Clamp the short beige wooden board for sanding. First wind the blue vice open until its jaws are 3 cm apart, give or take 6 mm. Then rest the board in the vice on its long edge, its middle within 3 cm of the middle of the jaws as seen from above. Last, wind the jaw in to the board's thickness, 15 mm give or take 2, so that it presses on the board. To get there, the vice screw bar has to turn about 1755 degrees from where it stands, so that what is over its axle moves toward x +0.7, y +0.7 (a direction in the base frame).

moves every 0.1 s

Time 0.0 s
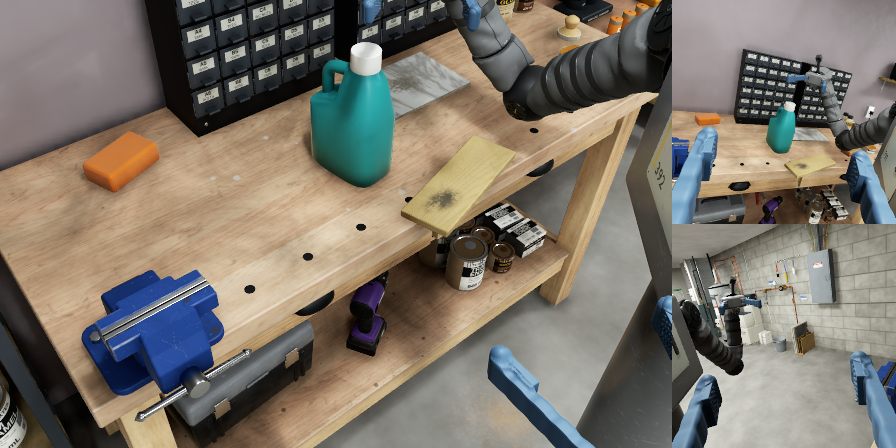C544 R528602453486507401401501515124e588662502 L546600326472507596596494528124e579676278

L500500500500500500460
L494504500500499500460
L486509501499499500460
L474517503499497500500
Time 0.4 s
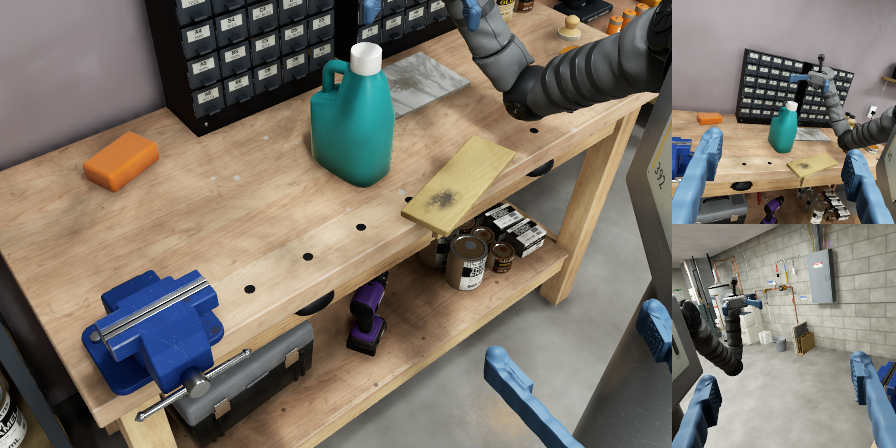C544 R528602453486507401401501515124e588662502 L544602326472507596596494529103e580677278

L464525505498496499460
L455532509497495499460
L450537514497494499460e516509512
L449541520496493500460e513511517
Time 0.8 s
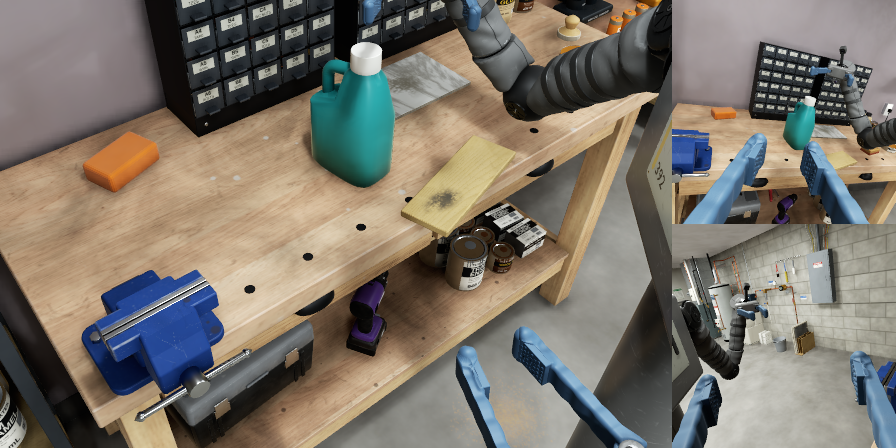C544 R528602453486507401401501515124e588662502 L530611329467510594594494533029e585679280

L450543527496493500465
L451544530496492500500
L451545530496492499500
L450545528495492499500e504509521
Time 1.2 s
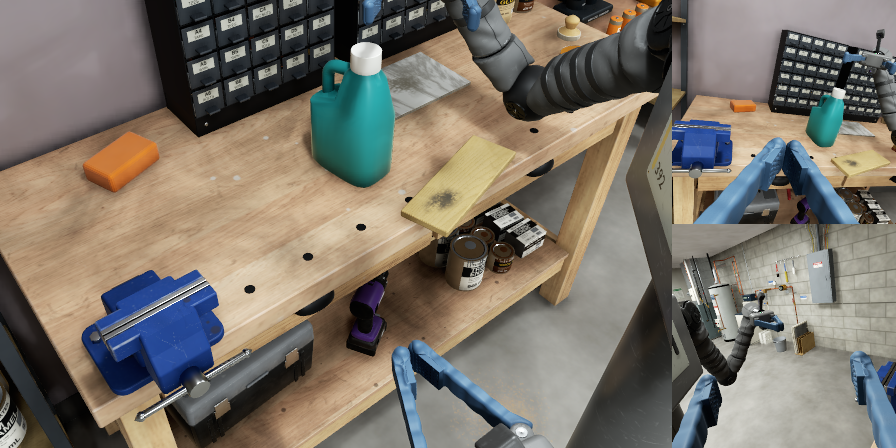C544 R528602453486507401401501515124e588662502 L514625338461513591591495540000e589683287

L448544526495492499500
L446544524495492499500
L446544523496492499500
L446544522496492499500e490506523
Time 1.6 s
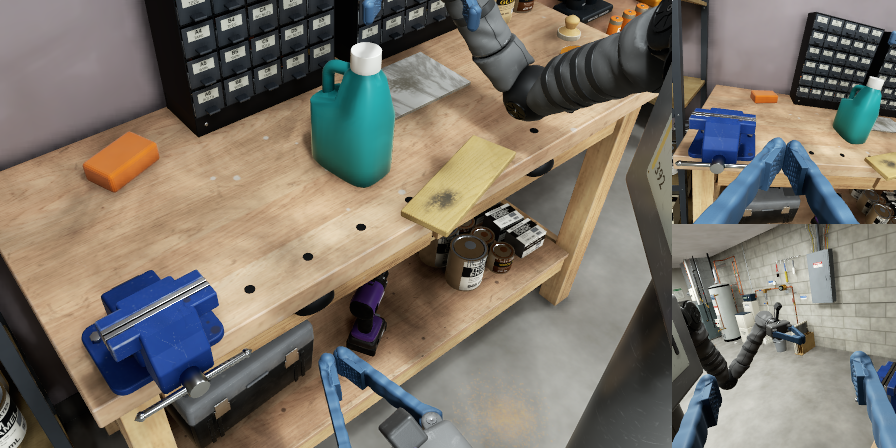C544 R528602453486507401401501515124e588662502 L499637344455517588588496546000e588685293

L446544522496492500500e487506525
L445543523496493500500e485505526
L445544523496493499500e483503526
L445543522496492499500e481502527
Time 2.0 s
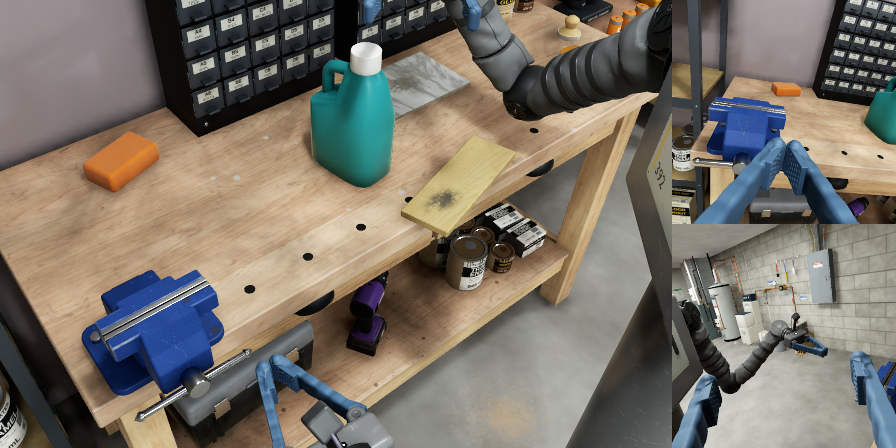C544 R528602453486507401401501515124e588662502 L480653352448521583584497554000e583687300

L445543523495492499500e480501528
L444540524496493500500e476499530
L442537525496493500500e472497530
L441531523e466493528
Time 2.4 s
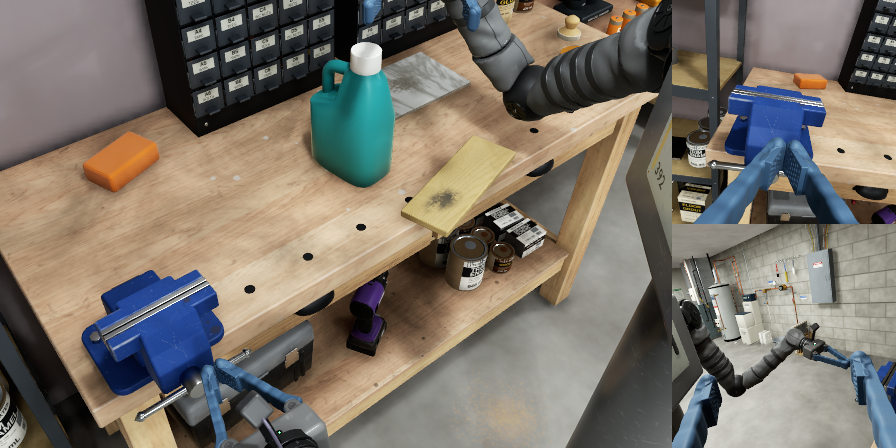C544 R528602453486507401401501515124e588662502 L462666360443525578581499559000e576687309

L439525519e460489523
L444524509e461487515
L451526495
L463532487
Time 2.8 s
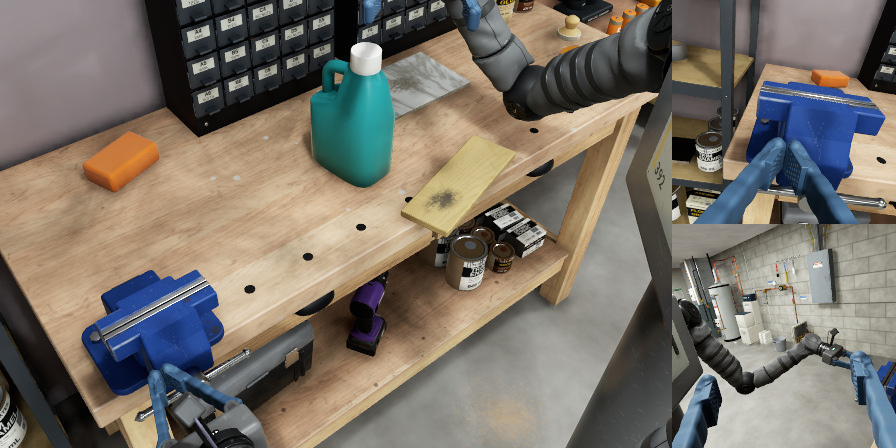C544 R528602453486507401401501515124e588662502 L445674362442525577580500560000e564683315

L474537484
L485542488
L493545494e502502505
L500547498499498499500e508504509
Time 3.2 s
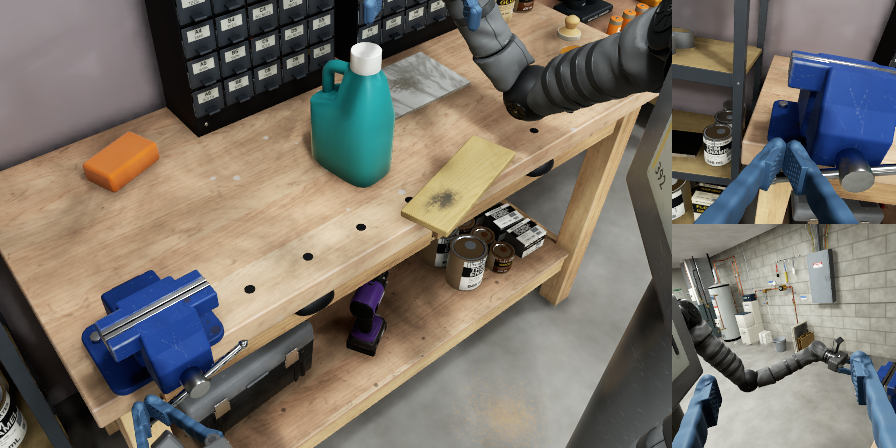C544 R528602453486507401401501515124e588662502 L440686359441525577580500561000e561681314

L506542503e511506510
L508530505e511505508
hold
hold
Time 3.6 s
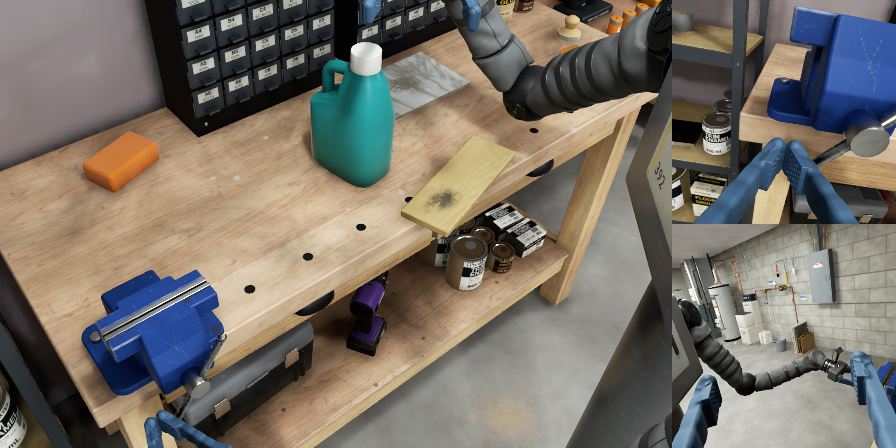C544 R528602453486507401401501515124e588662502 L442695360441526576579500561000e564683316

L501503501
hold
hold
L502502502
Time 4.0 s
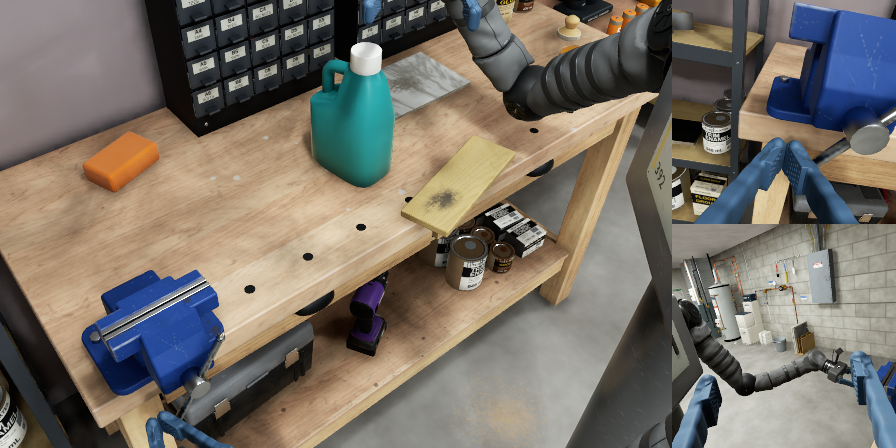C544 R528602453486507401401501515124e588662502 L442696360441526576579500562000e564683317

L512508509
L524515518
L539517529
L550512537e548516523
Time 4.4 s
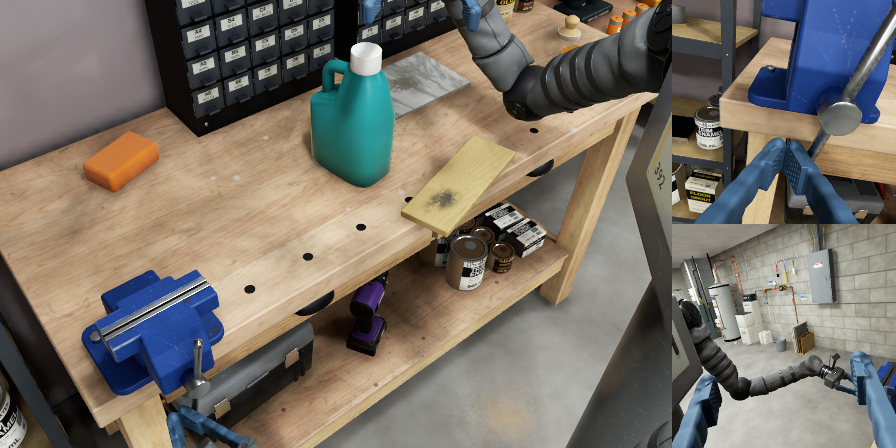C544 R528602453486507401401501515124e588662502 L449700365440526576578500562000e570686319

L554495540e551514524
L553477541e548511523
L542455533e533506515
L527439522e513502507
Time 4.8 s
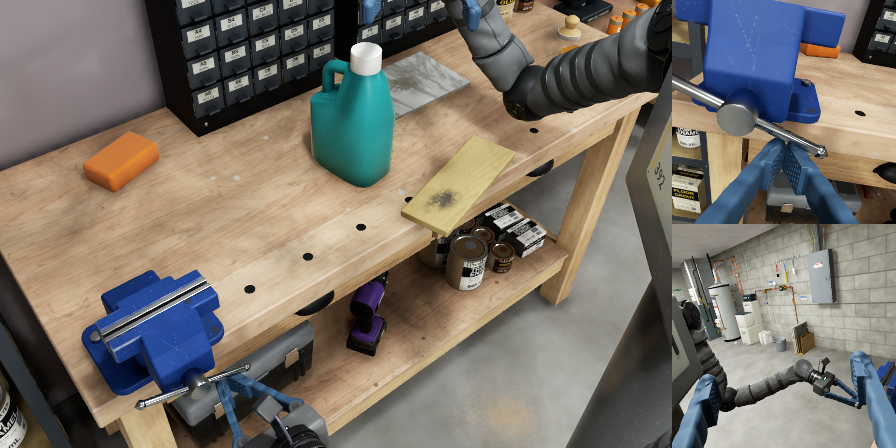C544 R528602453486507401401501515124e588662502 L464693376440527575578500562000e585690326

L507431506e488498496
L489431491e468494486
L470440475e453489479
L455456465e445485475
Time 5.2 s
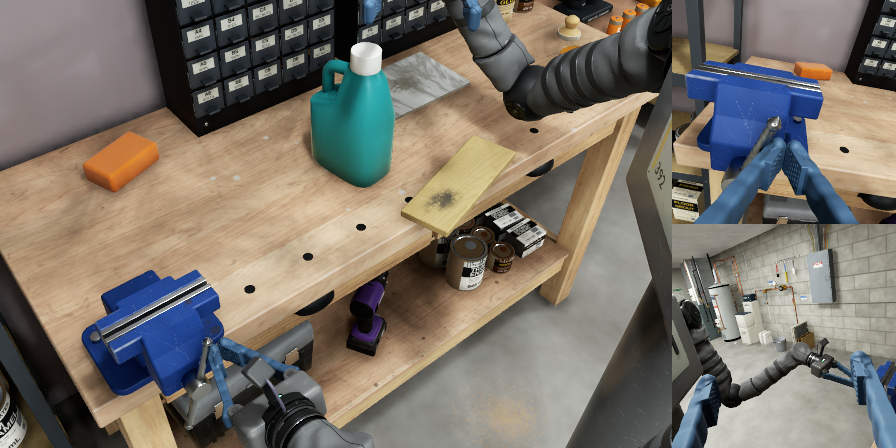C544 R528602453486507401401501515124e588662502 L460674373441526576579499562000e579688323

L447484459e448483475
L446509457e456483478
L451532461e468487485
L465553470e483492493
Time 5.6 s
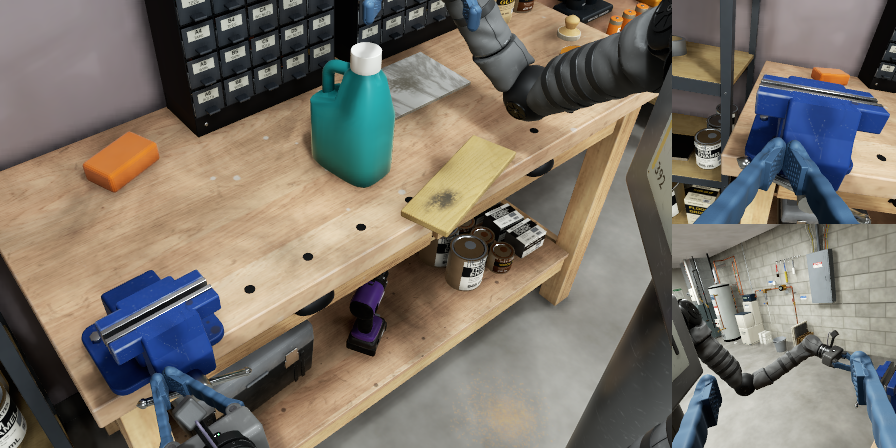C544 R528602453486507401401501515124e588662502 L446677362442526577580499560000e564683316

L485565485e501500502
L505570499e517508510
L525565515e534514517
L541552527e547517523
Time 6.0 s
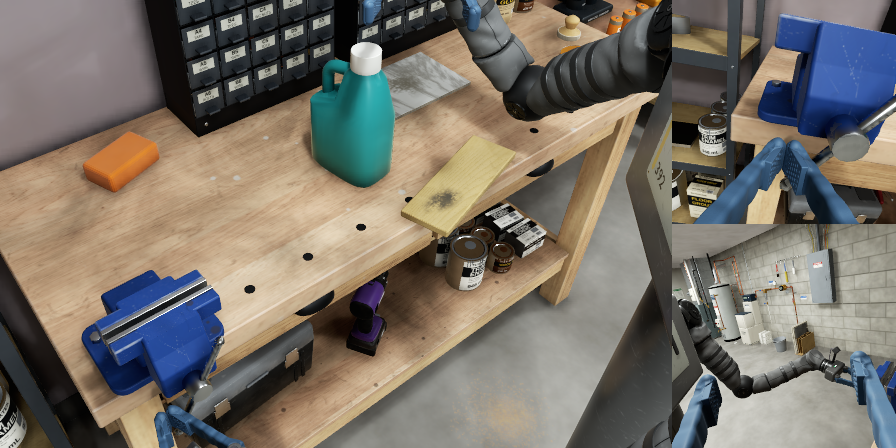C544 R528602453486507401401501514124e587662502 L447696361441525577579500561000e567684318

L552527538e554517525
L556502542e556514526
L552477540e547510521
L542457533e533506515
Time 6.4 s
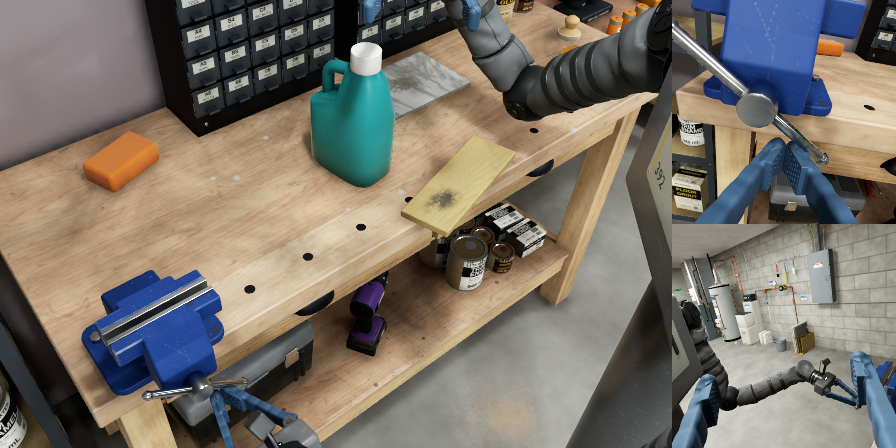C544 R528602453486507401401501515124e587662502 L462696373440526576578500562000e583689326

R500500500 L524447519e512502506
L510448508e497499499
L503462501e491499496
L500477499
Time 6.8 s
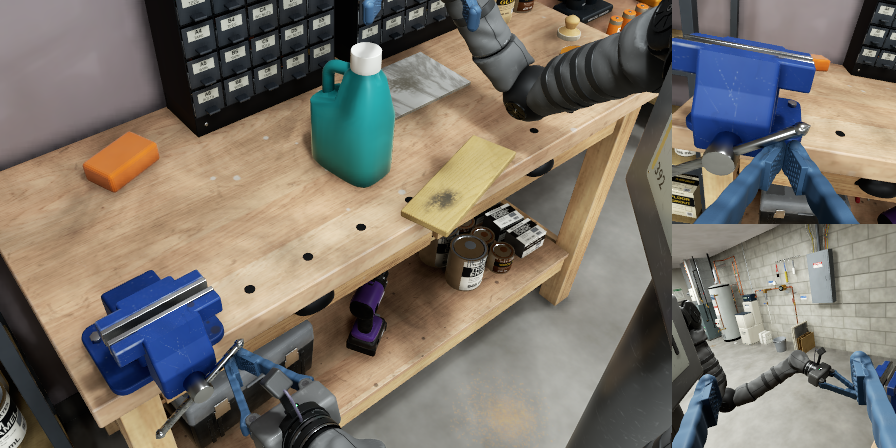C544 R528602453486507401401501515124e588662502 L466682376440526576579500562000e585690327

hold
R500500500 L500497500
hold
hold
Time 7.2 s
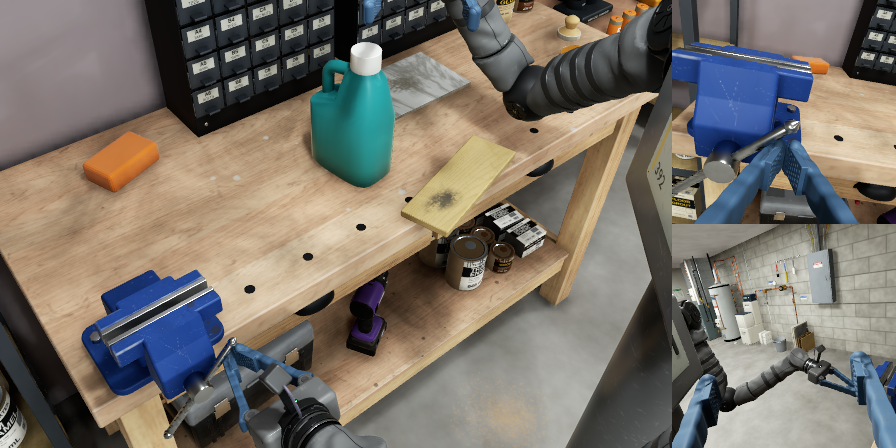C544 R528602453486507401401501515124e588662502 L466681376441526576579500562000e584689326

hold
L494486496
L487473490
L473464478e463492484
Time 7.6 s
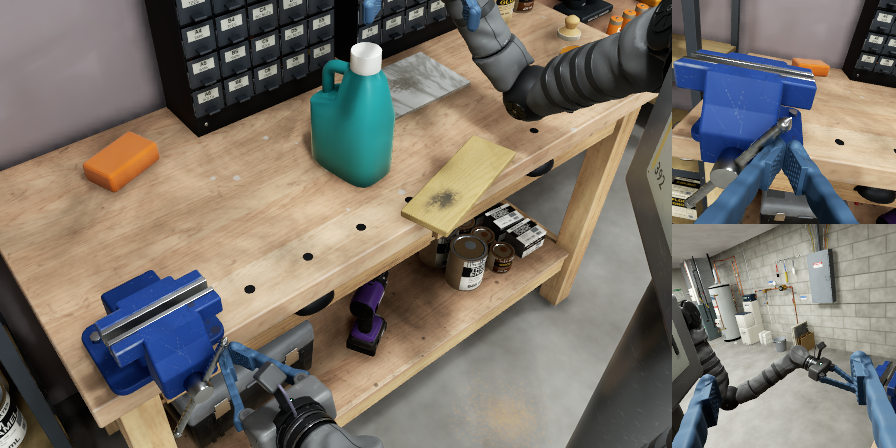C544 R528602453486507401401501515124e588662502 L464677374441526576579499561000e582689325

L460466468e452487479
L450485460e450484477
L446506457e454483477
L450530460e466486483
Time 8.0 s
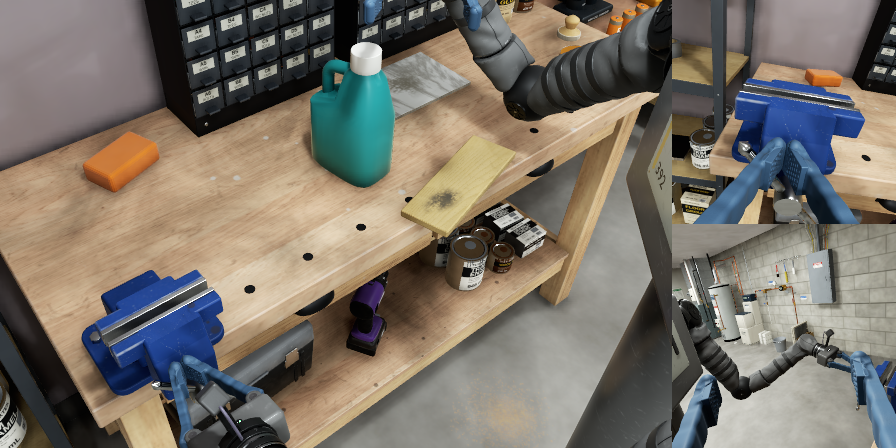C544 R528602453485507401401501515124e588662502 L450673363442526577580499561000e568685319

L461552469e480491490
L481566483e498499500
L501571497e514506509
L523567514e532513517
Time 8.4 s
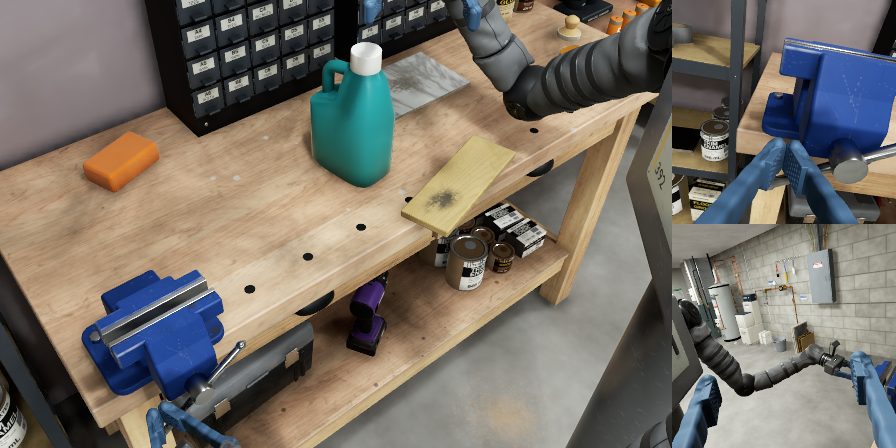C544 R528602453486507401401501515124e588662502 L445690359441524577579499561000e565683317

L540555527e546517523
L553531537e555517526
L558506542e557514527
L554478541e549510523
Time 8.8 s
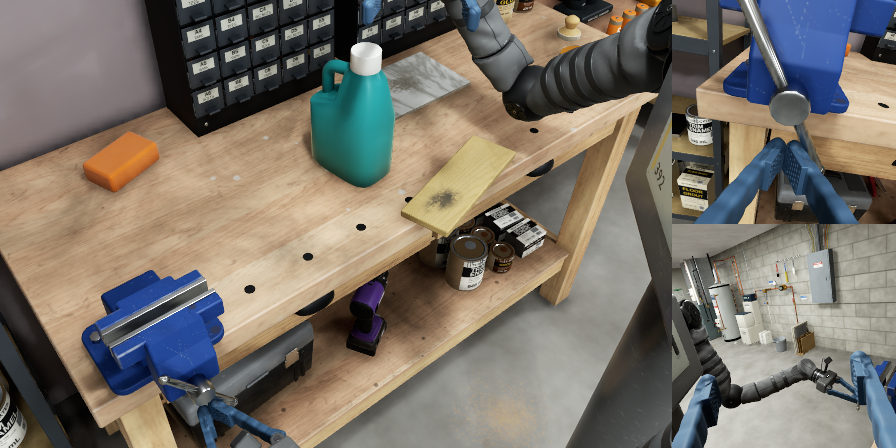C544 R528602453486507401401501514124e587662502 L459699368440526576578500562000e579688324

L544455535e535506517
L524438520e511502507
R500500500 L506431504e488498496
L486433487e465494484
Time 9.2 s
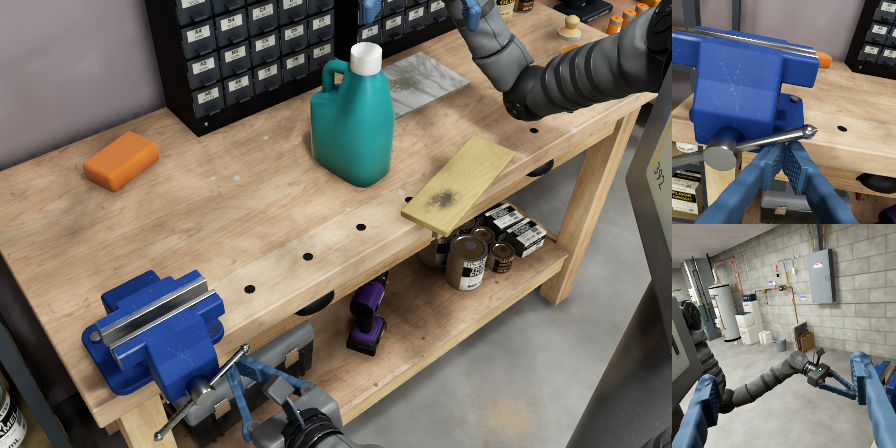C544 R528602453486507401401501515124e588662502 L467682374441527576578499562000e586690328

L468442474e450489477
L452464463e445485473
L445490457e447483473
R500500500 L447518458e459485478
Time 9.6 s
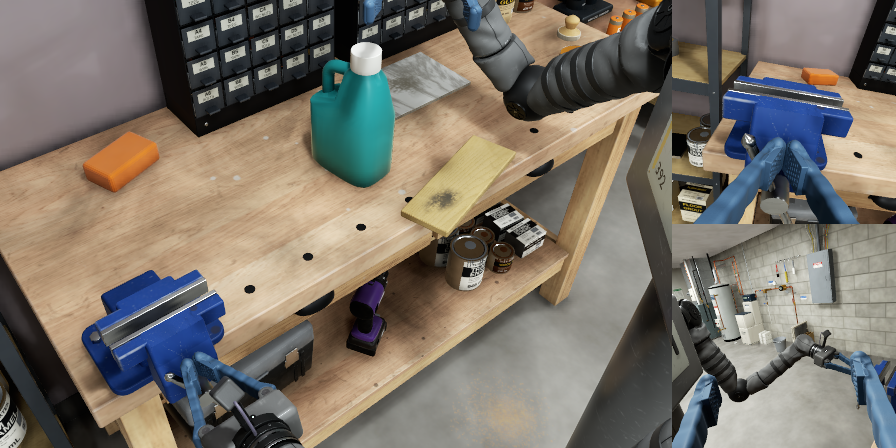C544 R528602453486507401401501515124e588662502 L454671364442526577579499561000e571686320

L453540462e470488485
L471560475e489495495
L489570487e505502504
L512570505e524510513
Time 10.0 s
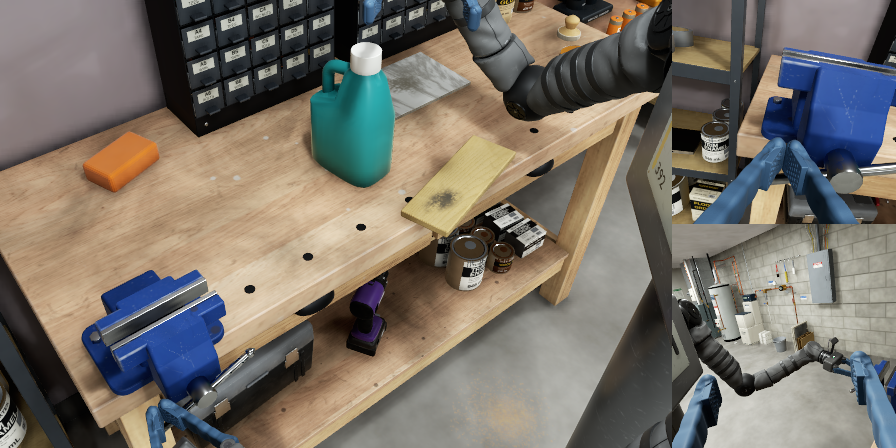C544 R528602453486507401401501515124e588662502 L445684357442524577580499560000e564683317

R501501501 L530565519e539515520
R506508506503502499500 L546546531e551517525
R513517513506504498500 L556522540e558516528
R520528520510506496500 L556493541e555512526
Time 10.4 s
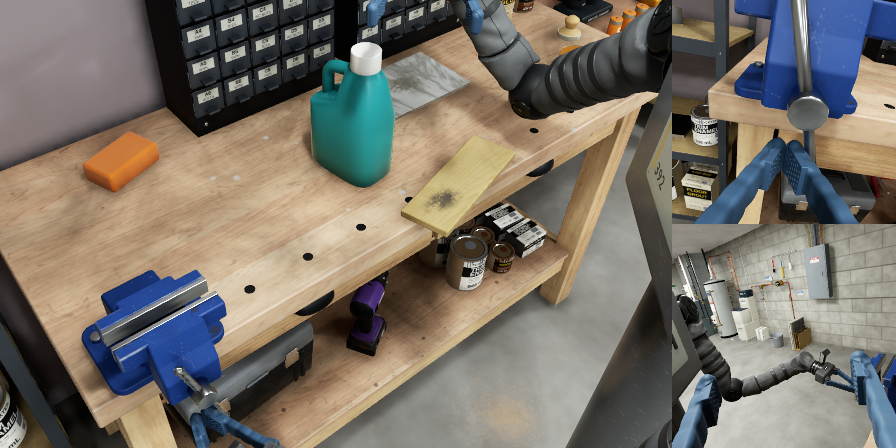C544 R530605455483511402401502517124e590663503 L457699365440525576578500562000e577688324

R526536525513507495500 L553470540e546508522
R530542531515509494500 L536447528e525504513
R534547534517509493500 L518435514e502500503
R537550537518510492500 L497433497e478497491
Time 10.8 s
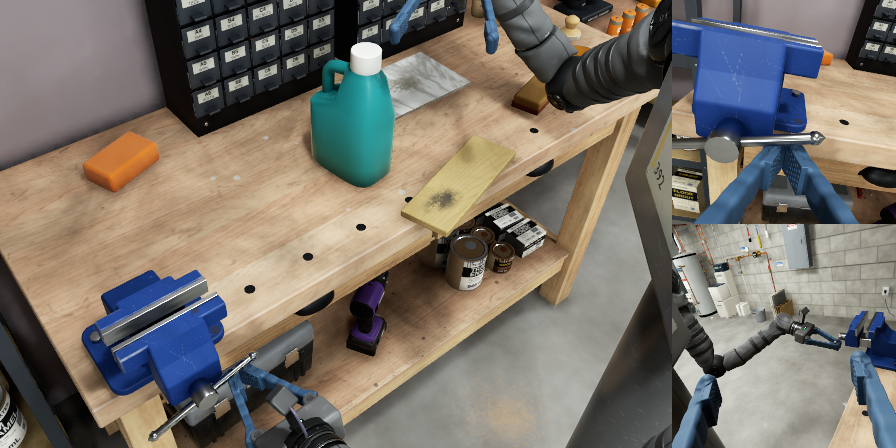C544 R540619465475527407404505527124e608662509 L468685373440527576578499562000e588690329

R539551538519510492500 L479436482e458493481
R539552539519510492500 L460451469e447488474
R539552539520510492500 L448474460e444485472
R539552539520510492500 L446503457e452484475
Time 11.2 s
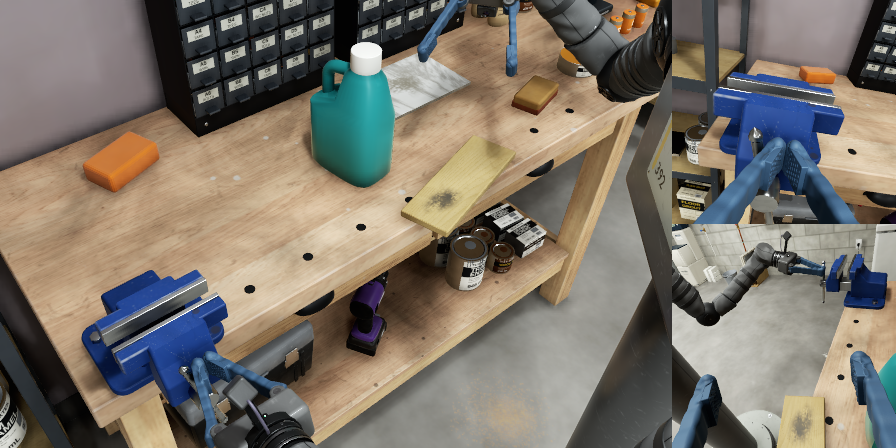C544 R552635478467547418408505540124e631658511 L457671365442526577579499561000e574687322

R539552539520511492500 L448526458e462486480
R538553538519511492500 L461550468e479491489
R537555537519510492500 L477565479e494498497
R533559533518509492500 L500571496e513506507
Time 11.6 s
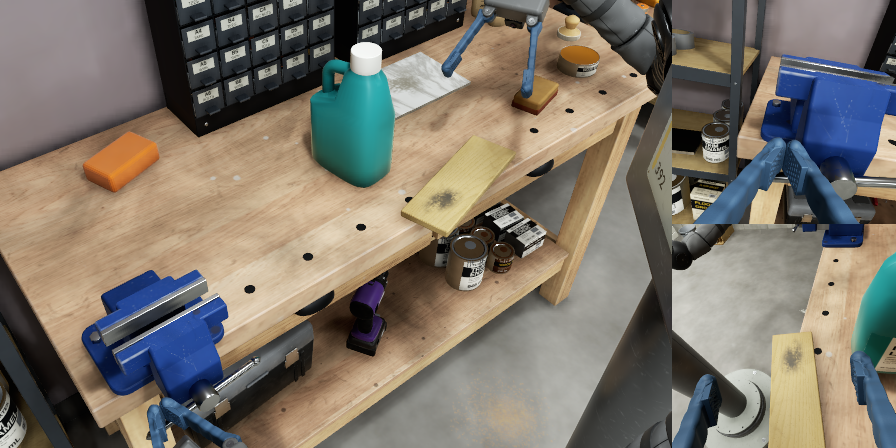C544 R564652490463565434414503551124e651655507 L446684356441525577580499561000e565684317

R528562527516509493500 L519569510e529511515
R519562517513507494500 L534555522e540514521
R511559508509505496500 L541537529e544514523
R503549501506503497500 L538518528
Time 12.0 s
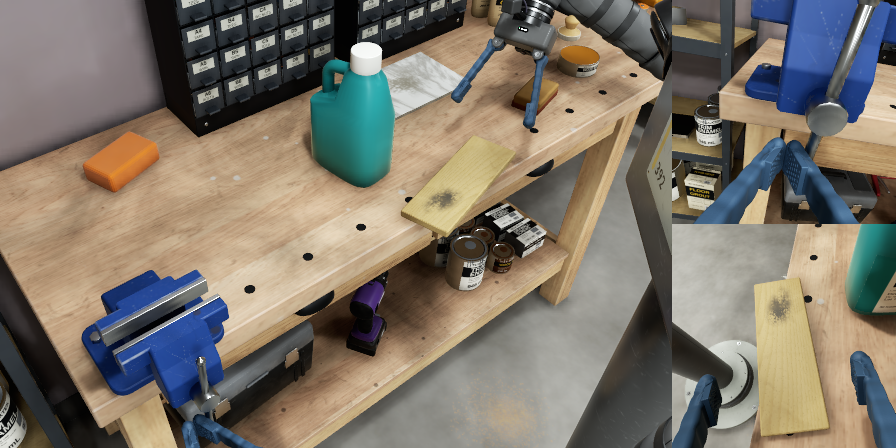C544 R570672495462575446418500558124e663655499 L454699361440525576578500562000e574687322

R499538497 L531506523
R498523496 L522502517
L512500510
hold
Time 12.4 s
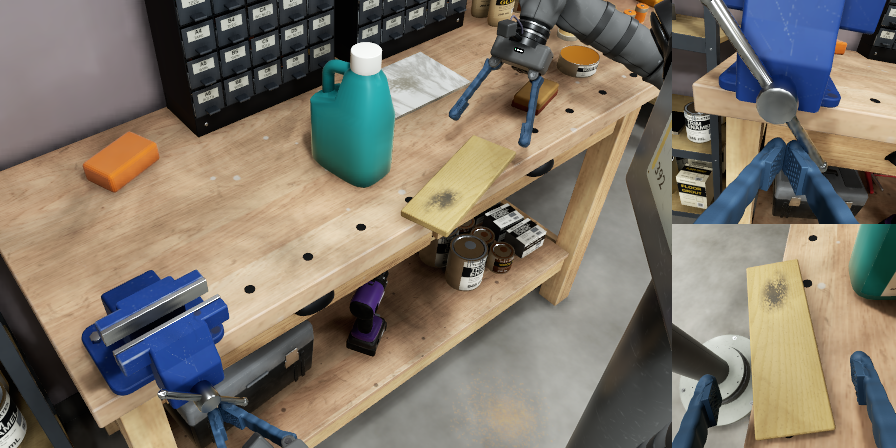C544 R569679494462576448419500559124e665657495 L461700366440526576579500562000e582689326

hold
hold
hold
R498508498
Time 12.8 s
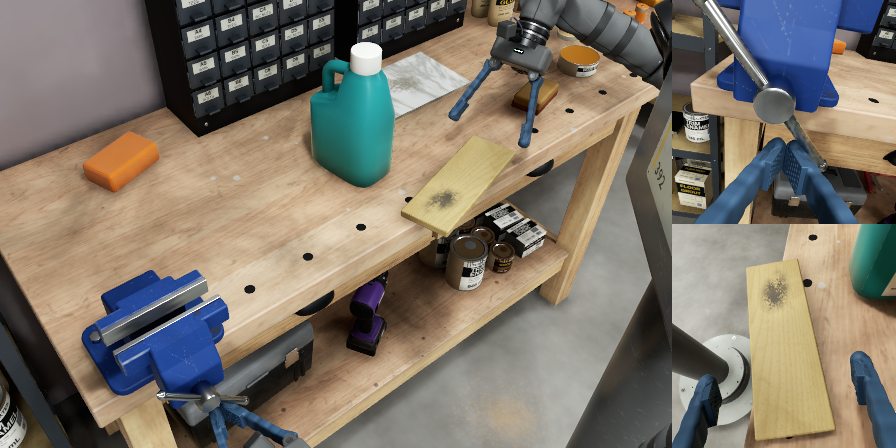C544 R569679494462577448419500559124e665657495 L461700366440526576579500562000e583689326

R497516496
R495524493
R494528492e498512488
R494527492e497512488
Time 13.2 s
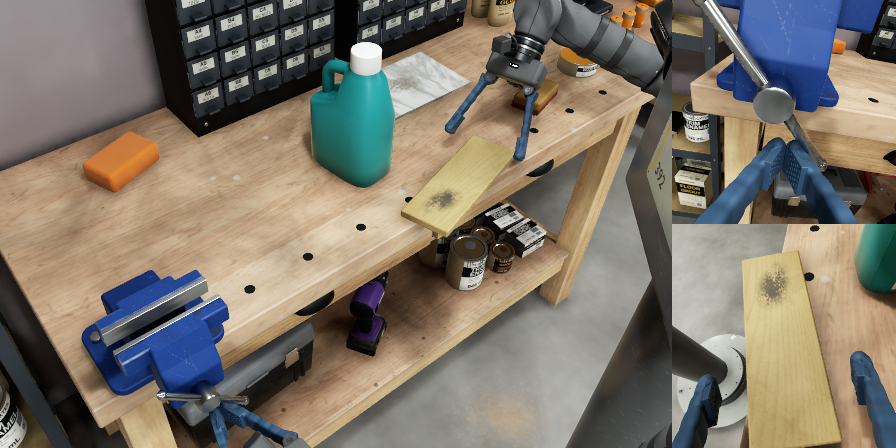C544 R568687492462577448419500559124e665659493 L461700366441526576579500562000e583689326

R495524493e497511489
R496519494
R497515496
R498510497
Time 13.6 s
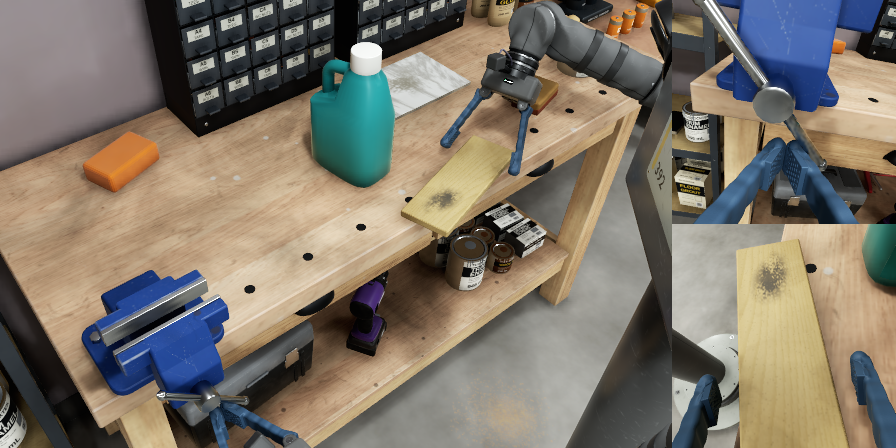C544 R566693490462577448419500559124e664662489 L461700366441526576579500562000e583689326

hold
hold
R500501500500500500460
R500500500500500500460
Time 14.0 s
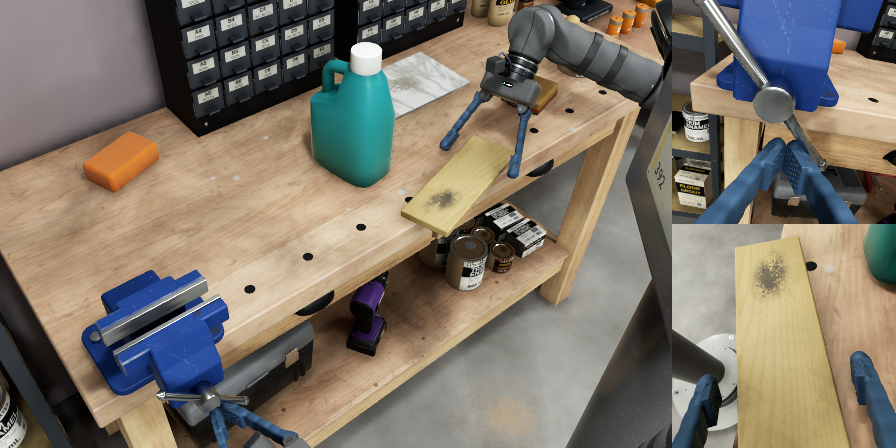C544 R566694490462577448419500559124e664662489 L461700366441526576579500562000e583689326

R500500500500500500460
R500500500500500500460
R500500500500500500460
R500500500500500500490
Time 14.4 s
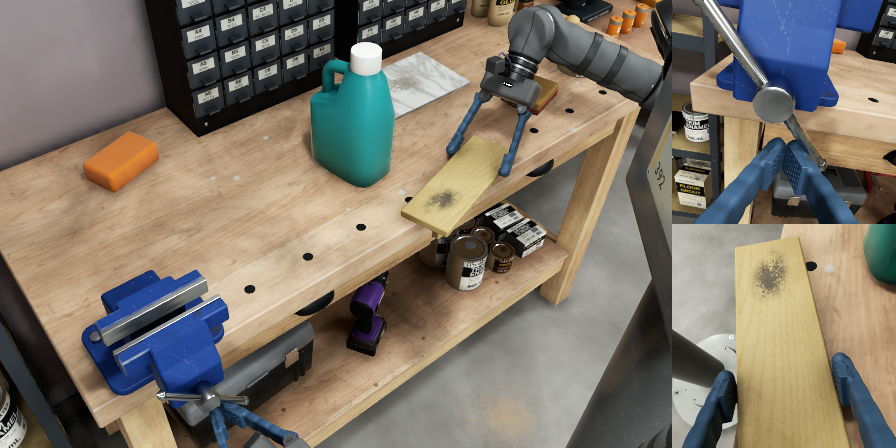C544 R566694490462577448419500559092e664662489 L461700366441526576579500562000e583689326

R500500500500500500490
R500500500500500500490
hold
hold
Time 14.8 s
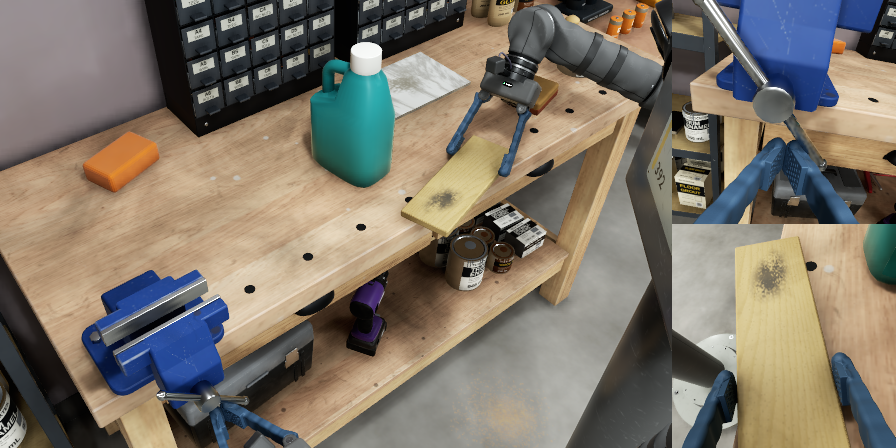C544 R566694490462577448419500559092e664662489 L461700366441526576579500562000e583689326

hold
hold
hold
R500489500
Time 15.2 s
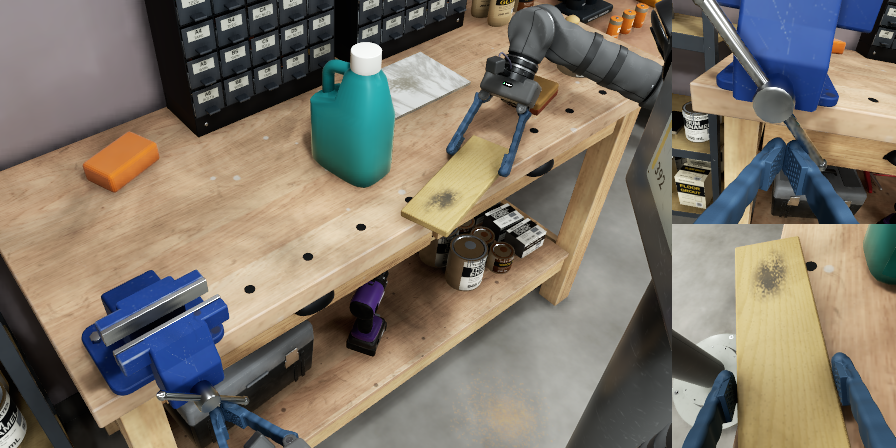C544 R566694490462577448419500559092e664662489 L461700366441526576579500562000e583689326

R500477499
R499461495498500498500e495493515
R498449488495501497500e489492519
R495442478493502494500e481495523
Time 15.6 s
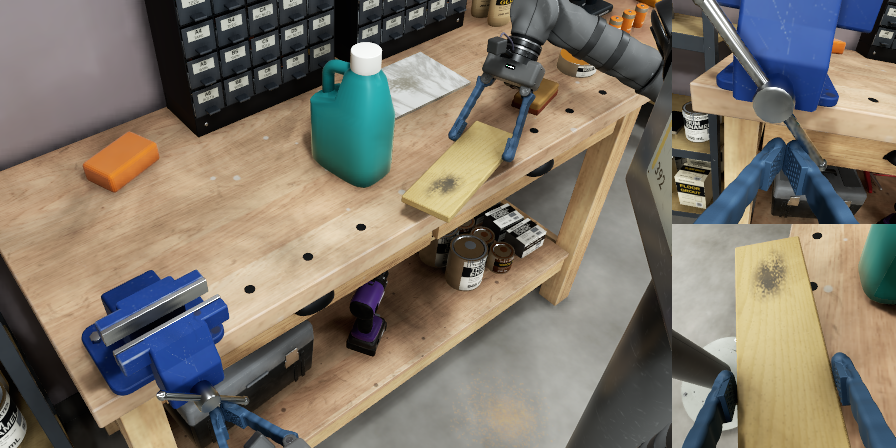C544 R566682488464576447420503559092e663660493 L461700366441526576579500562000e583689326

R491440468491503493500
R483449456489504492500
R475460447488506493500e456518510
R469472441487507494500e450527499
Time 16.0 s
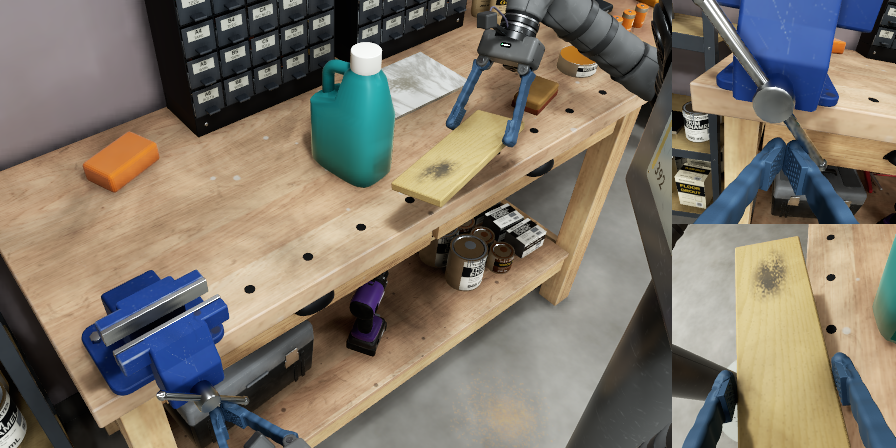C544 R560666474468574441424517563092e653661499 L461700366441526576579500562000e583689326

R465480438488508495500e446531491
R460486439488509495500e442532486
R455489440488509495500e439531483
R452490442487509495500e437529479
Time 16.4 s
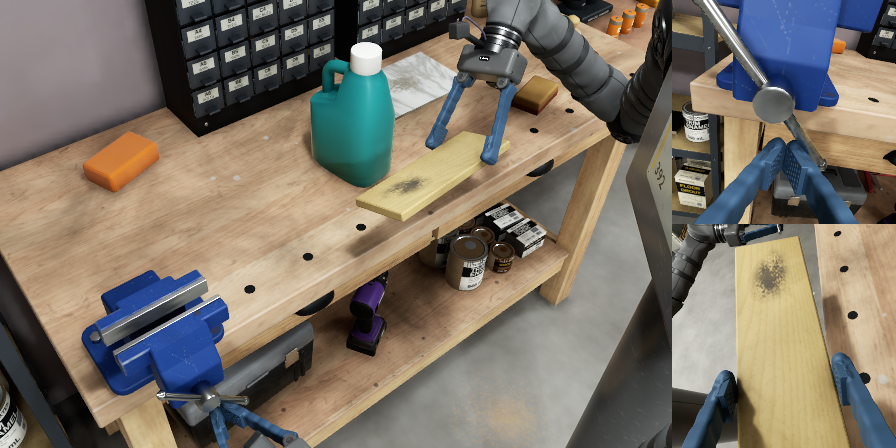C544 R548662455466569436432530567092e635671497 L461700366441526576579500562000e583689326

R451491442487509495500e437527474
R452490440488509495500e439525468
R455489438488509495500e441522464
R460487436488508495500e446517465
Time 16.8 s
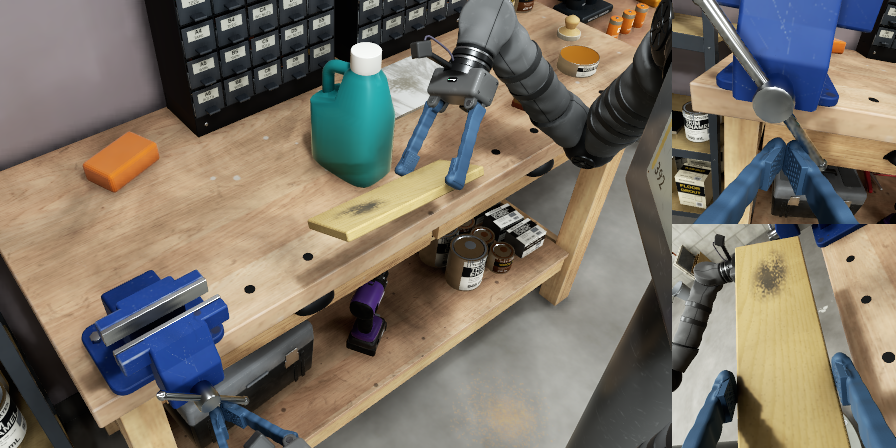C544 R533659436464563431441543569092e615678488 L461700366441526576579500562000e583689326

R464485434487507494500e453511472
R466483433486507493500e455506475
R465482434484506491500e455503475
R459482439483505489500e452503467
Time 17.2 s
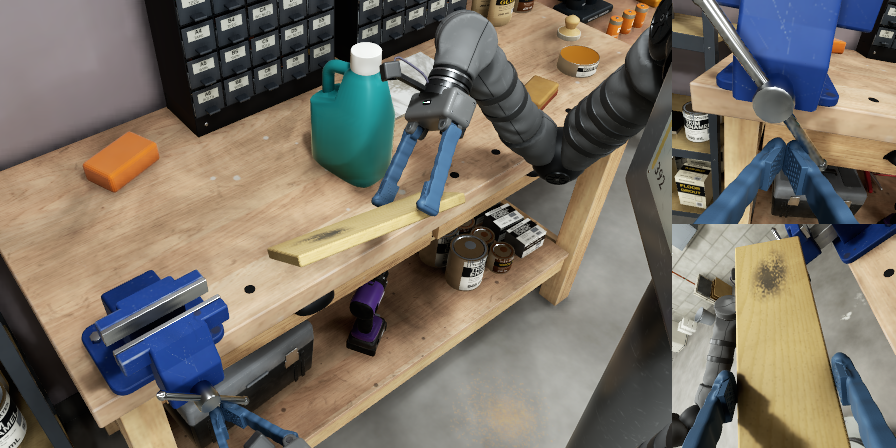C544 R522654415465556425451557566092e599681480 L461700366441526576579500562000e583689326

R453483445481503488500
R449483453480502486500
R447484460479500486500
R448484468479499485500
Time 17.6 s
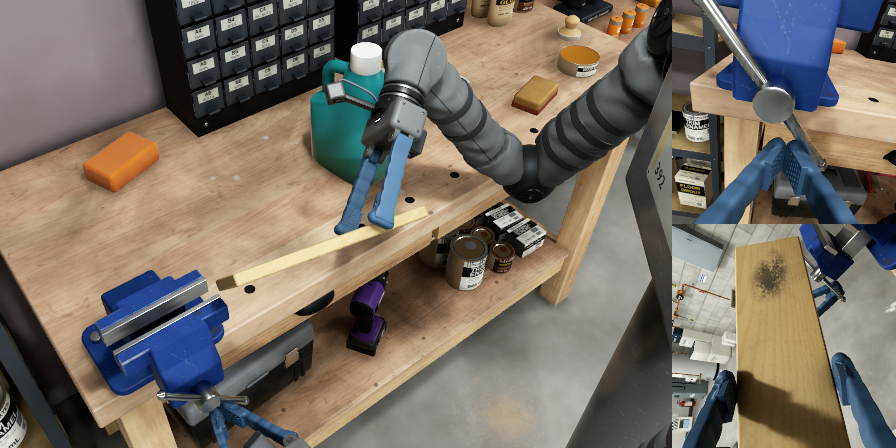C544 R507649401472544415463577552092e583681468 L461700366441526576579500562000e583689326

R449485475479497485500e459491460
R450485482480496485500e460487464
R452486486480495485500
R453486489480495485500
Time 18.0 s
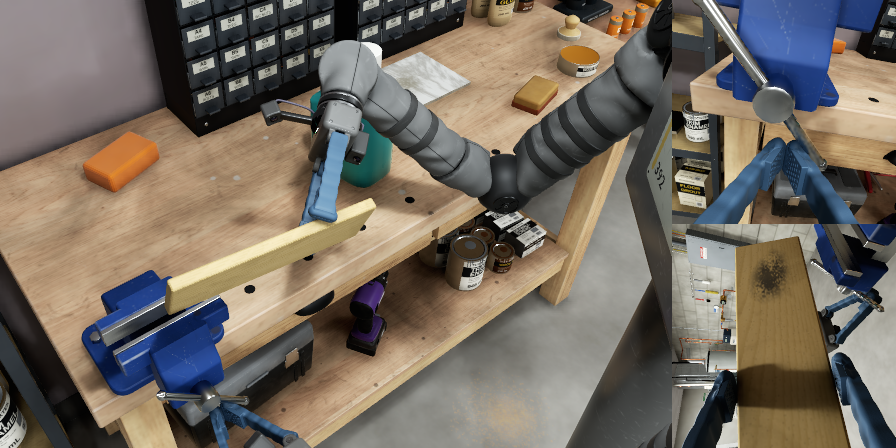C544 R491644395483529406476592532092e570677457 L461700366441526576579500562000e583689326

R454486491480495484500
R454486492480495484500
R454489494480495485500
R456498501483496487500e469474488
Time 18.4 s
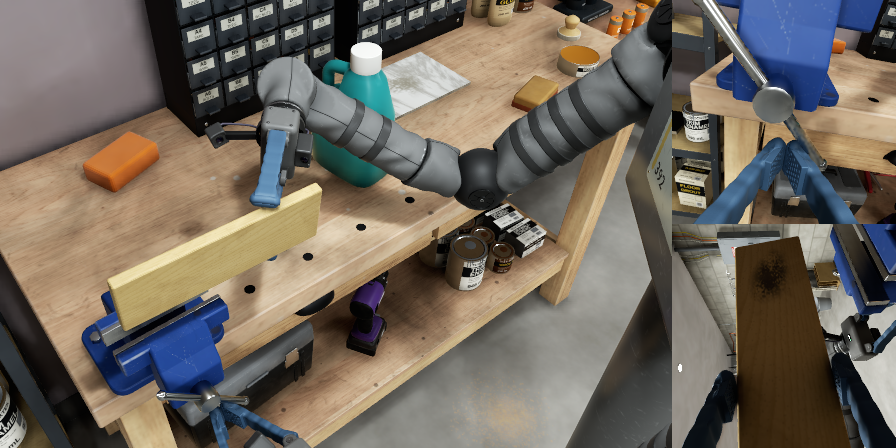C544 R477640392494510401492599510092e558669451 L461700366441526576579500562000e583689326

R460509508486497489500e473476496
R470517513491498493500e481481503
R480520515
R490515512
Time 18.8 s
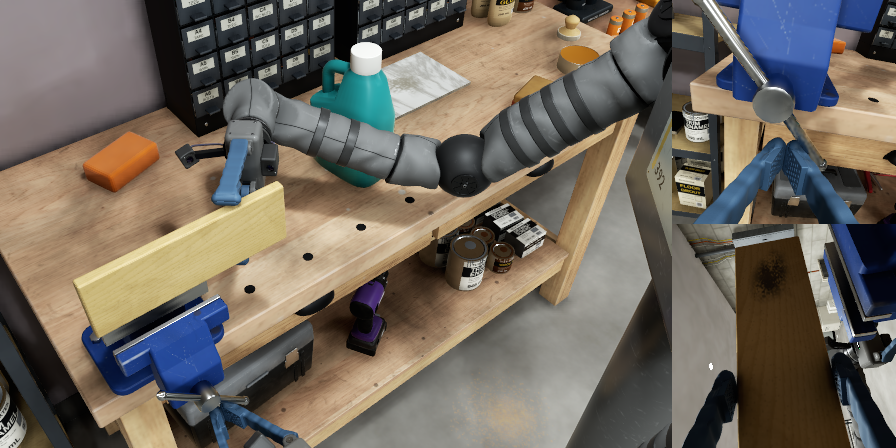C544 R467645396497500400500600500092e551662451 L461700366441526576579500562000e583689326

hold
hold
hold
hold
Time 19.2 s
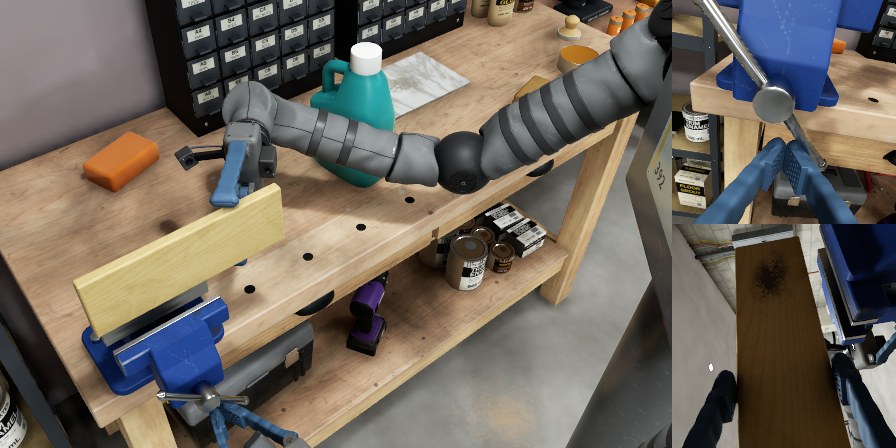C544 R467646397496501400500600501092e550662452 L461700366441526576579500562000e583689326

hold
R500509500
R500519500
R500530500499500500500
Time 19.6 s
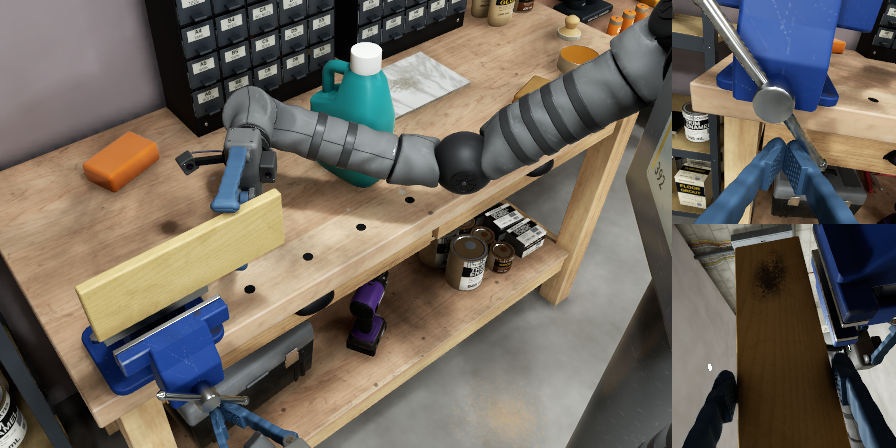C544 R466650397496501400500600501092e551662452 L461700366441526576579500562000e583689326

R500535500
R499538499
R496537497
R489532493
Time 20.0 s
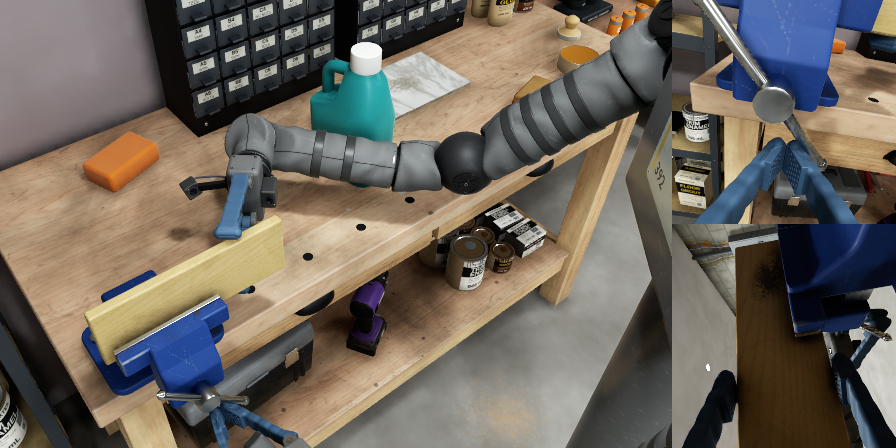C544 R466662397496500400500600500092e551663453 L461700366441526576579500562000e583689326

R482525488
R478518486
R478512486
R483509490
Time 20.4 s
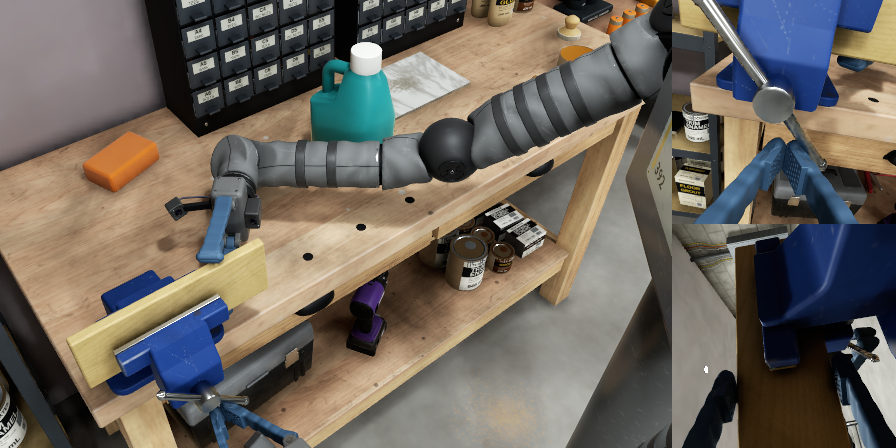C544 R459668393497500400500600500092e545655451 L461700366441526576579500562000e583689326

R489508492
R494506496
R497504498
hold
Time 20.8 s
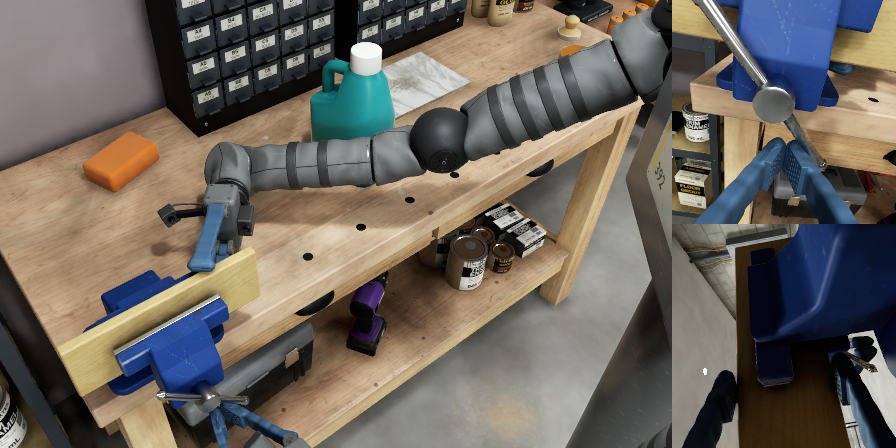C544 R457669391496500400500600500092e541649450 L461700366441526576579500562000e583689326

hold
hold
hold
R500500500500500500500
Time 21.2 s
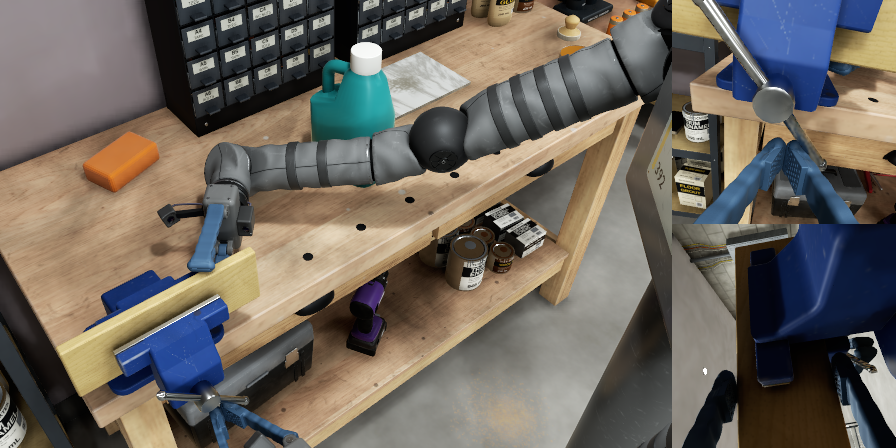C544 R457669391496499400500600500092e540649450 L461700366441526576579500562000e583689326

hold
hold
hold
hold
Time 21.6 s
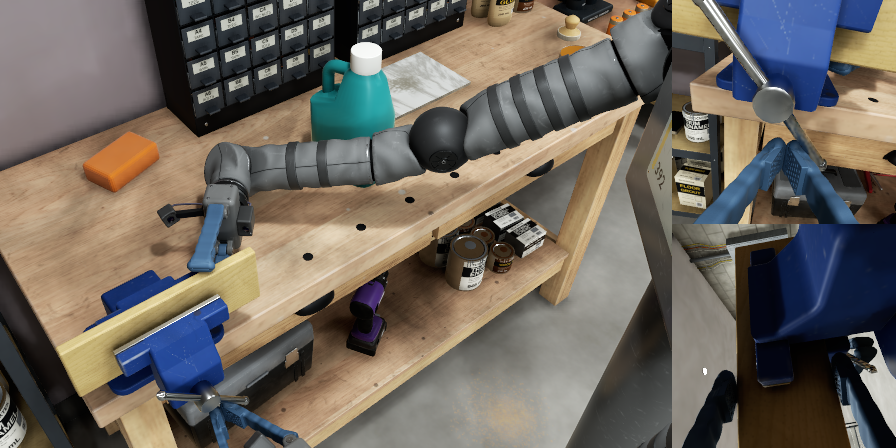C544 R457669391496500400500600500092e540649450 L461700366441526576579500562000e583689326

hold
hold
hold
R500500500500500500532
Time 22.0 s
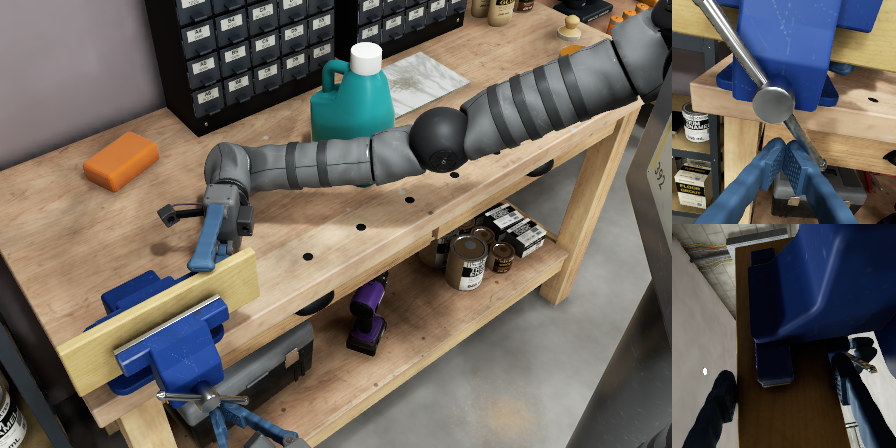C544 R457669391496500400500600500092e540649450 L461700366441526576579500562000e583689326

hold
hold
hold
hold
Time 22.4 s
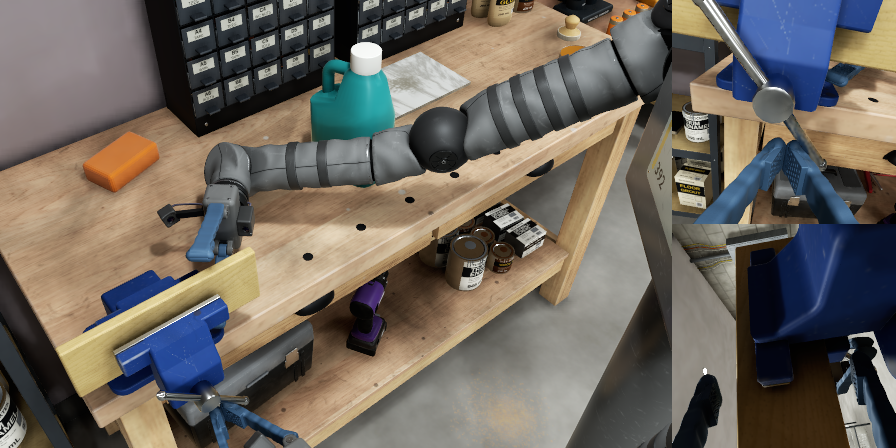C544 R457669391496500400500600500124e540649450 L461700366441526576579500562000e583689326

hold
hold
hold
R500500500501500500500
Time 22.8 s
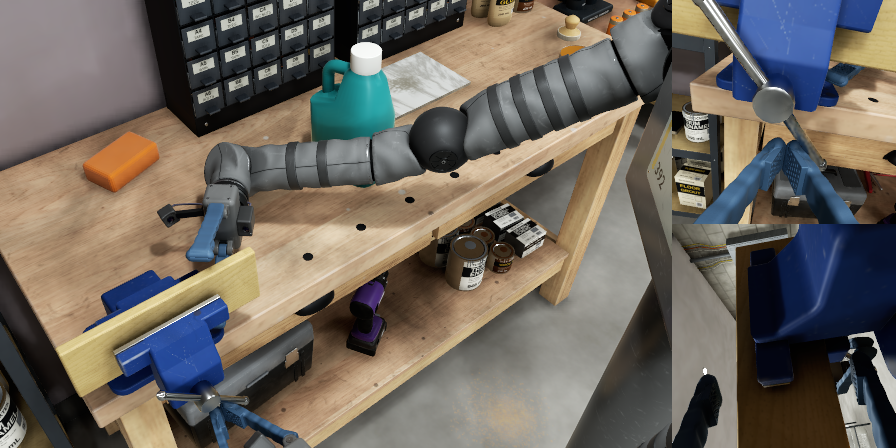C544 R457669391496500400500600500124e540649450 L461700366441526576579500562000e583689326

R500501502503503501500
R500501504506506502500
R500499507510509503500
R500497509513512505500 L497501499
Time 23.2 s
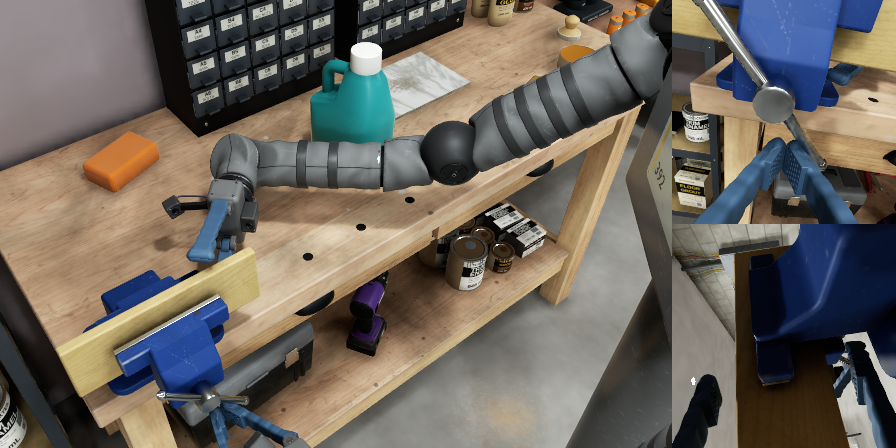C544 R457669392492505400498600505124e545656451 L461700366441526576579500562000e583689326

R500496511515515506500 L487503491
R500495513516516507500 L475503482
R499493515516517507500 L464494472
R499490516516518508500 L459479468e457487478
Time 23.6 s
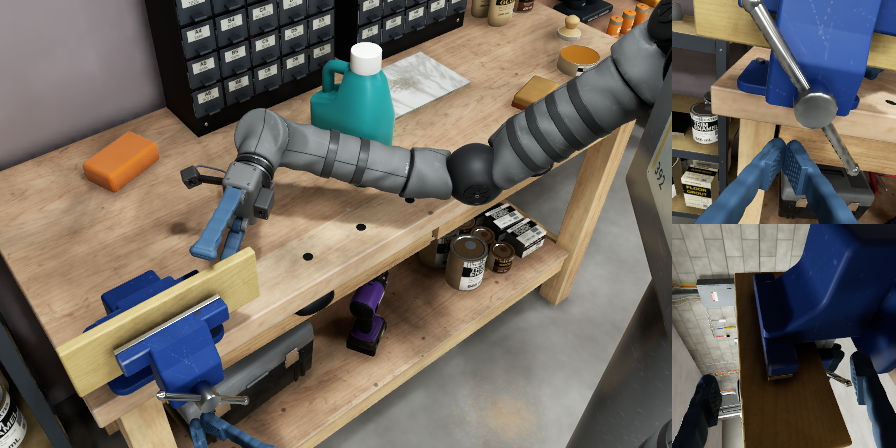C544 R457668396472523407493596526124e556667451 L453699361441526576579500561000e576688323

R498485518516518508500 L464459471e460486479
R498480520514519509500 L474444479e468488483
R496473523512518509500e518512507 L492437494e483493490
R496470523509517509500e514508511 L509438507e496498497
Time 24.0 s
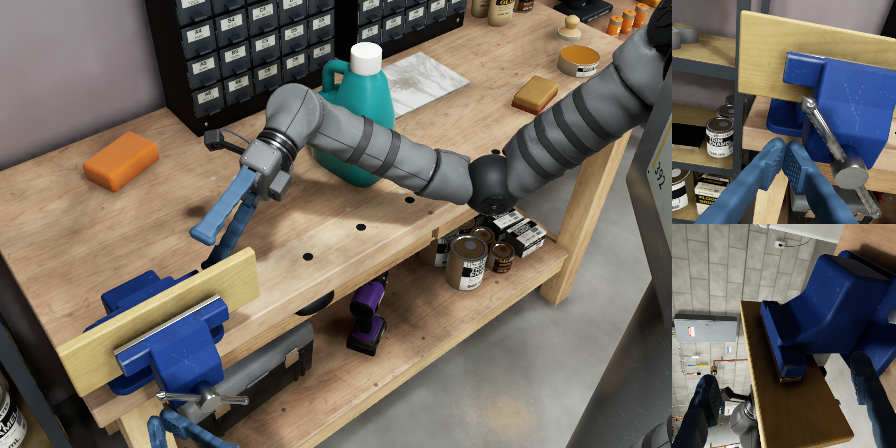C544 R456662403451533419492590542124e563673452 L446683355441526576579500561000e566684317

R495471520507513508500e509503516 L522451518e509504505
R497477515505510506500e506501517 L527466521e515506509
R499485509e504500513 L522476519
R499492505501503502500e502500508 L513489512
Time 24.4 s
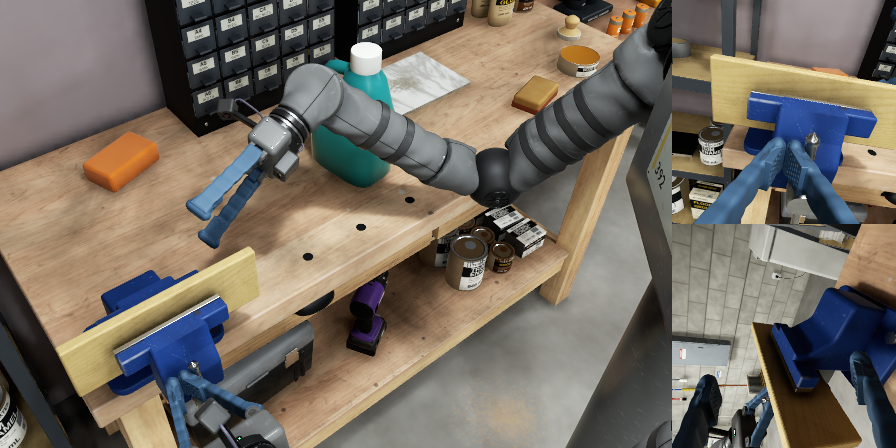C544 R455655408441535427491587548124e566674457 L453672360440526576579500562000e569685318

hold
hold
R500500501
hold
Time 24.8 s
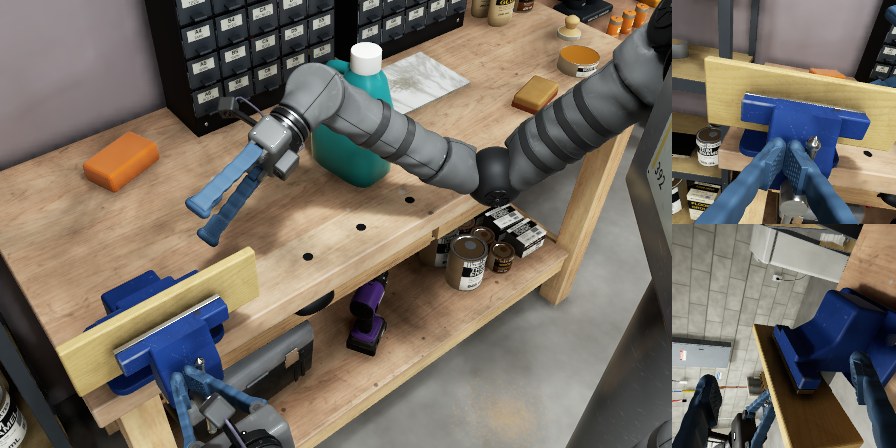C544 R455654408440534427491587548124e566674458 L454671361441526576579500562000e570686319

hold
L512497510
L524496519
L538506530
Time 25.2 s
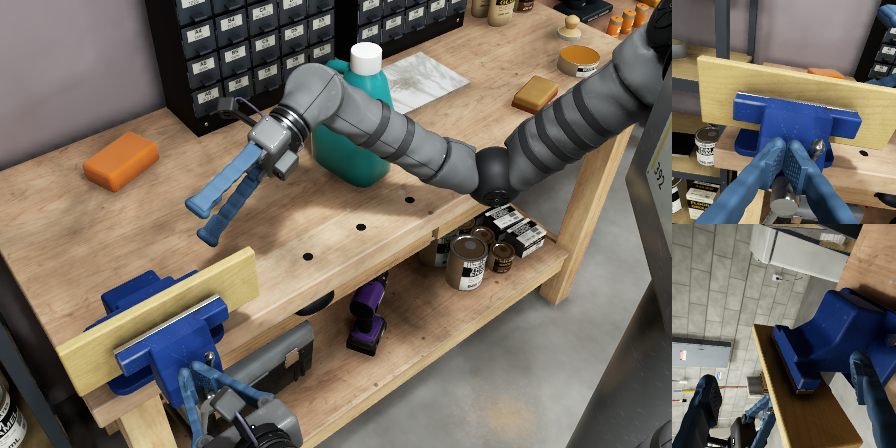C544 R454654408441534427491587548124e566674458 L457671363440526576578500562000e572686320

L545520537e547512524
L541541534e550511526
L529557526e543507522
R500500500 L510567511e525504511
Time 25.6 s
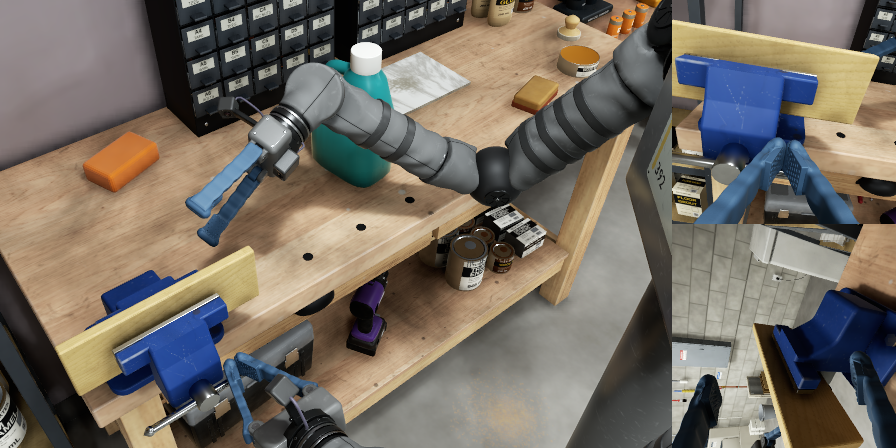C544 R455654408440534427491587548124e566674458 L468682372439525575578501562000e586690327

L491569496e503500500
L471562481e479497489
L456547469e460493481
L446519459e448489475
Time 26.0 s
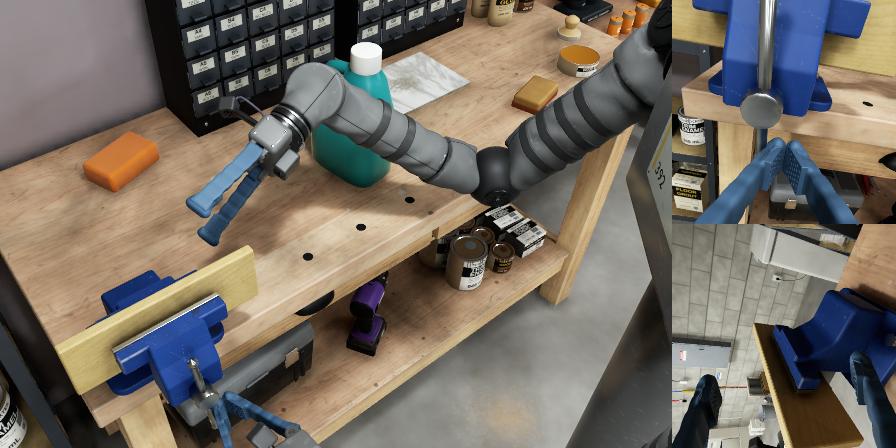C544 R455654408440534427491587548124e566674458 L462698368441525577579500561000e583689326

L444493458e444485473
R499500500 L450467462e449483474
L463446472e458484478
L482433488e474489486
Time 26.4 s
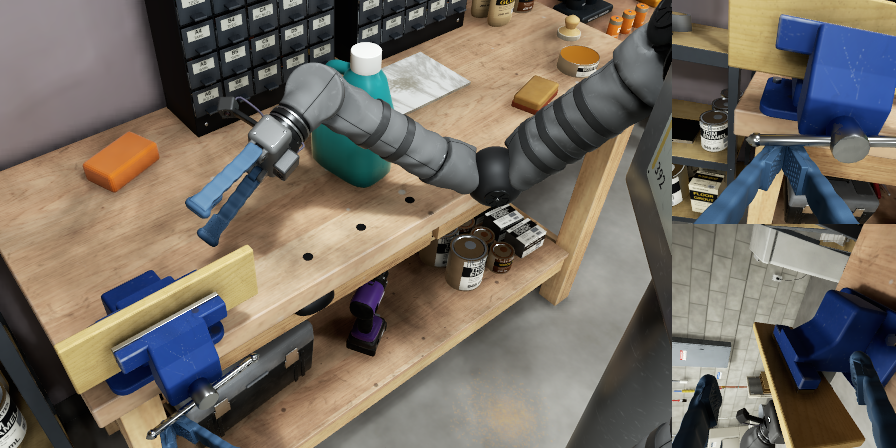C544 R455654408440534427491587548124e566674458 L446691357441526577579499561000e568685318

L500429501e489495494
L522435517e507503503
L539447531e521509512
L550473542e537514520
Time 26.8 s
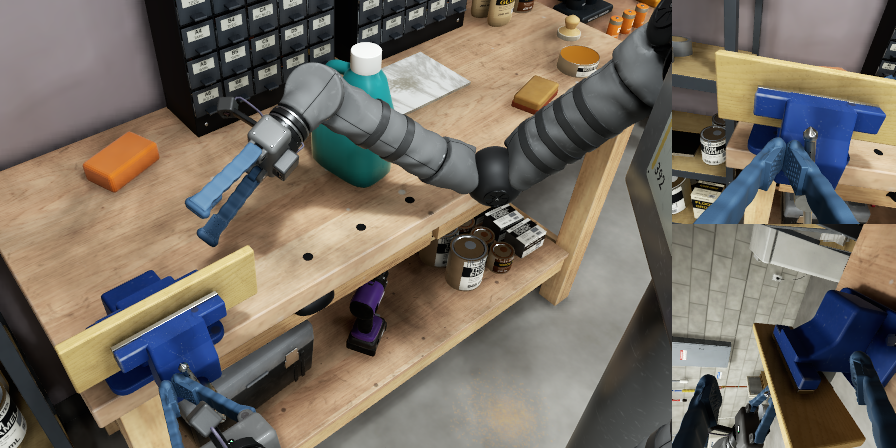C544 R455654408441534427491587548124e566674458 L452672361440527576578500562000e568685317

R501500500 L555498545e548515526
L550525542e554514527
L543545537e552511526
L523562521e539507518
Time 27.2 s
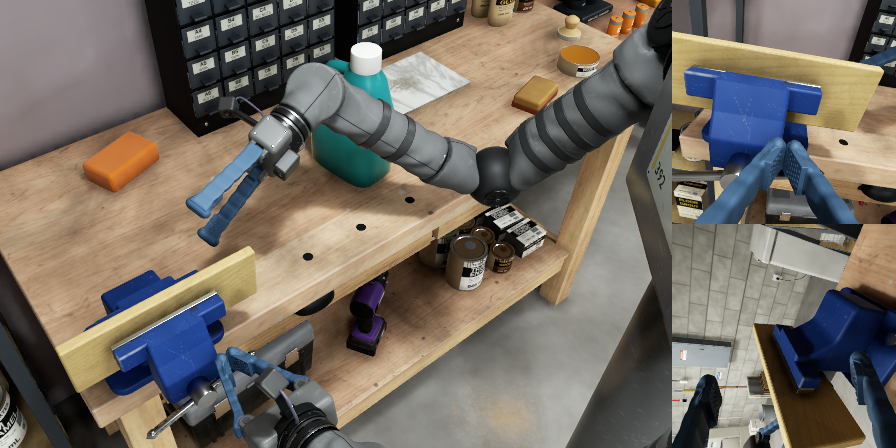C544 R455654408440534427491587548124e566674458 L466679372440526575578501562000e583689325

L505570507e520503509
L484568491e495499497
L467560478e474496488
L452536465e456491480
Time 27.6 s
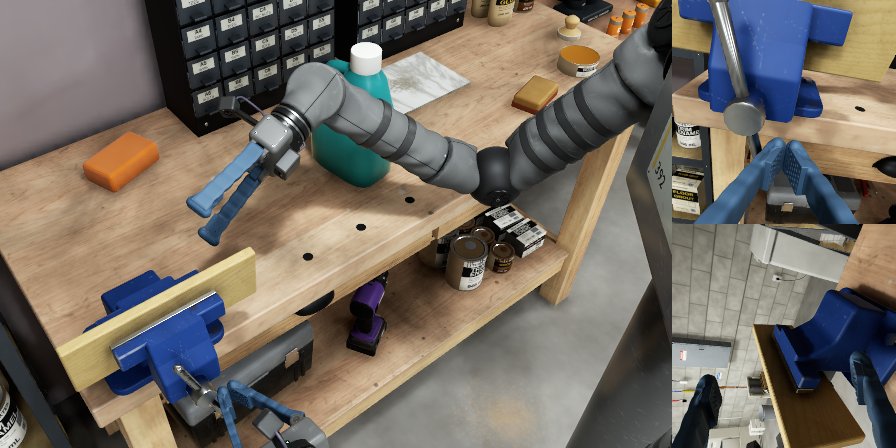C544 R455654408440534427491587548124e566674458 L461698370441525577579500561000e585690326

R499500500 L445512458e446486475
L445484458e446484474
L452460464e451482476
R500500500 L470442478e465486481
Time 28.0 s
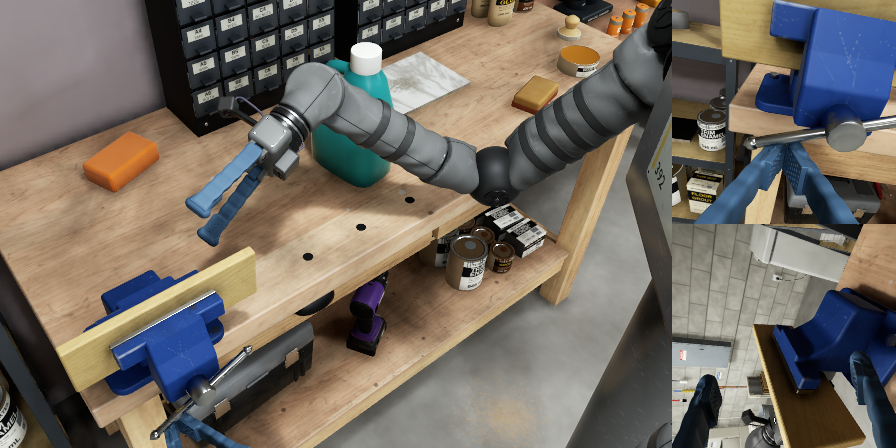C544 R455654408440534427491587548124e566674458 L448696359441525577579500561000e569685318

L487433492e479491488
L506436505e495498496
L520441515e507503503
L531457526e517507509
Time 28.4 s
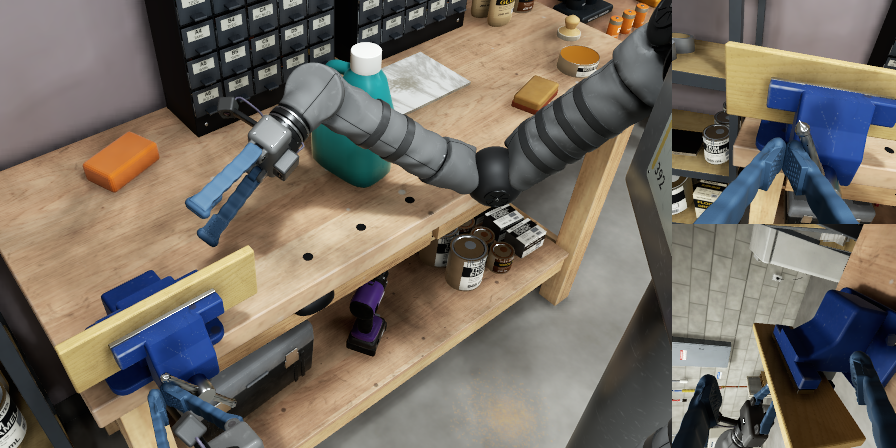C544 R455654408441534427491587548124e566674458 L447677359441527576579500562000e565684315

L535474529e524510513
R500500500 L536490529e527511515
L533499527e528510515
L529506525e526508514
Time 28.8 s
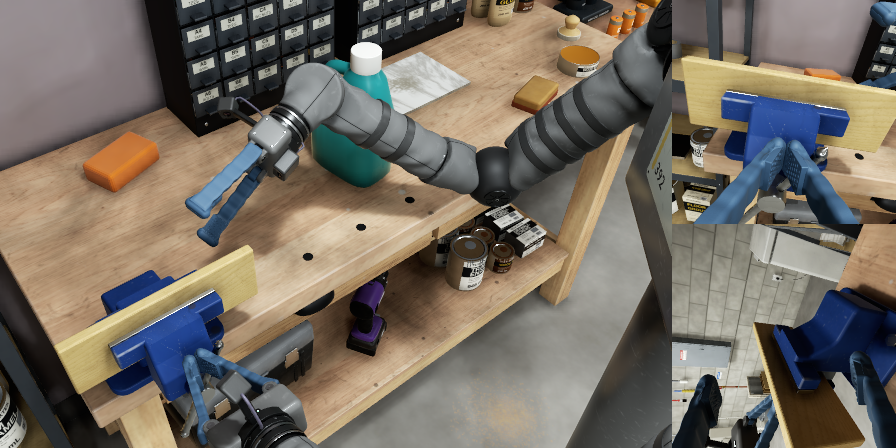C544 R455654408441534427491587548124e566674458 L457671367440526575578501562000e573687319

L524511521e524507512
L518513516e519505510
L513513511e515504507
L509510508e510502505
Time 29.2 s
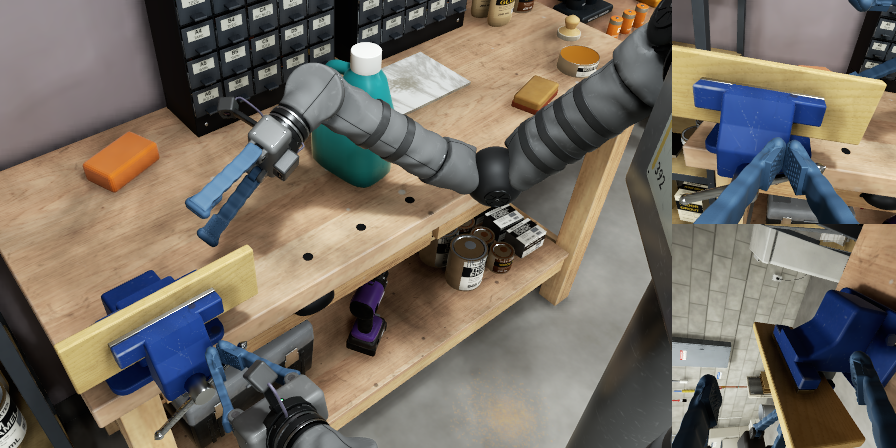C544 R455654408440534427491587548124e566674458 L463674372440525576578501562000e579688322

hold
hold
L505506505
hold
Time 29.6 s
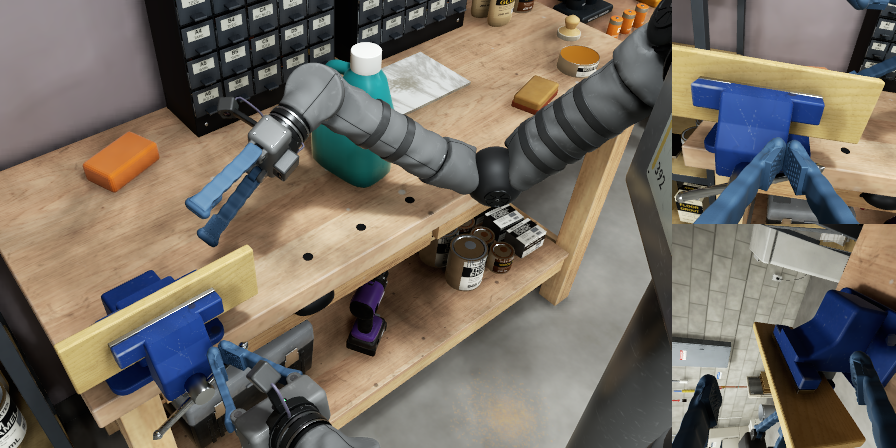C544 R455654408440534427491587548124e566674458 L463674372439525575578501562000e580689323

hold
L502502498
L500498491
L501495478
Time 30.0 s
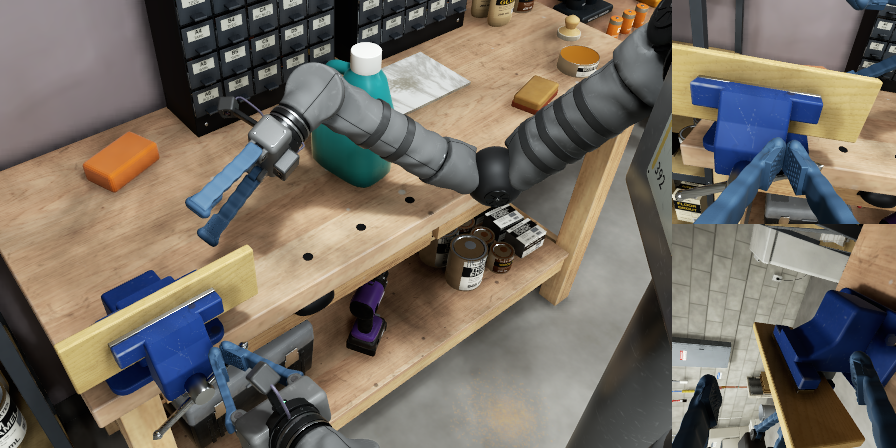C544 R455654408440534427491587548124e566674458 L463674371440526576579500562000e580689322

L501492465500500500540e497498477
R500500500 L501492455500500500540e497498471
L500494450500501500540e497496469
L496496450500500500540e494495469
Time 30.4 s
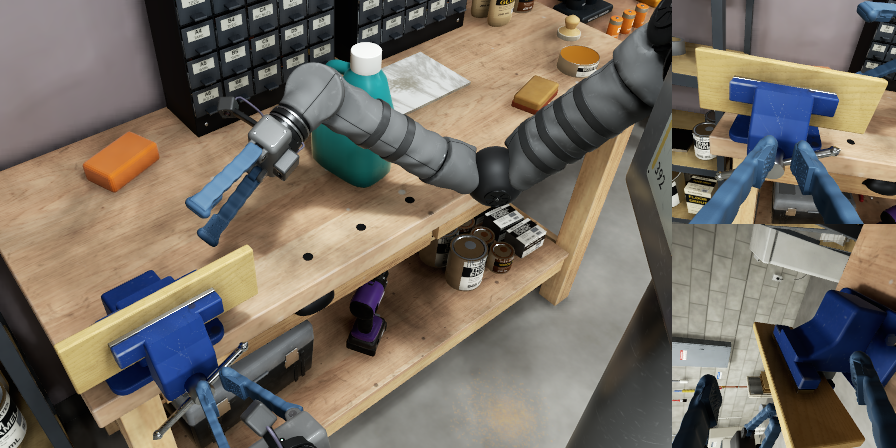C544 R455654408440534427491587548124e566674458 L464671357441526576579500561028e579688314

L493498454500500500540e493494472
L493499463500500500540e493495478
L494500472500500500540
L496500483500500500540
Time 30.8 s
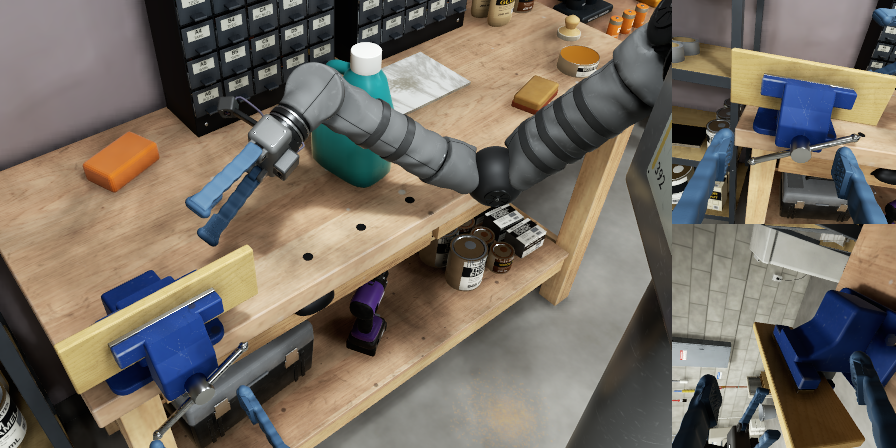C544 R455654408440534427491587548124e566674458 L462671345441526576579500561101e577686306

L498500492500500500528
L499500497
hold
hold
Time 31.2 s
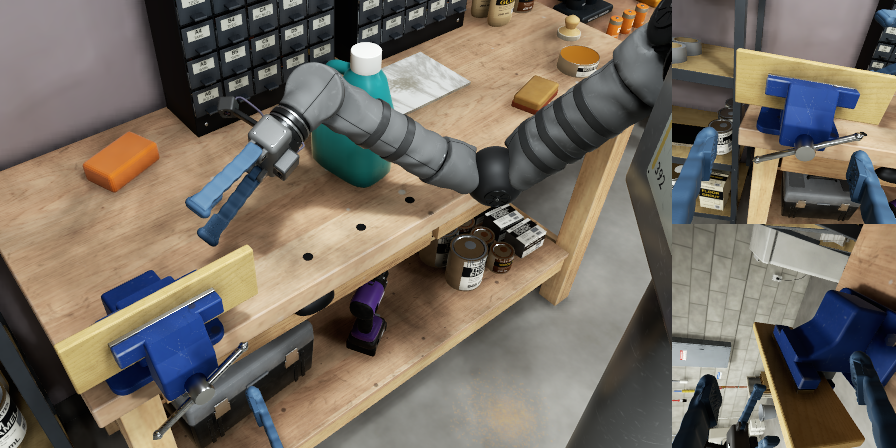C544 R455654408440534427491587548124e566674458 L461671344441526576579500561124e576686305

hold
hold
hold
L500500500
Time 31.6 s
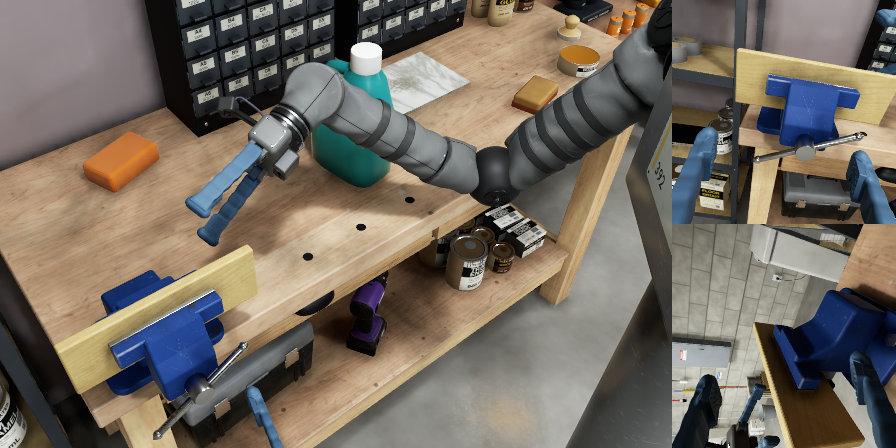C544 R455654408440534427491587548124e566674458 L461671344441526576579500561124e576686305

hold
hold
hold
hold
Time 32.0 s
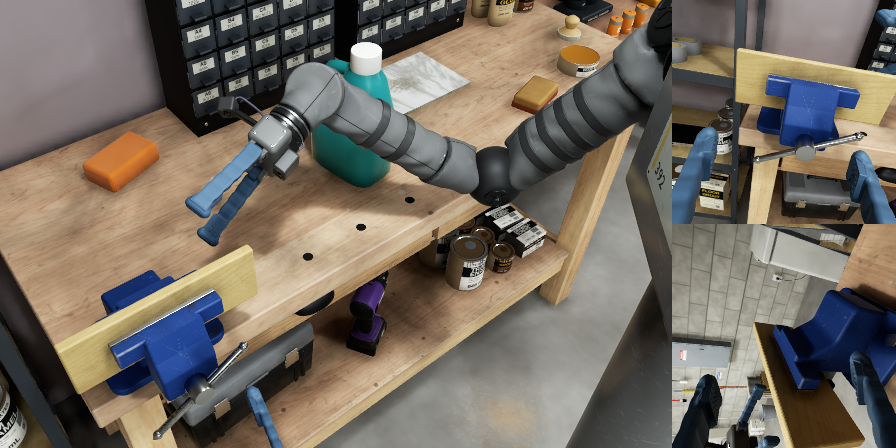C544 R455654408440534427491587548124e566674458 L461671344441526576579500561124e576686305

hold
hold
hold
hold
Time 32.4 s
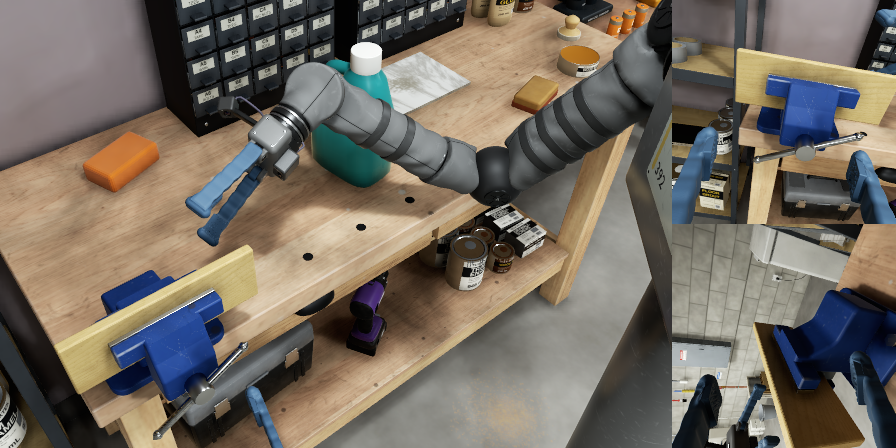C544 R455654408440534427491587548124e566674458 L461671344441526576579500561124e576686305

done
